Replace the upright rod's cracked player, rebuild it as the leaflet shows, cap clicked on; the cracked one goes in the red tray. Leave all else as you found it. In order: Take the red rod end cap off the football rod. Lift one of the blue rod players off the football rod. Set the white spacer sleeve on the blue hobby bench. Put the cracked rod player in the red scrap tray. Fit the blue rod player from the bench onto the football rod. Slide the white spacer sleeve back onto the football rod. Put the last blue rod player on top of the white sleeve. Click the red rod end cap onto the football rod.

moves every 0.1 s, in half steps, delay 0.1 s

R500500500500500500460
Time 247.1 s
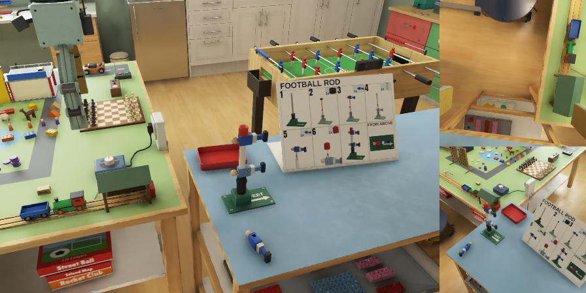C532 R420590436500600500470500595176e348423393

R511500502500500500460
R530500507500500500460
R554502510500500500460
R576502515500500500460
R589502517500500500460
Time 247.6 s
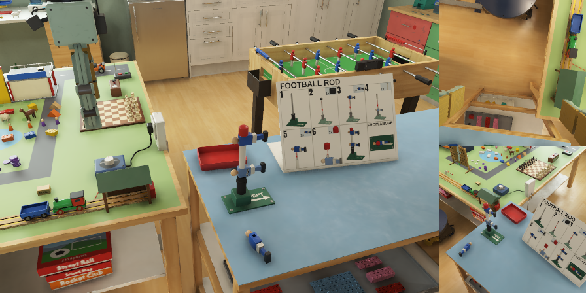C532 R431590438499600500470500595136e356426396

R597504519499500498460
R597504519501500497460
R598506520501500497460
R597504519501500497460
R600502519501502494472
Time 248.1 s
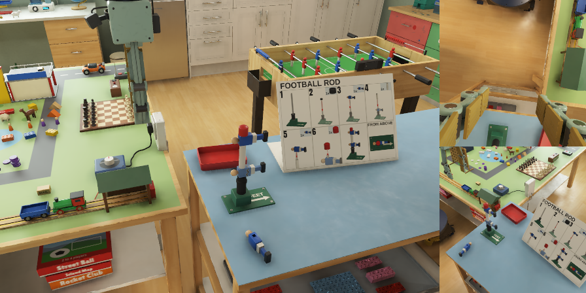C532 R458591444498600500470500595065e375437402

R599502517
R597502519
R598504520
R597502519
R600502519
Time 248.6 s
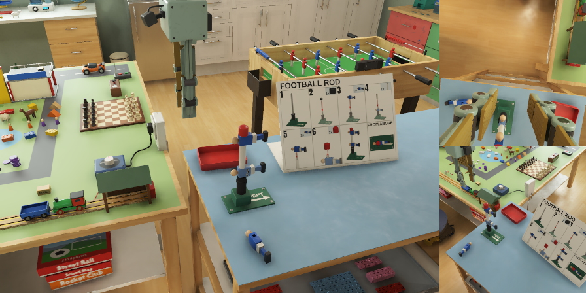C532 R485591449498600500470500596052e392450407

R598504520
R596504520
R589504517
R571504514
R551506513
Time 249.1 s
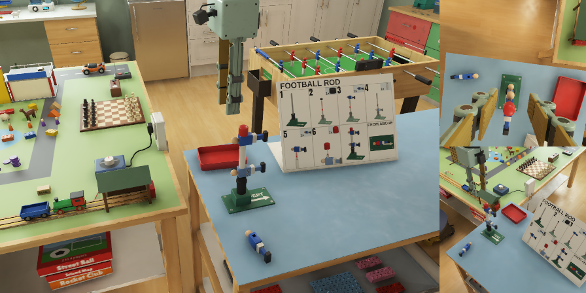C532 R509592453498600500470500596052e409466411

R529504508
hold
hold
hold
R501504502
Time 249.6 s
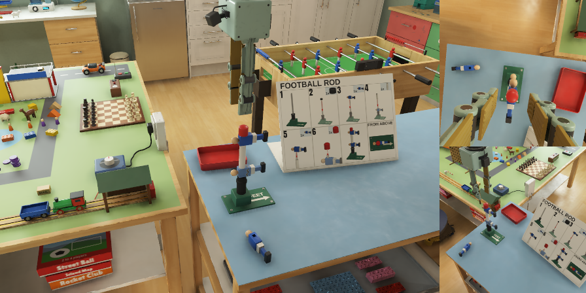C532 R513593454500600500470500596052e411468411

R503518501
R506540501
R508562502500498500500
R508572505
R508562505
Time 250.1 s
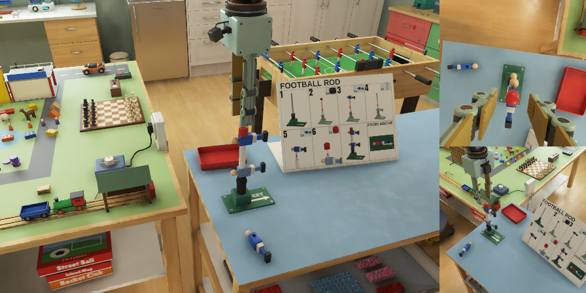C532 R515605455500600500470500595052e415474413

R507544503
R503520501
R500504500
hold
R500500500500500500460
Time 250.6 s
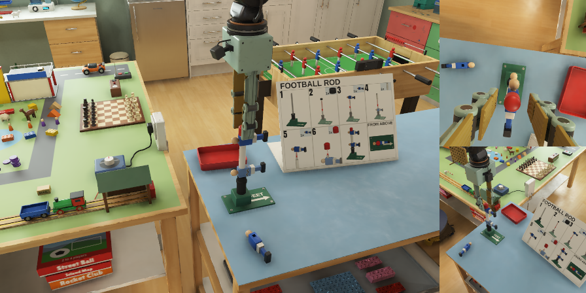C532 R515611455500600500470500595052e417476414

R500500500500500500460
R500500500500500500460
hold
R500500500500500500460
hold
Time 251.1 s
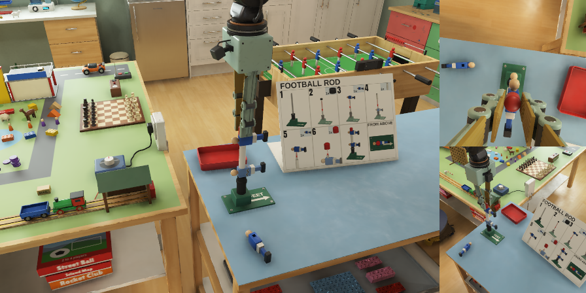C532 R515611455500600500470500595025e417477414

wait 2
R501486502
R501472502
R500462500
R501466497
R506478484
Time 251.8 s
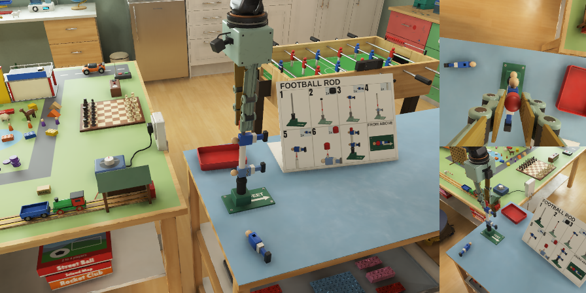C532 R515605455500600500470500595025e415474413

R516496469
R529522453
R537542443
R542564447
R543576456
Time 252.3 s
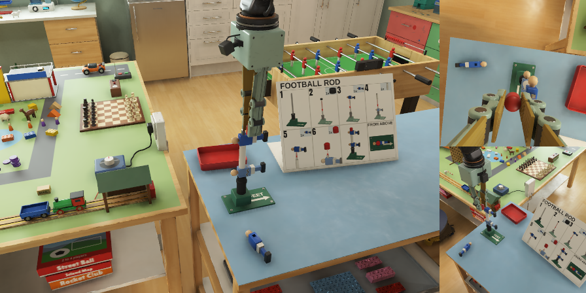C532 R522609444499600500470499595025e422480407

R542586469
R536590475
R531596482
R529596489
R525596494
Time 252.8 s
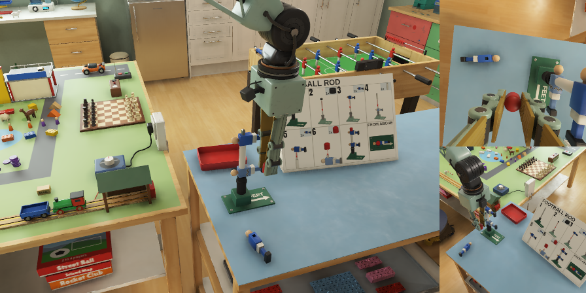C532 R532634437498600500470499595025e434498406

R521598496
R516598499
R511594502
R506578501
R503560501
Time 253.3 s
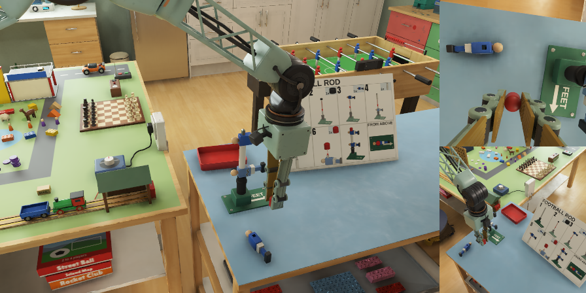C532 R537660436498600500470500595025e442515407

R501542502
R501532502
R498520501
R500514500
hold
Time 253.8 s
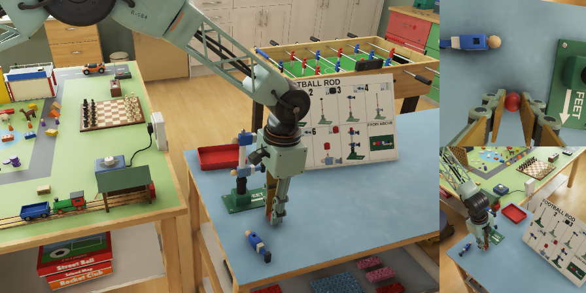C532 R537670436500600500470500595025e443520408

hold
R500502500500500500516
hold
hold
hold
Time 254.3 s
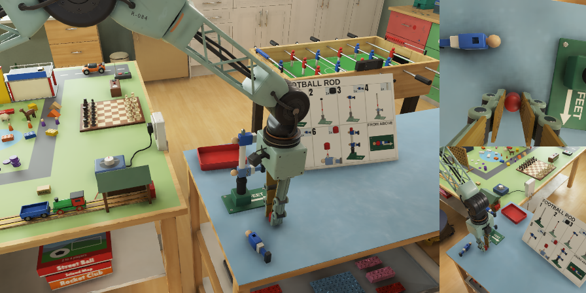C532 R537670436500600500470500595037e444520408

R500496500500500500511
R500478500
R498456501
R498432501
R498418501
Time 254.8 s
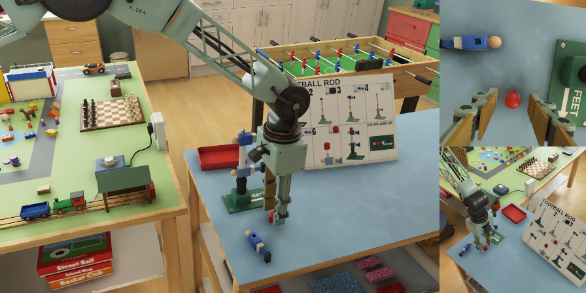C532 R537664436500600500470500595052e441513407

R498404504
R497398507
R496398509
R496398512
R495400518
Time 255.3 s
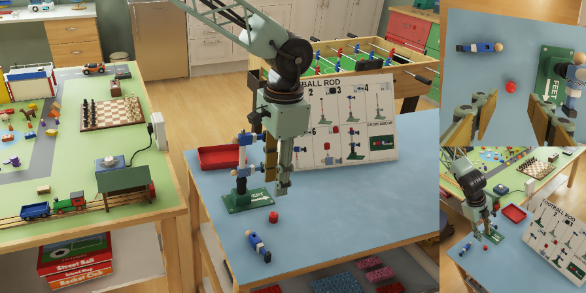C532 R536637438501600500470500595052e434498406

R491402523
R486406530
R479412537
R472432542
R464456544
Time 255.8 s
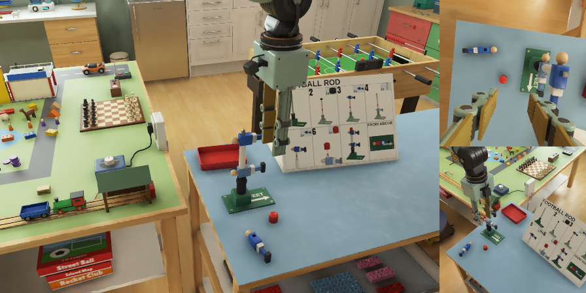C532 R532611445501600500470500595052e425486409

R457486544
R453506537
R451530527
R451546517
R464548507
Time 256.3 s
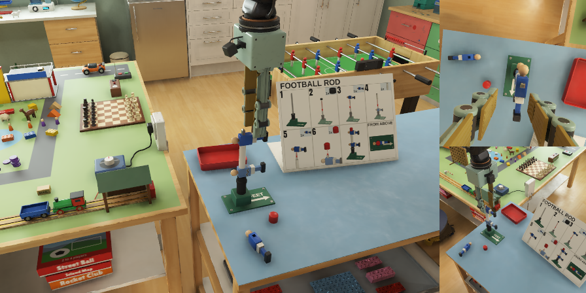C532 R520612455501600500470501595052e419480414

R477536501
R490518499
hold
R500498500
R500500500500500500460
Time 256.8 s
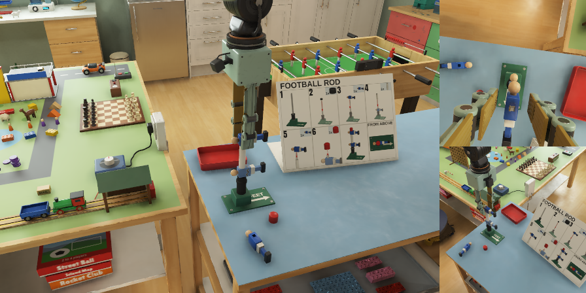C532 R515618455500600500470500595052e419479415

R500502500500500500460
R500500500500500500460
hold
R500500500500500500460
hold
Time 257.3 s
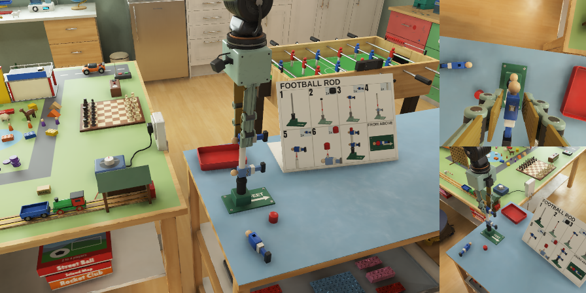C532 R515618455500600500470500595020e419479415

hold
hold
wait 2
R500486500
R500470500
R498454501
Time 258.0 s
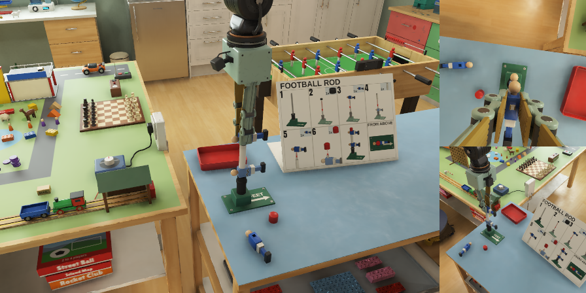C532 R515615455501600500470500595020e418478414

R500448500
R500448500
R502450499
R509468492
R519490481
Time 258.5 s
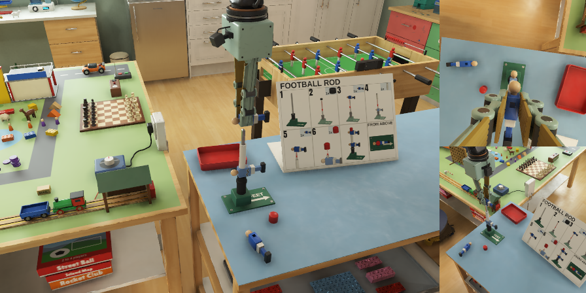C532 R516602455501600500469500595020e415473413

R536518467
R549536457
R558554449
R558562449
R559570451
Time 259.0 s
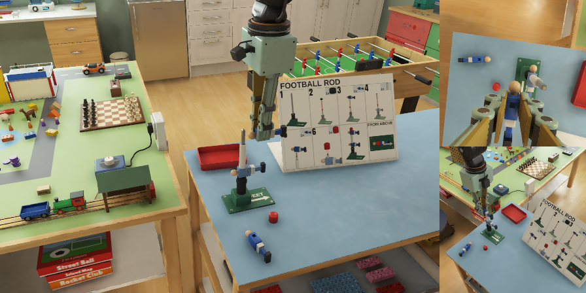C532 R529612443499600500469500595020e426486407

R557574452
R556576454
R556578457
R553580461
R552584462
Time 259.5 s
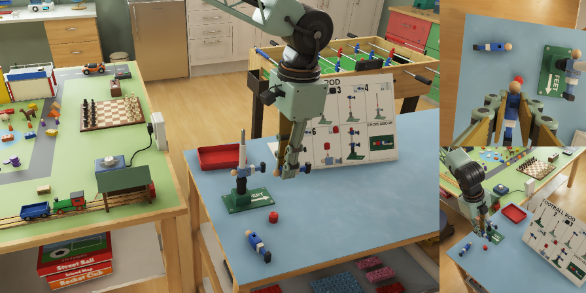C532 R544633431498600500469499595020e439506402

R551586468
R550588470
R546590475
R542588480
R535578487
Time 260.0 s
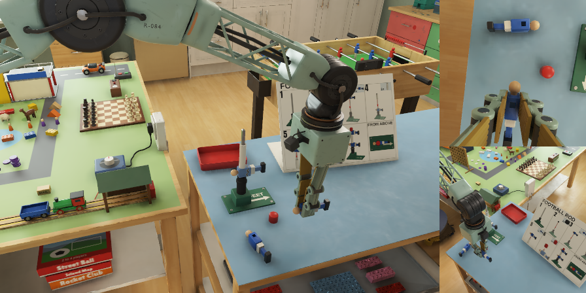C532 R557657423498600500470500595020e450532399

R523562492
R514546496
R504534500
R501520502
R500512500
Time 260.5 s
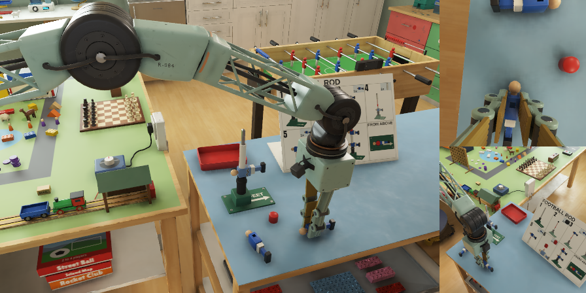C532 R560669422500600500470500595020e452542398

R500508500
hold
hold
hold
R500502500499500503515
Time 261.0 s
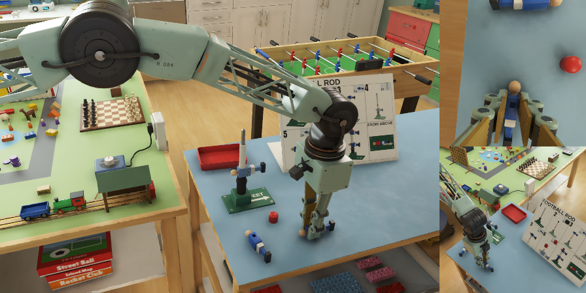C532 R560670422501600500470500595020e452541398

hold
hold
hold
hold
hold
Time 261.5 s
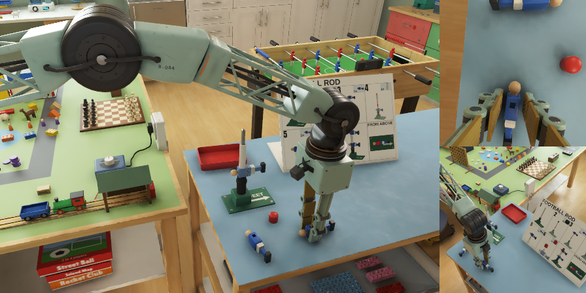C532 R560670422500600500470500595035e453543398

R494492499500500500517
R482474497
R471450502
R464428511
R461418525
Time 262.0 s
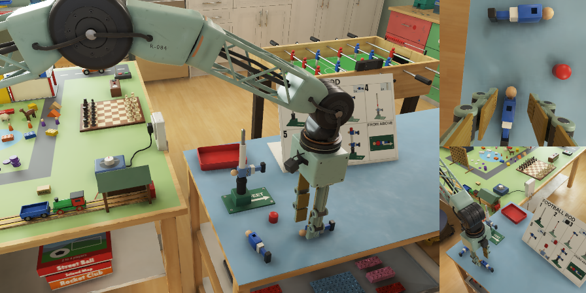C532 R555661423501600500470500595052e449528399

R463416543
R465422560
R465430572
R460442575
R454452580
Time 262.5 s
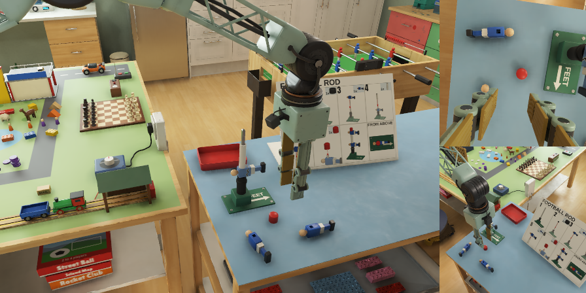C532 R544640439501600500470500595052e439510407

R441466575
R426478566
R417490548
R412500530
R421506515
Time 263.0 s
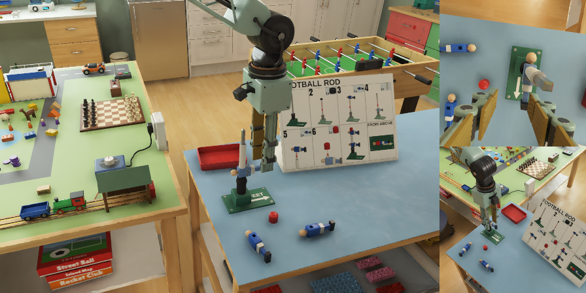C532 R524636455501600499470501595052e427493416

R443508503
R467506500
R486504500
hold
hold
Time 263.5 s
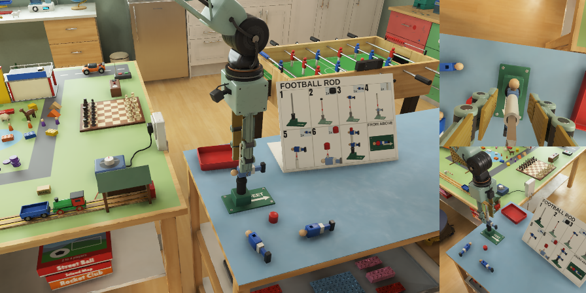C532 R515637455501600500470500595052e424488417

R502500499501500502460
R500500500500500500460
R500500500500500500460
R501500502500500500460
R500500500
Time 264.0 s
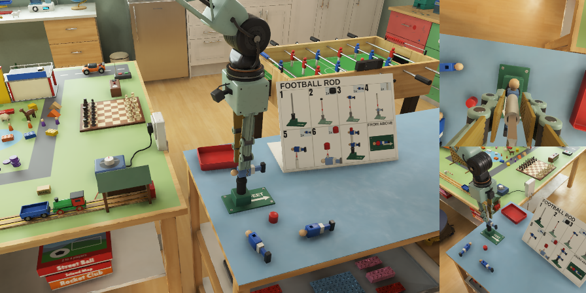C532 R515637455500600500469500595018e424488417

hold
hold
hold
hold
hold
R500486500
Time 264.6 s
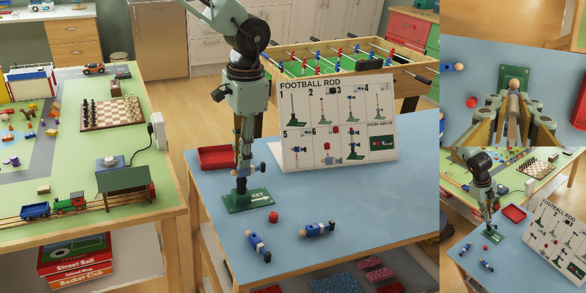C532 R515637455500600500470500595017e424488417

R500470500
R500448500
R500432500
R500422500
R500416500
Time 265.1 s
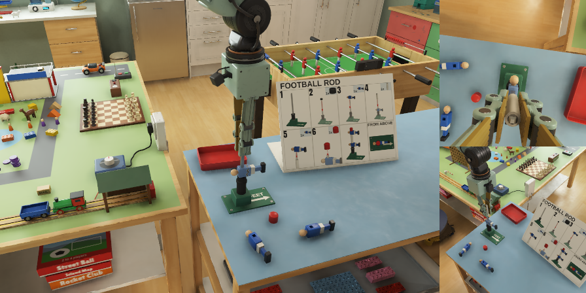C532 R515622455501600500470500595017e419480415

R500422500
R501430502
R500444500
R503454501
R512472500
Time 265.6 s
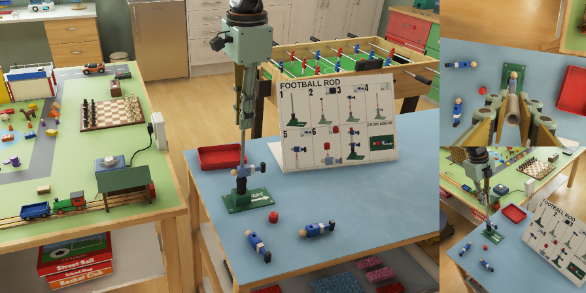C532 R516603455501600500469500595017e415473413

R523496499
R540526500
R553548502
R561568499
R563582495
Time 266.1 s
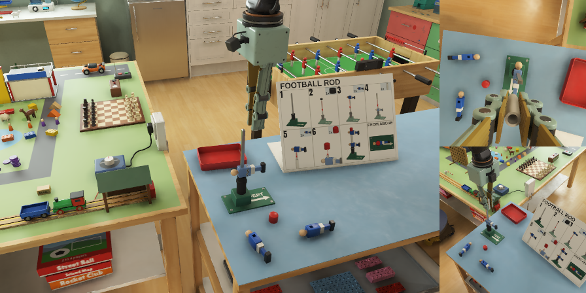C532 R527611455498600499469500595017e424487414

R561590495
R556594495
R551594494
R548596493
R544598491
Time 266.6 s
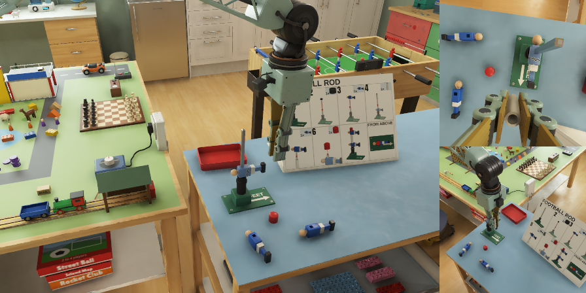C532 R541635454498600500469500595017e438512415

R540600491
R534600490
R530598491
R523584492
R517568494
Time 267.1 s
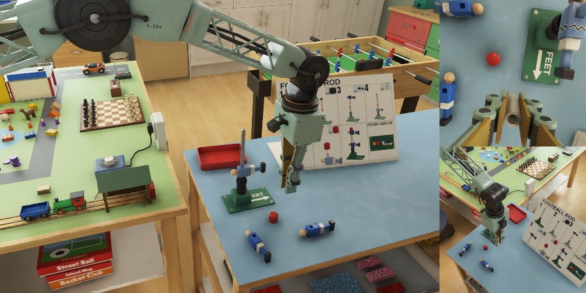C532 R550661451498600500469500595017e446535415

R510548496
R503536498
R500522500
R500512500
R500508500
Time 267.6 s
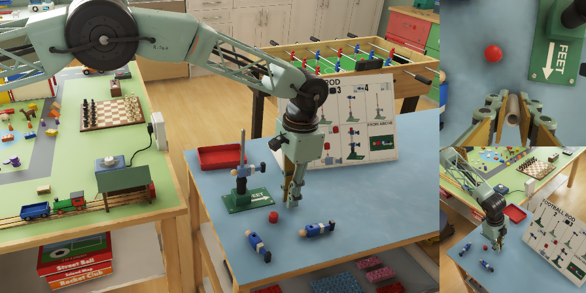C532 R551669451500600500469500595017e447540415

hold
hold
R500502500500500500516
hold
hold
hold
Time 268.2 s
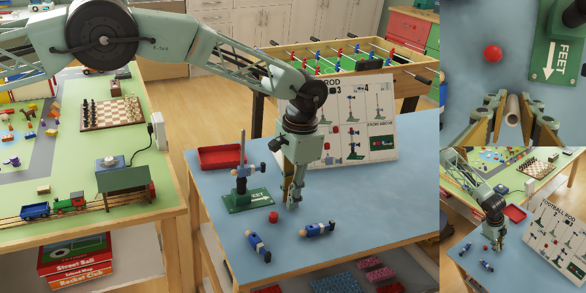C532 R551670451500600500469500595033e447541415

hold
hold
R500488500500500500519
R500466500
R498438501
R496414505
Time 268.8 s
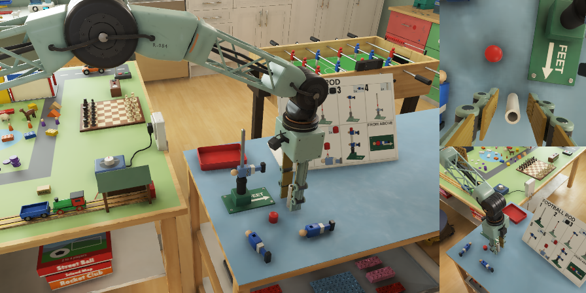C532 R551665451501600500469500595052e446535415

R485402510
R473398513
R455408515
R440428517
R427452516
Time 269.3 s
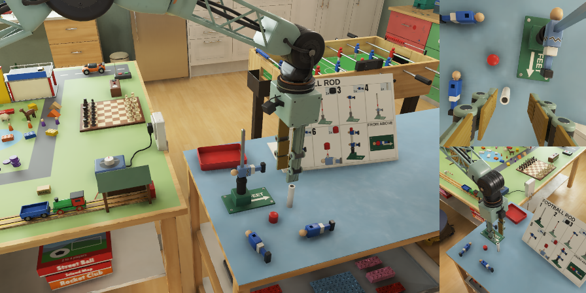C532 R543640454502600501470500595052e437510416

R416480513
R412508507
R413532501
R429542496
R451540493
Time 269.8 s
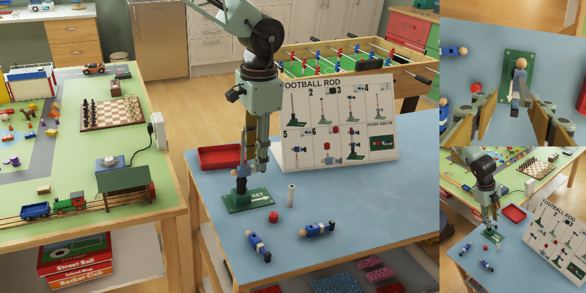C532 R520640456502600500470500595052e426492418

R472526494
hold
hold
R500500500
R500502500499500503460
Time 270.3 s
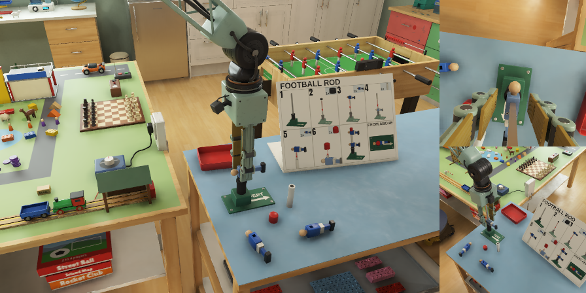C532 R515644455501600500469500595052e426492418

R500500500500500500460
R501500502500500500460
R500498500500500500460
R500500500500500500471
R500500500
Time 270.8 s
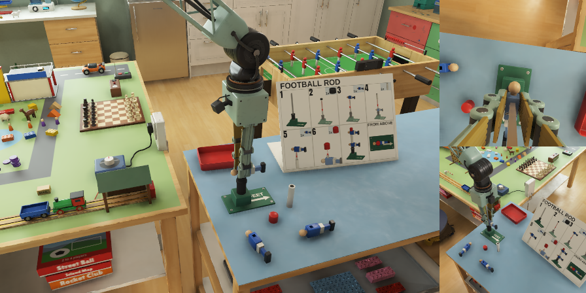C532 R515644455500600500469500595020e426492418

hold
hold
hold
R500486500
R500470500
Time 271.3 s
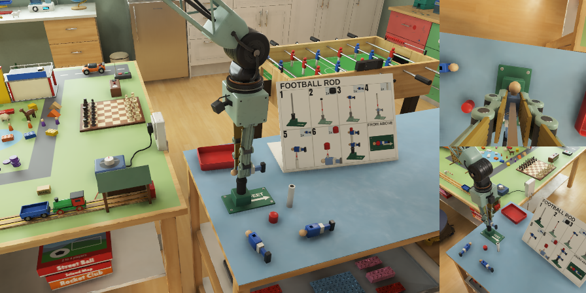C532 R515644455500600500469500595020e426491418

R500446500
R500432500
R500416500
R500410500
R500410500
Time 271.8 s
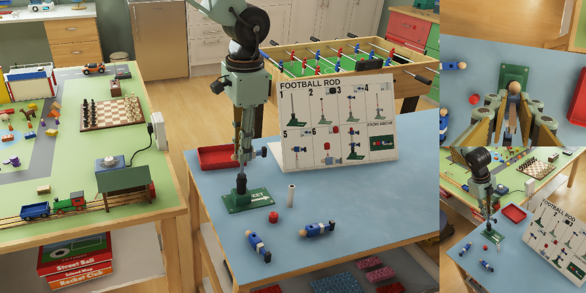C532 R515626455501600500469500595020e420481415

R500414500
R500424500
R500440500
R499456503
R498468508
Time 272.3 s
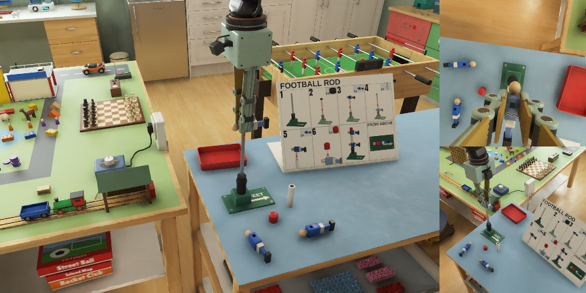C532 R515606455501600500469500595020e415474413

R492490524499502503500
R485514540500504500500
R479538561500504500500
R473550572500504500500
R472560579500506500500
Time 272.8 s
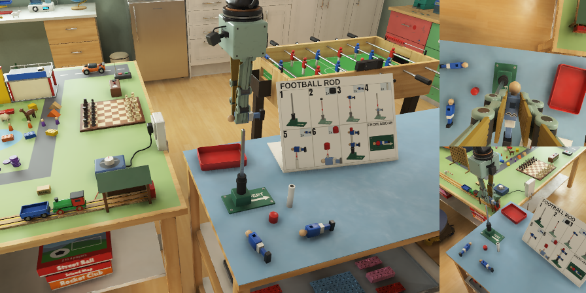C532 R511608466500600500472500596020e414477421

R471564578502506499500
R475566576502504499500
R474568574503504498500
R475572573503506498500
R475572573503506498500
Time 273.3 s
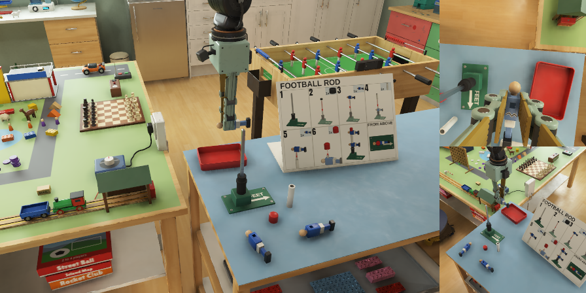C532 R504626487499600499477501597020e415488436

R478576569502506499500
R478578566502504499500
R481578560503502498500
R484576553
R486562537
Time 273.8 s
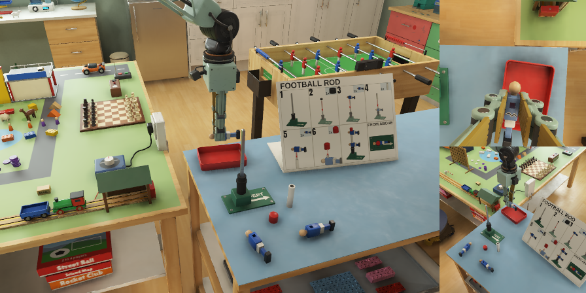C532 R498648505499600499481501598020e416504449

R488546522
R495522508
hold
hold
R500498500
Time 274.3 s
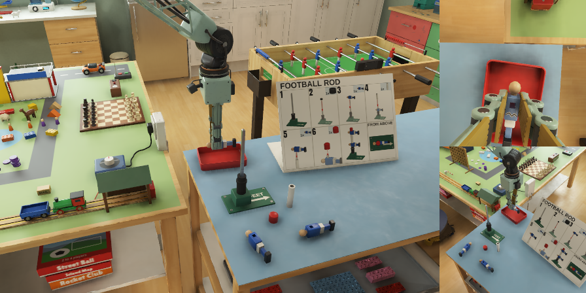C532 R496656509500600500481500598020e416507451

R500502500
R500514500
R500528500
R500538500
R500538500
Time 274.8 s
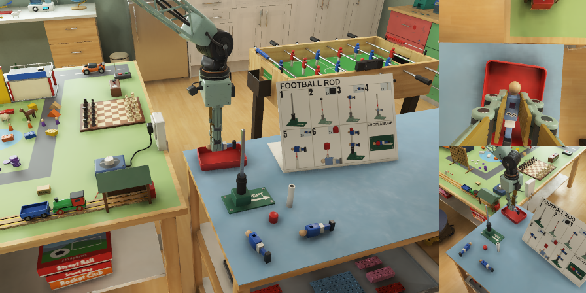C532 R496660510500600500481500598020e417510452

R500534500
R500530500
R500522500
R500514500
hold
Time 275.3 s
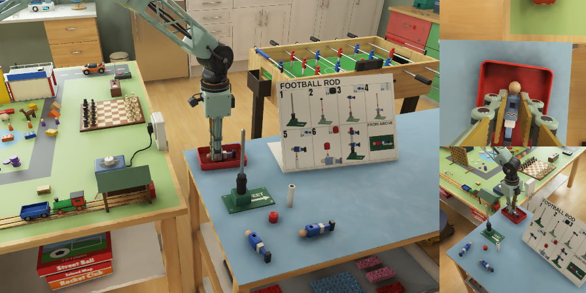C532 R496668510500600500481500598020e419514453

hold
hold
R500502500498500501515
hold
hold
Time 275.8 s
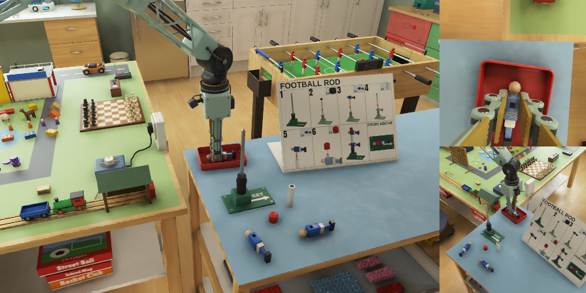C532 R496668510500600500481500598020e419515453

R500502500501500502500
hold
hold
R499496498500500500517
R495478496
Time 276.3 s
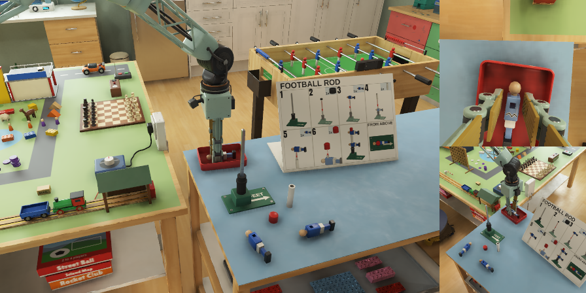C532 R496669510500600500481500598038e419515453

R491458489500504500500
R487442468500514500500
R487438446500524500500
R491444423501532502500
R494456409499536503500
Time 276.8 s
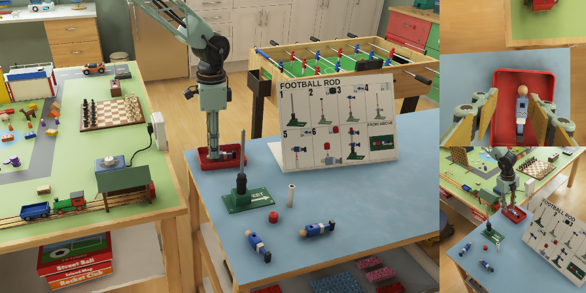C532 R493655501501600501494499600052e415497444

R499474398498538504500
R501482395498538504500
R508490393498538504500
R510496394497538502500
R515500393497538502500
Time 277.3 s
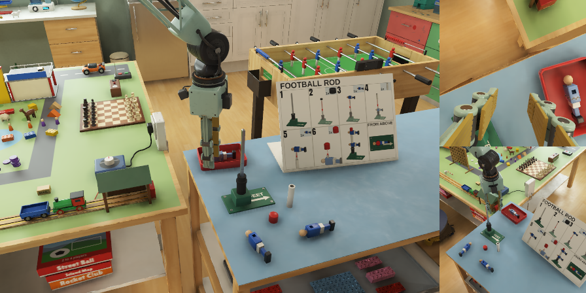C532 R494649472501600501531498595052e417485427

R519504393497536502500
R526506396497536502500
R529508396497538502500
R534510397498538501500
R539512401497536499500
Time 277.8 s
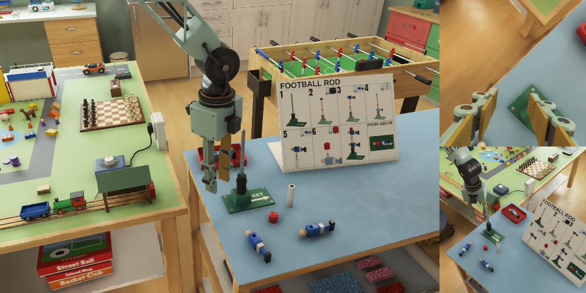C532 R500651443500600501563499578052e423483410

R548512408497536499500
R556514412497538499500
R562514422497536499500
R563516436497532499500
R553516457497518499500
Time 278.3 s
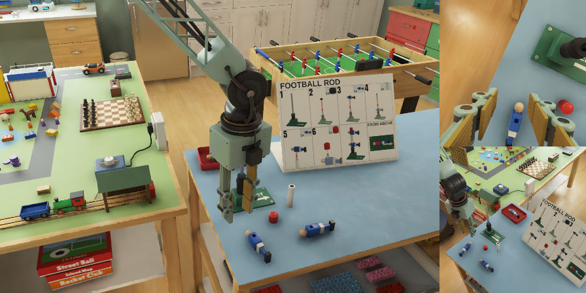C532 R515654420499600501586500552052e433491397

R536516475498506497500
R520510490498502497500
hold
hold
hold
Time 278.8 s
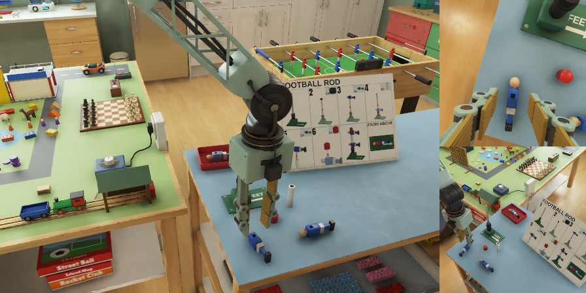C532 R522657414499600500589501546052e435495395

R500514500
R500530500
R503544501
R500546500
R500542500
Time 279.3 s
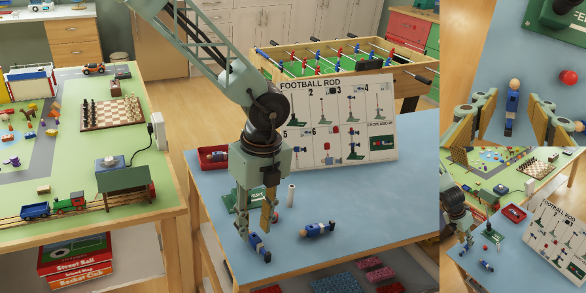C532 R522664415499600500589501546052e438500396

R500530500
R500514500
hold
hold
R500500500500500500460
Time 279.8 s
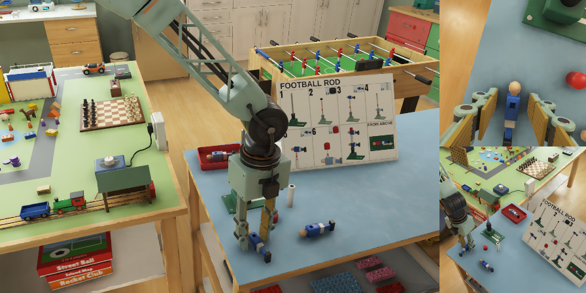C532 R522670414499600500589501546052e439503396

R500500500500500500460
R500500500500500500460
R500500500500500500460
R500500500500500500464
hold
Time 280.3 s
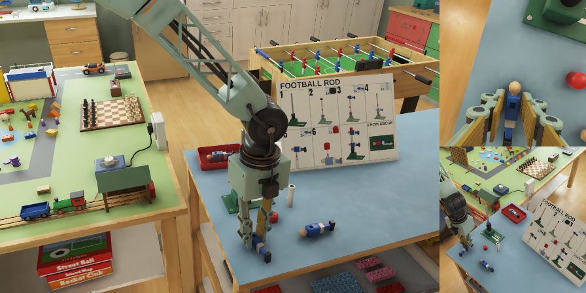C532 R522669414499600500589501546020e439503396

hold
hold
R500482500500498500500
R501460502500492500500
R498436508500478500500
R498422515500464500500
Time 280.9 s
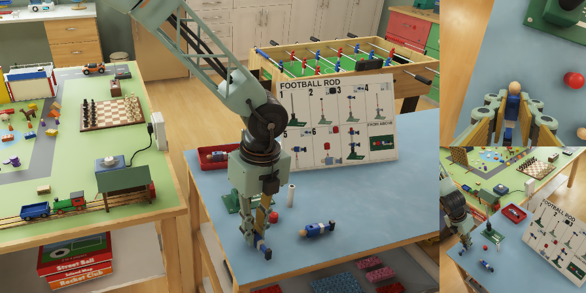C532 R522664415500600500586500551020e436497396

R496408524500454500500
R496398531499448503500
R494398539499446503500
R494402546499446503500
R493404549499446503500
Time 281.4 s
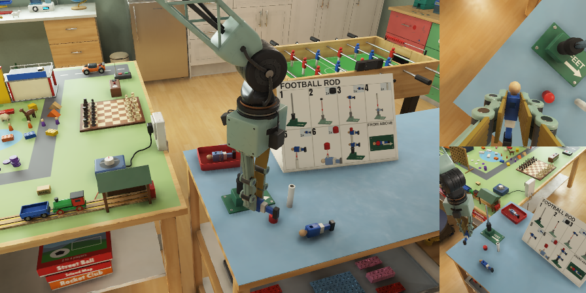C532 R520637423501600500554499584020e426482399

R493404552499446503500
R492408558499446503500
R490412566499446503500
R490422573501446502500
R489430576500448500500
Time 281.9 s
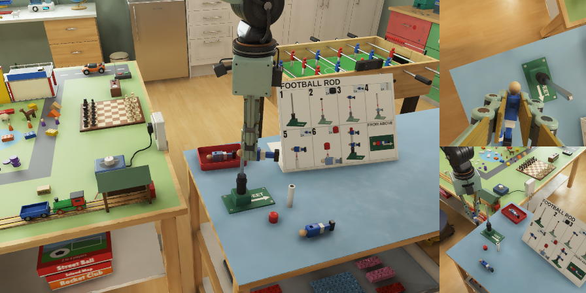C532 R518612439500600500504500600020e417473406

R487450572501456502500
R489470564501464502500
R495494544501478502500
R497508521501490502500
R500518507
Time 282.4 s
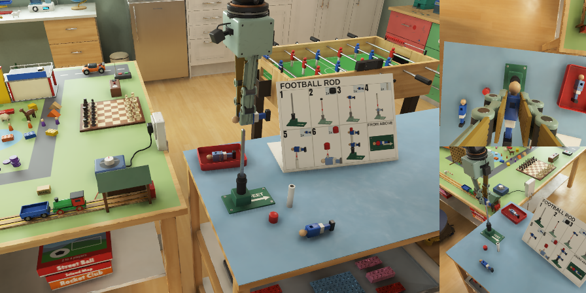C532 R515602455500600499471501596020e415474413

R499518503502498499500
R500518500
R500516500
R500516500
R500514500
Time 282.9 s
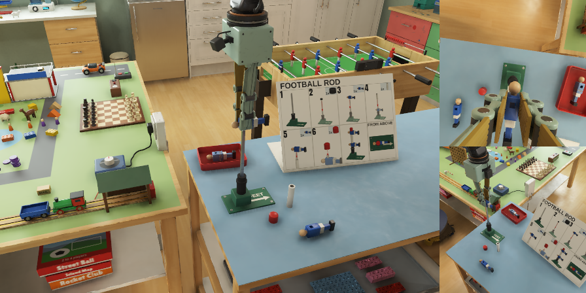C532 R515607455500600500469500595020e416475413

hold
hold
hold
hold
R500520500
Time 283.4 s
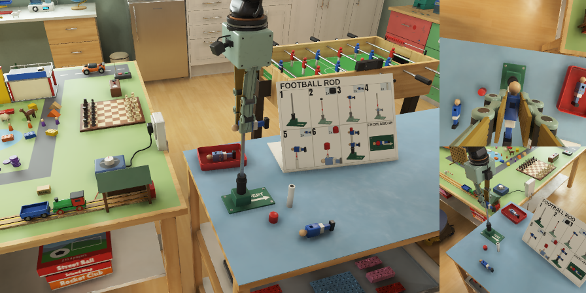C532 R515609455500600500470500595020e416475413

R500540500
R501562502
R498572501
R500582500
R500582500
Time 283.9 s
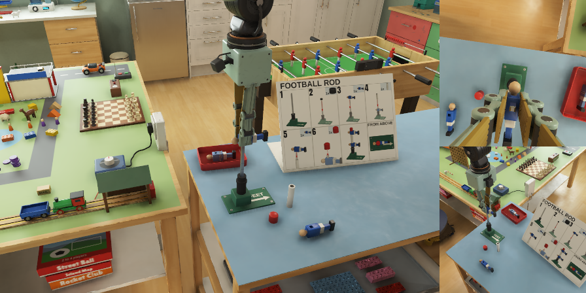C532 R515623455500600499470500595020e421483416

R500576500
R500570500
R500554500
R500538500
R500524500
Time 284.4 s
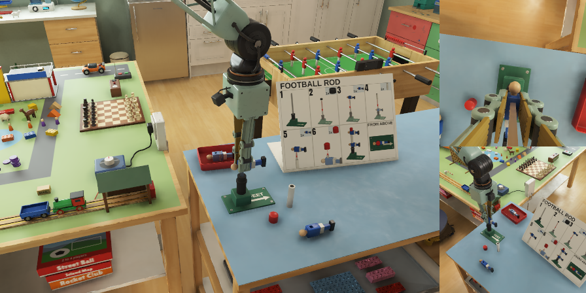C532 R515642455500600500470500595020e426491418

R500518500
hold
R500502500
hold
hold
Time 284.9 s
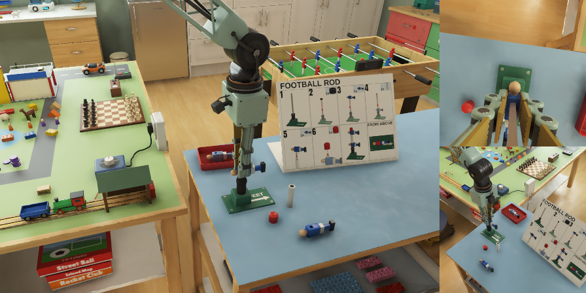C532 R515644455500600500470500595020e426492418

R500502500500500500515
hold
hold
hold
hold
hold
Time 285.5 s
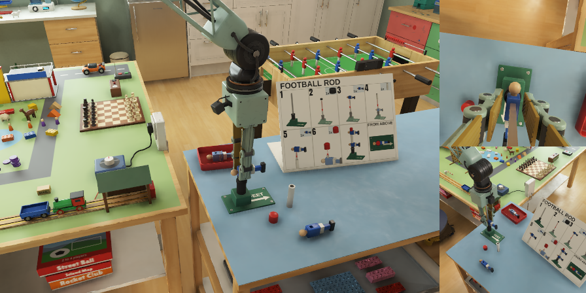C532 R515645455500600500470500595035e426492418

R510500505500500500517
R528500511
R551502517
R573502522
R592504517
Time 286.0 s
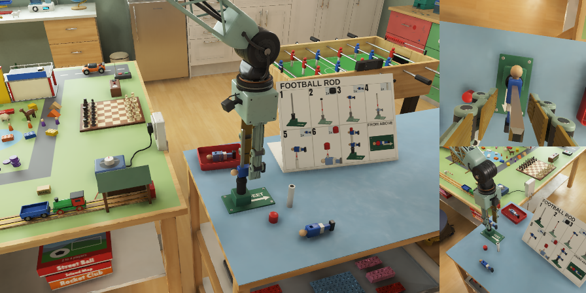C532 R526644459500600500469500595052e431502419

R599506503
R592506484
R580508465
R560510460
R541514467
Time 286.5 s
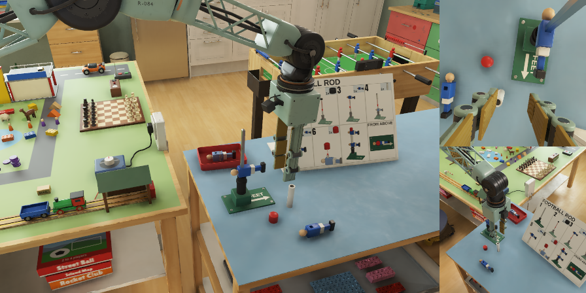C532 R548646454498600500469500595052e443526416

R522510479
R510506489
hold
R500498500
hold
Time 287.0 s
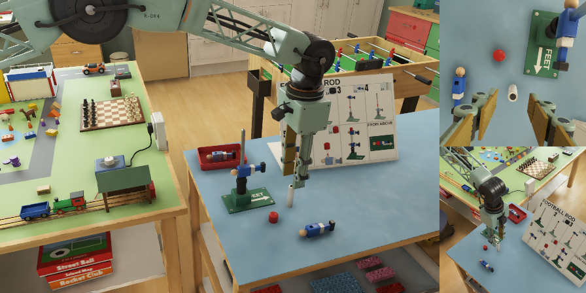C532 R551647451500600500469500595052e444528414

R500508500
R500524500
R500544500
R500560500
R500568500
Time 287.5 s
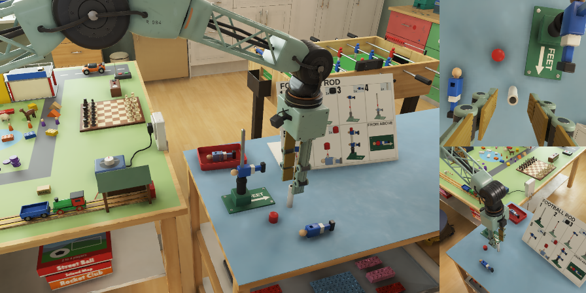C532 R551656451500600500469500595052e446533415

R500568500
R501556502
R501540502
R503522501
R502508499
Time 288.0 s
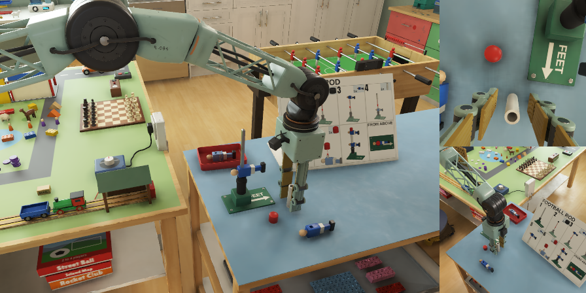C532 R551669451500600500470500595052e447541415

hold
hold
R498500501500500500460
R498500501500500500460
R500500500500500500460
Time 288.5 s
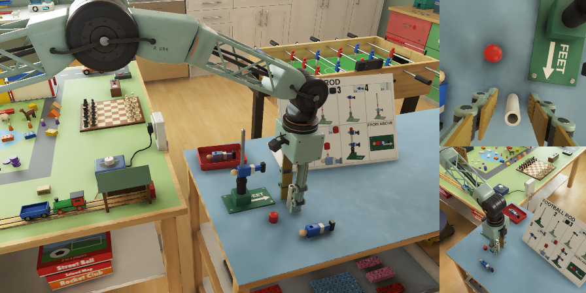C532 R551669451500600500470500595047e447541415

R500498500500500500460
R500500500500500500467
R500500500
hold
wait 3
R500482500
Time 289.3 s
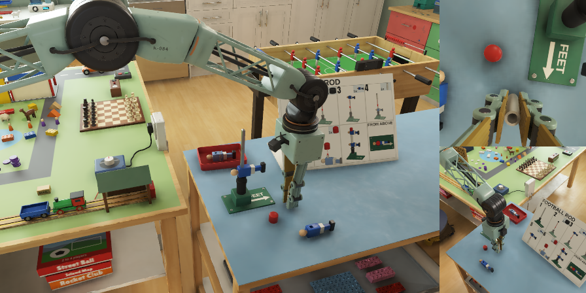C532 R551669451500600500470500595017e447541415

R498462501
R490438504
R484426508
R475412509
R469402510
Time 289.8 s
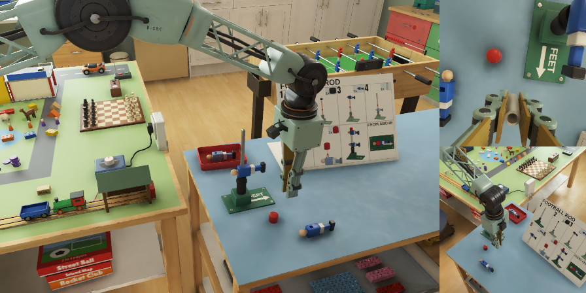C532 R549655452501600500470500595017e443525415

R464398511
R462400510
R458402508
R455402507
R450406508
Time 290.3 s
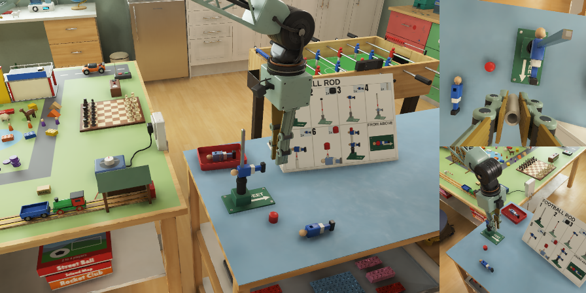C532 R538628455502600500470500595017e432499415

R445410507
R440414503
R436422500
R438444497
R447466496
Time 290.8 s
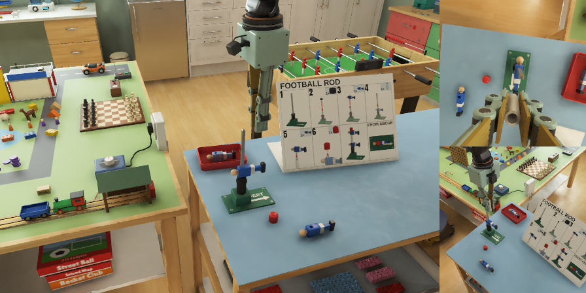C532 R522605456502600500469500595017e417476413

R467492497
R486508500
R496518500
R500520500
R500518500
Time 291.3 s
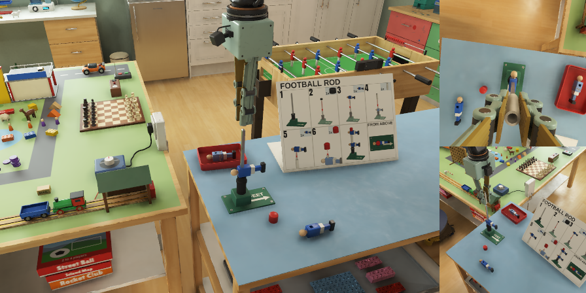C532 R515604455500600500470500595017e415474413

R500516500
R500514500
R500512500
R500508500
hold
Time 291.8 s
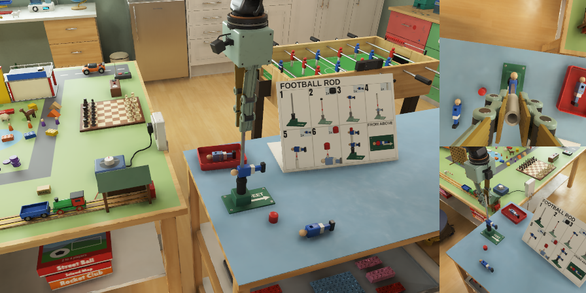C532 R515608455500600500470500595017e416476414

hold
hold
R500520500
R500544500
R501566502
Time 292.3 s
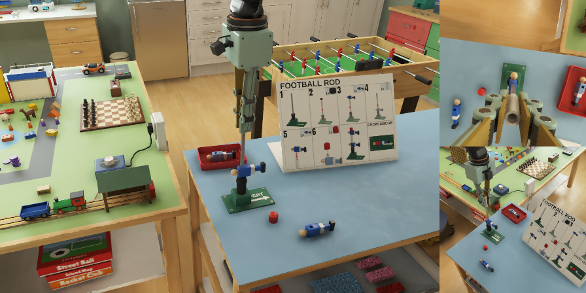C532 R515611455500600500470500595017e417477414

R500576500
R500580500
R500576500
R500558500
R500540500
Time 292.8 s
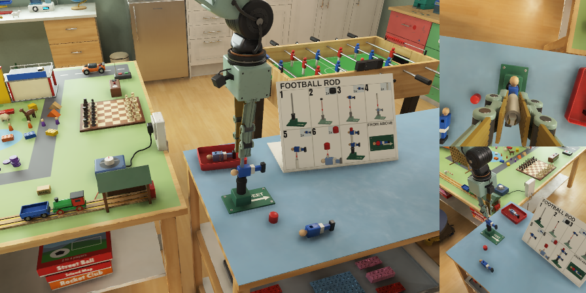C532 R516632455499600500470500595017e423487417

R498526501
R500518500
R500508500
hold
hold
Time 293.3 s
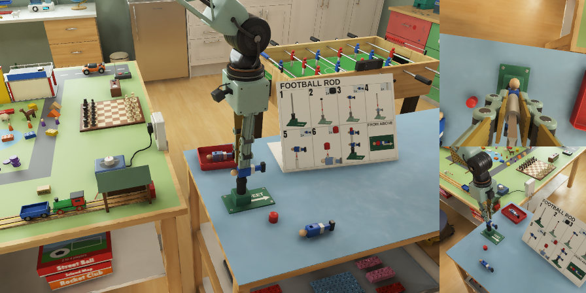C532 R515637455500600500470500595017e424488417

R500502500500500500516
hold
hold
hold
R510496501500500500519
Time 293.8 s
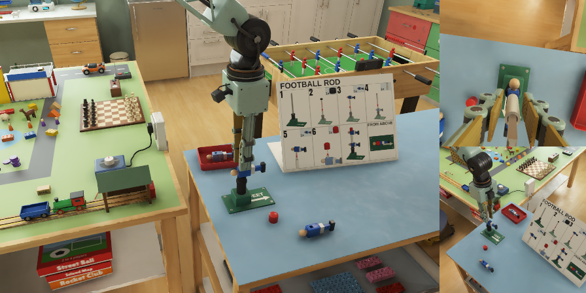C532 R515637455500600500469500595033e424488417

R528490503
R552488495
R574490481
R583502463
R585516448
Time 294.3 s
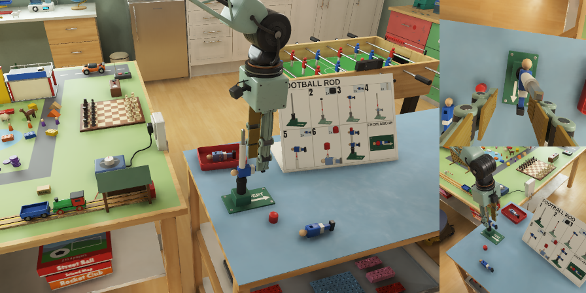C532 R530635452499600499469500595052e432499414

R580528439
R574540434
R567546431
R565554430
R558556432
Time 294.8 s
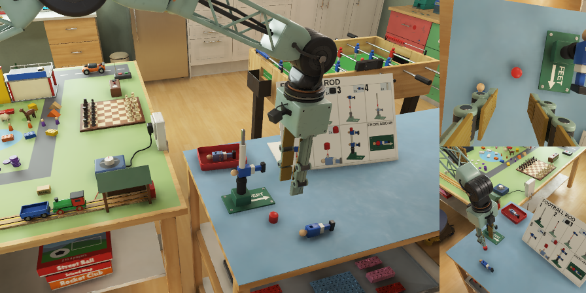C532 R550645434498600500469500595052e445520404

R552558436
R540550448
R529540467
R518526484
R509512492
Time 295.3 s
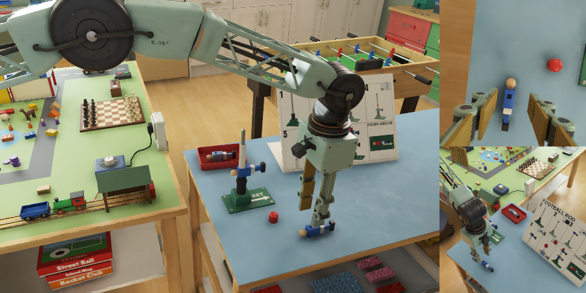C532 R560657423499600500469499595052e451535398

hold
hold
hold
R500514500
R500530500
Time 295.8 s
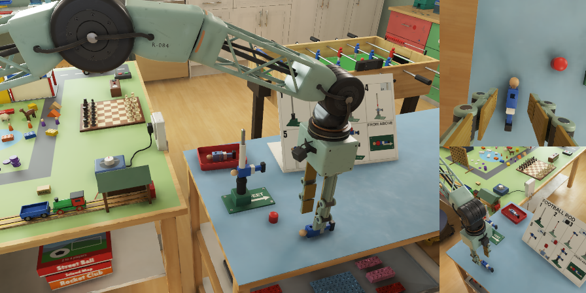C532 R560658422500600500469500595052e451535398

R503546501
R502548499
R502544499
R502530499
R500514500
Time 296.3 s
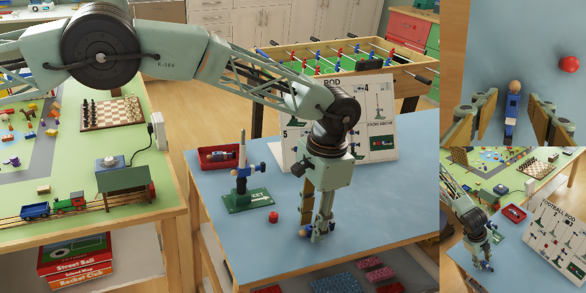C532 R560669422500600500469500595052e453543398

hold
hold
R500500500500500500460
R500502500500500500460
R500500500500500500460
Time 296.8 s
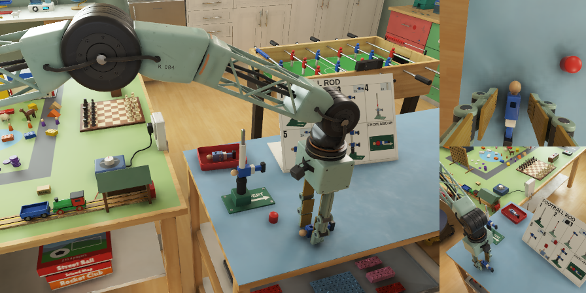C532 R560670422500600500469500595051e453543398

R500500500500500500460
R500500500500500500461
hold
hold
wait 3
R500482500
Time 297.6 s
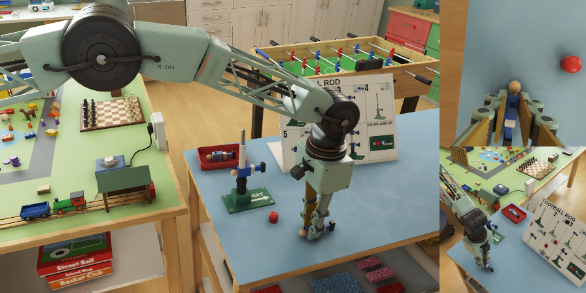C532 R560670422500600500469500595020e453543398

R497462502
R488440508
R478428514
R467414519
R461406525
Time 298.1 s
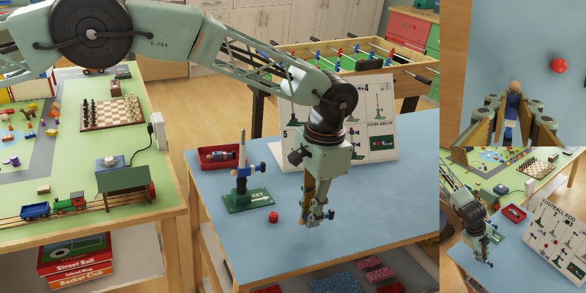C532 R557656424501600500469500595020e448525399

R456404531
R452404533
R451408534
R447412536
R445416540
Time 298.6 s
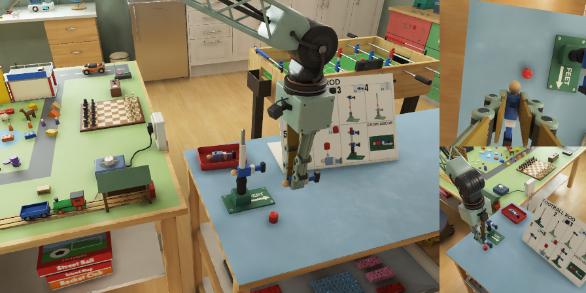C532 R544630433502600500470501595020e436500403

R443418544
R440422548
R437428550
R435434551
R436444553
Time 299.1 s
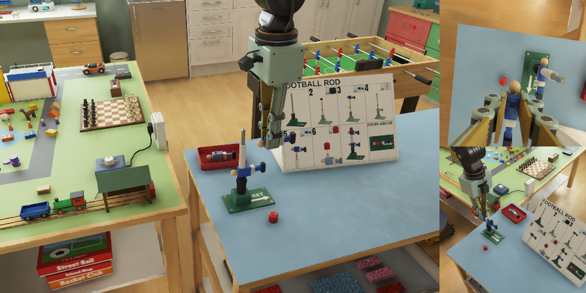C532 R528609445502600500470501595020e421480409

R443462548
R454480539
R473498524
R490512511
R498520504
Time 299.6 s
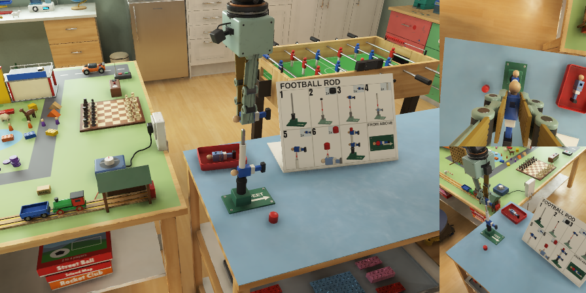C532 R516602455501600499470501595020e414473413

R500520500
R500516500
R501516502
R498514501
R500512500
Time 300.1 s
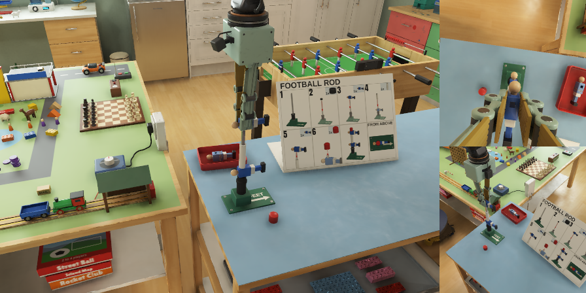C532 R516607455500600500469500595020e416476414

R500508500
hold
hold
hold
R500518500
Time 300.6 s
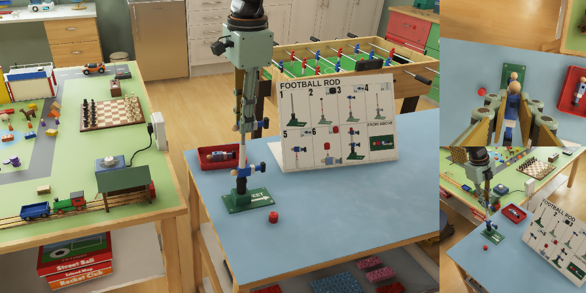C532 R516609455500600500469500595020e416476414

R500536500
R500540500
R500532500
R500522500
R500516500
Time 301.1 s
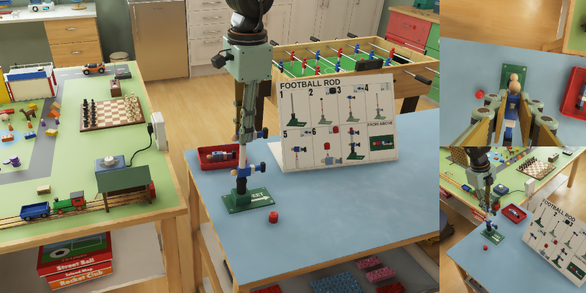C532 R516618455500600500470500595020e419479415

R498508501
hold
R500502500
hold
R500502500500500500515
hold
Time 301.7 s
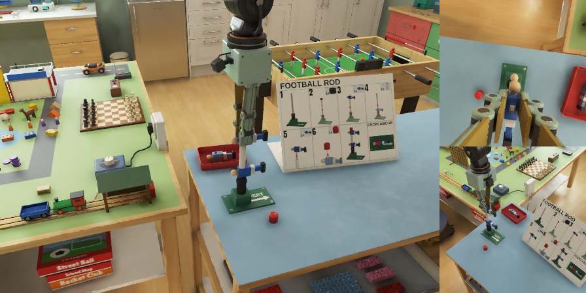C532 R516618455500600500470500595020e419480415

hold
hold
R503500501500500500517
R514506507
R530516514
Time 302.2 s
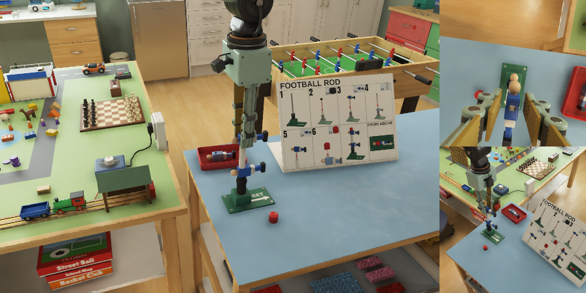C532 R516619456500600500470500595050e420481415

R550532523
R566542525
R576552518
R576556508
R570558491
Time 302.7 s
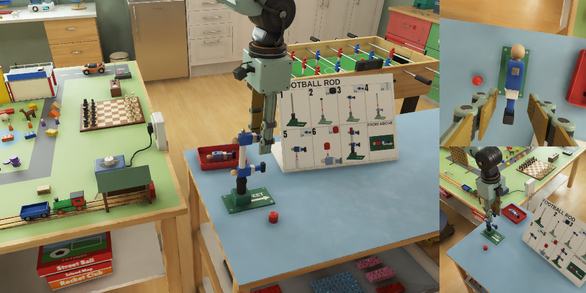C532 R532628461498600499469501595052e433505419

R560556476
R545554455
R529554441
R508552431
R491554427
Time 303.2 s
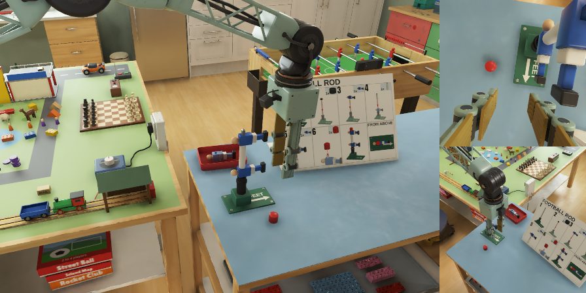C532 R544644450499600499469500595052e441517413

R478554436
R472550449
R473540470
R480530484
R490516495
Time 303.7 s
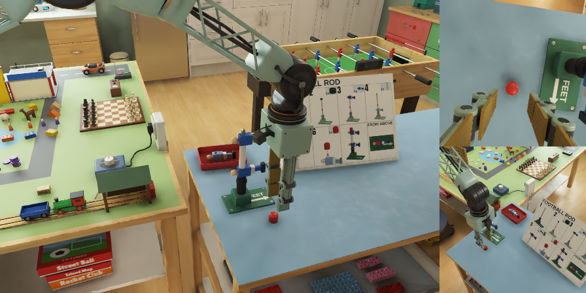C532 R538657437500600500470500595052e441512407

hold
R500500500
hold
hold
hold
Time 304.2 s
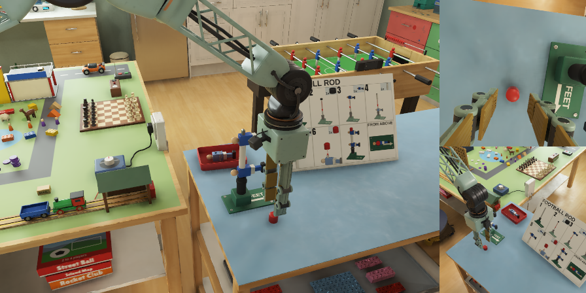C532 R537658436500600500470500595052e441512407

R500512500
R500528500
R500542500
R500544500
R500536500
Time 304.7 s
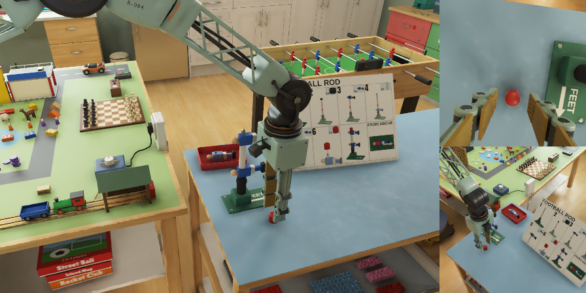C532 R537666436500600499470500595052e443517408

R500526500
R500512500
hold
hold
R500500500500500500460
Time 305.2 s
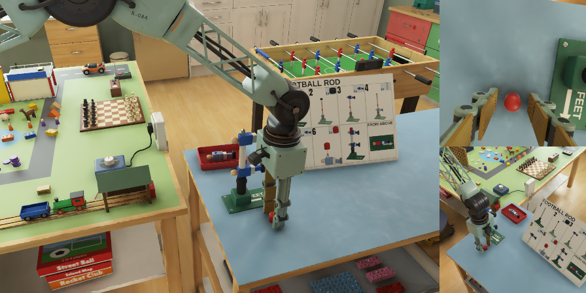C532 R537670436500600500470500595052e443519408

R500502500500500500460
R500500500500500500460
R500500500500500500460
R500500500500500500464
hold
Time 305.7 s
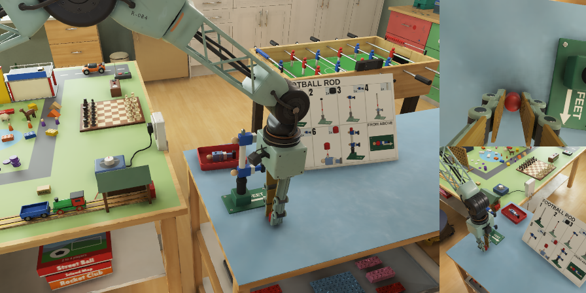C532 R537670436500600500470500595025e443520408

hold
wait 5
R500482500
R499462498
R496438498
R491426496
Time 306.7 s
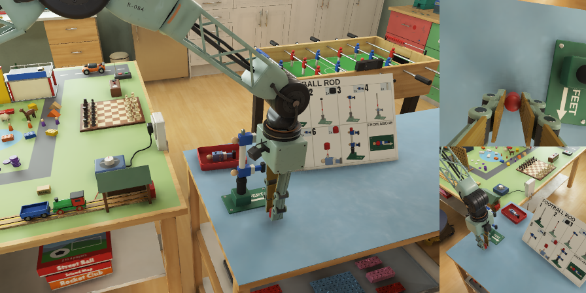C532 R537662436501600500470500595025e441514407

R486408497
R483398499
R478396502
R474396504
R473398510
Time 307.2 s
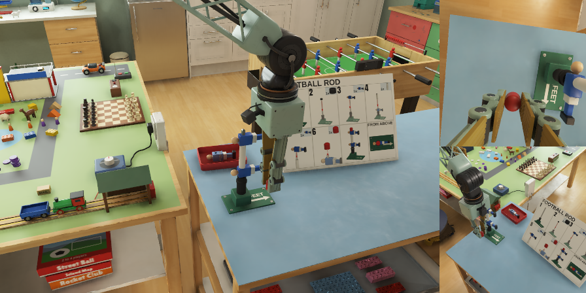C532 R532635436502600500470500595025e432493405

R470398517
R467402526
R462406534
R461418546
R457430556
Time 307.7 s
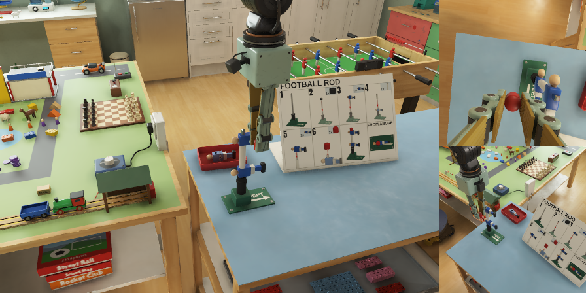C532 R522609444501600500470501595025e419477407

R462454560
R470476553
R482500535
R492512517
R497518507
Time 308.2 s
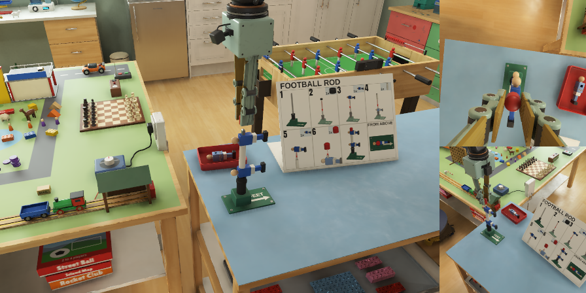C532 R515603455500600499470501595025e415474413

R499518503503500501500
R500516500
R500516500
R500516500
R500514500
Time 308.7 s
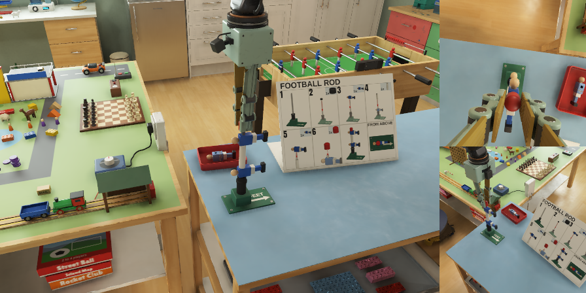C532 R515608455500600500470500595025e416475413

hold
hold
hold
hold
R500506500
R500510500
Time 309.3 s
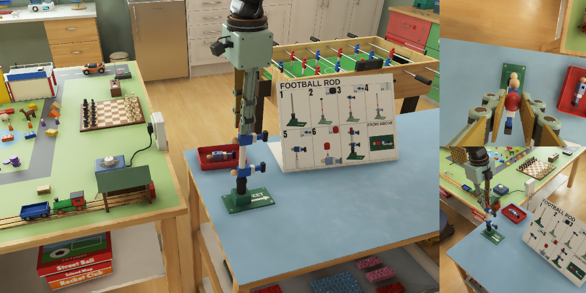C532 R515609455500600500470500595025e416476414

R501512502
R500510500
R500510500
R500514500
hold
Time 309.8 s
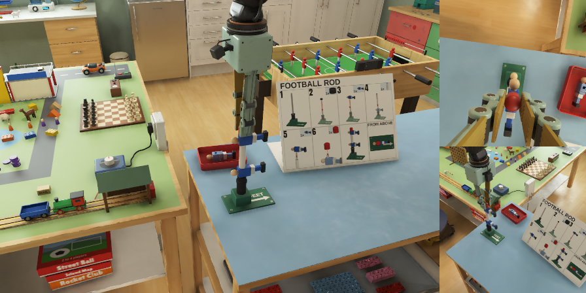C532 R515611455500600500470500595025e417476414

hold
R500508500
R500502500
R500498500
R498494501
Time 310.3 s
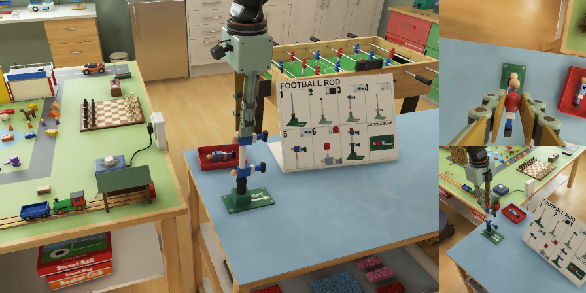C532 R515611455500600500470500595025e417476414

hold
hold
R500496500500500500517
R500500500500500500527
hold
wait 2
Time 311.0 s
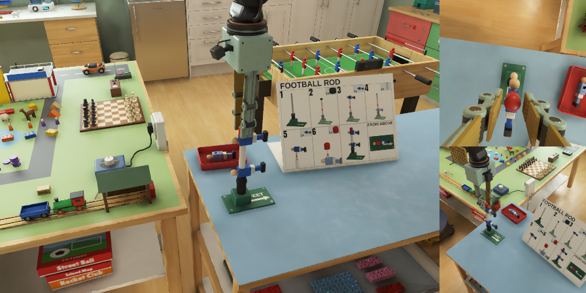C532 R515611455500600500470500595050e416476414

hold
hold
R500496500500500500508
R500478500
R500456500
R500434500
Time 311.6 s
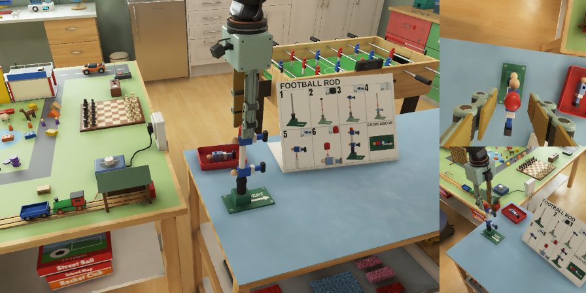C532 R515608455500600500470500595060e415474413

R500422500
R498430501
R500444500
R500472500
R500492500
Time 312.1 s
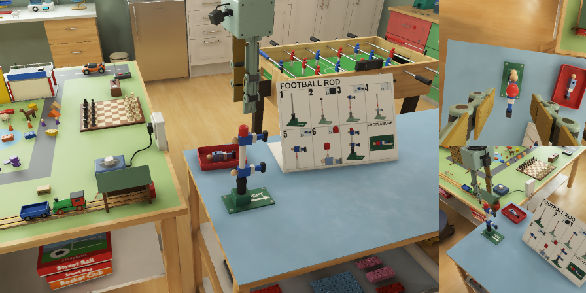C532 R515590455501600500470500595060e411469411

hold
R500502500
hold
hold
hold
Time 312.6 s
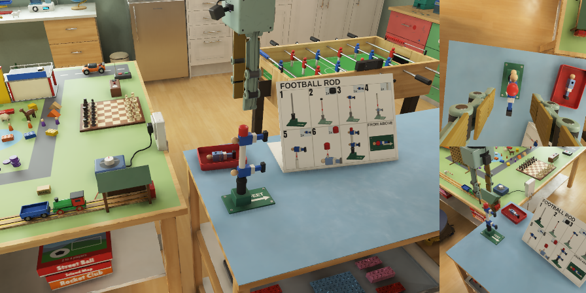C532 R515590455500600500470500595060e411469412

hold
hold
hold
hold
hold
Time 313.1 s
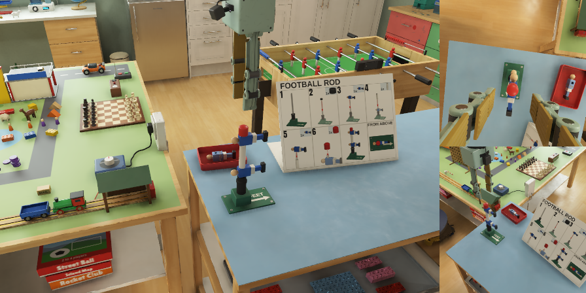C532 R515590455500600500470500595060e411469412

hold
hold
hold
hold
hold
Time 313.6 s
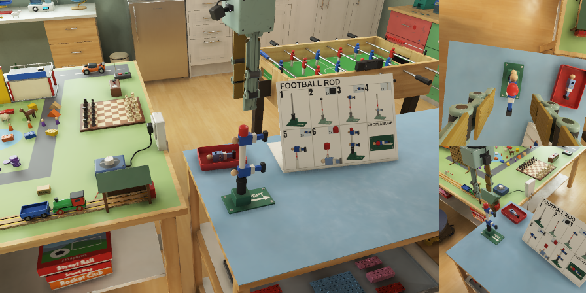C532 R515590455500600500470500595060e411469412

done
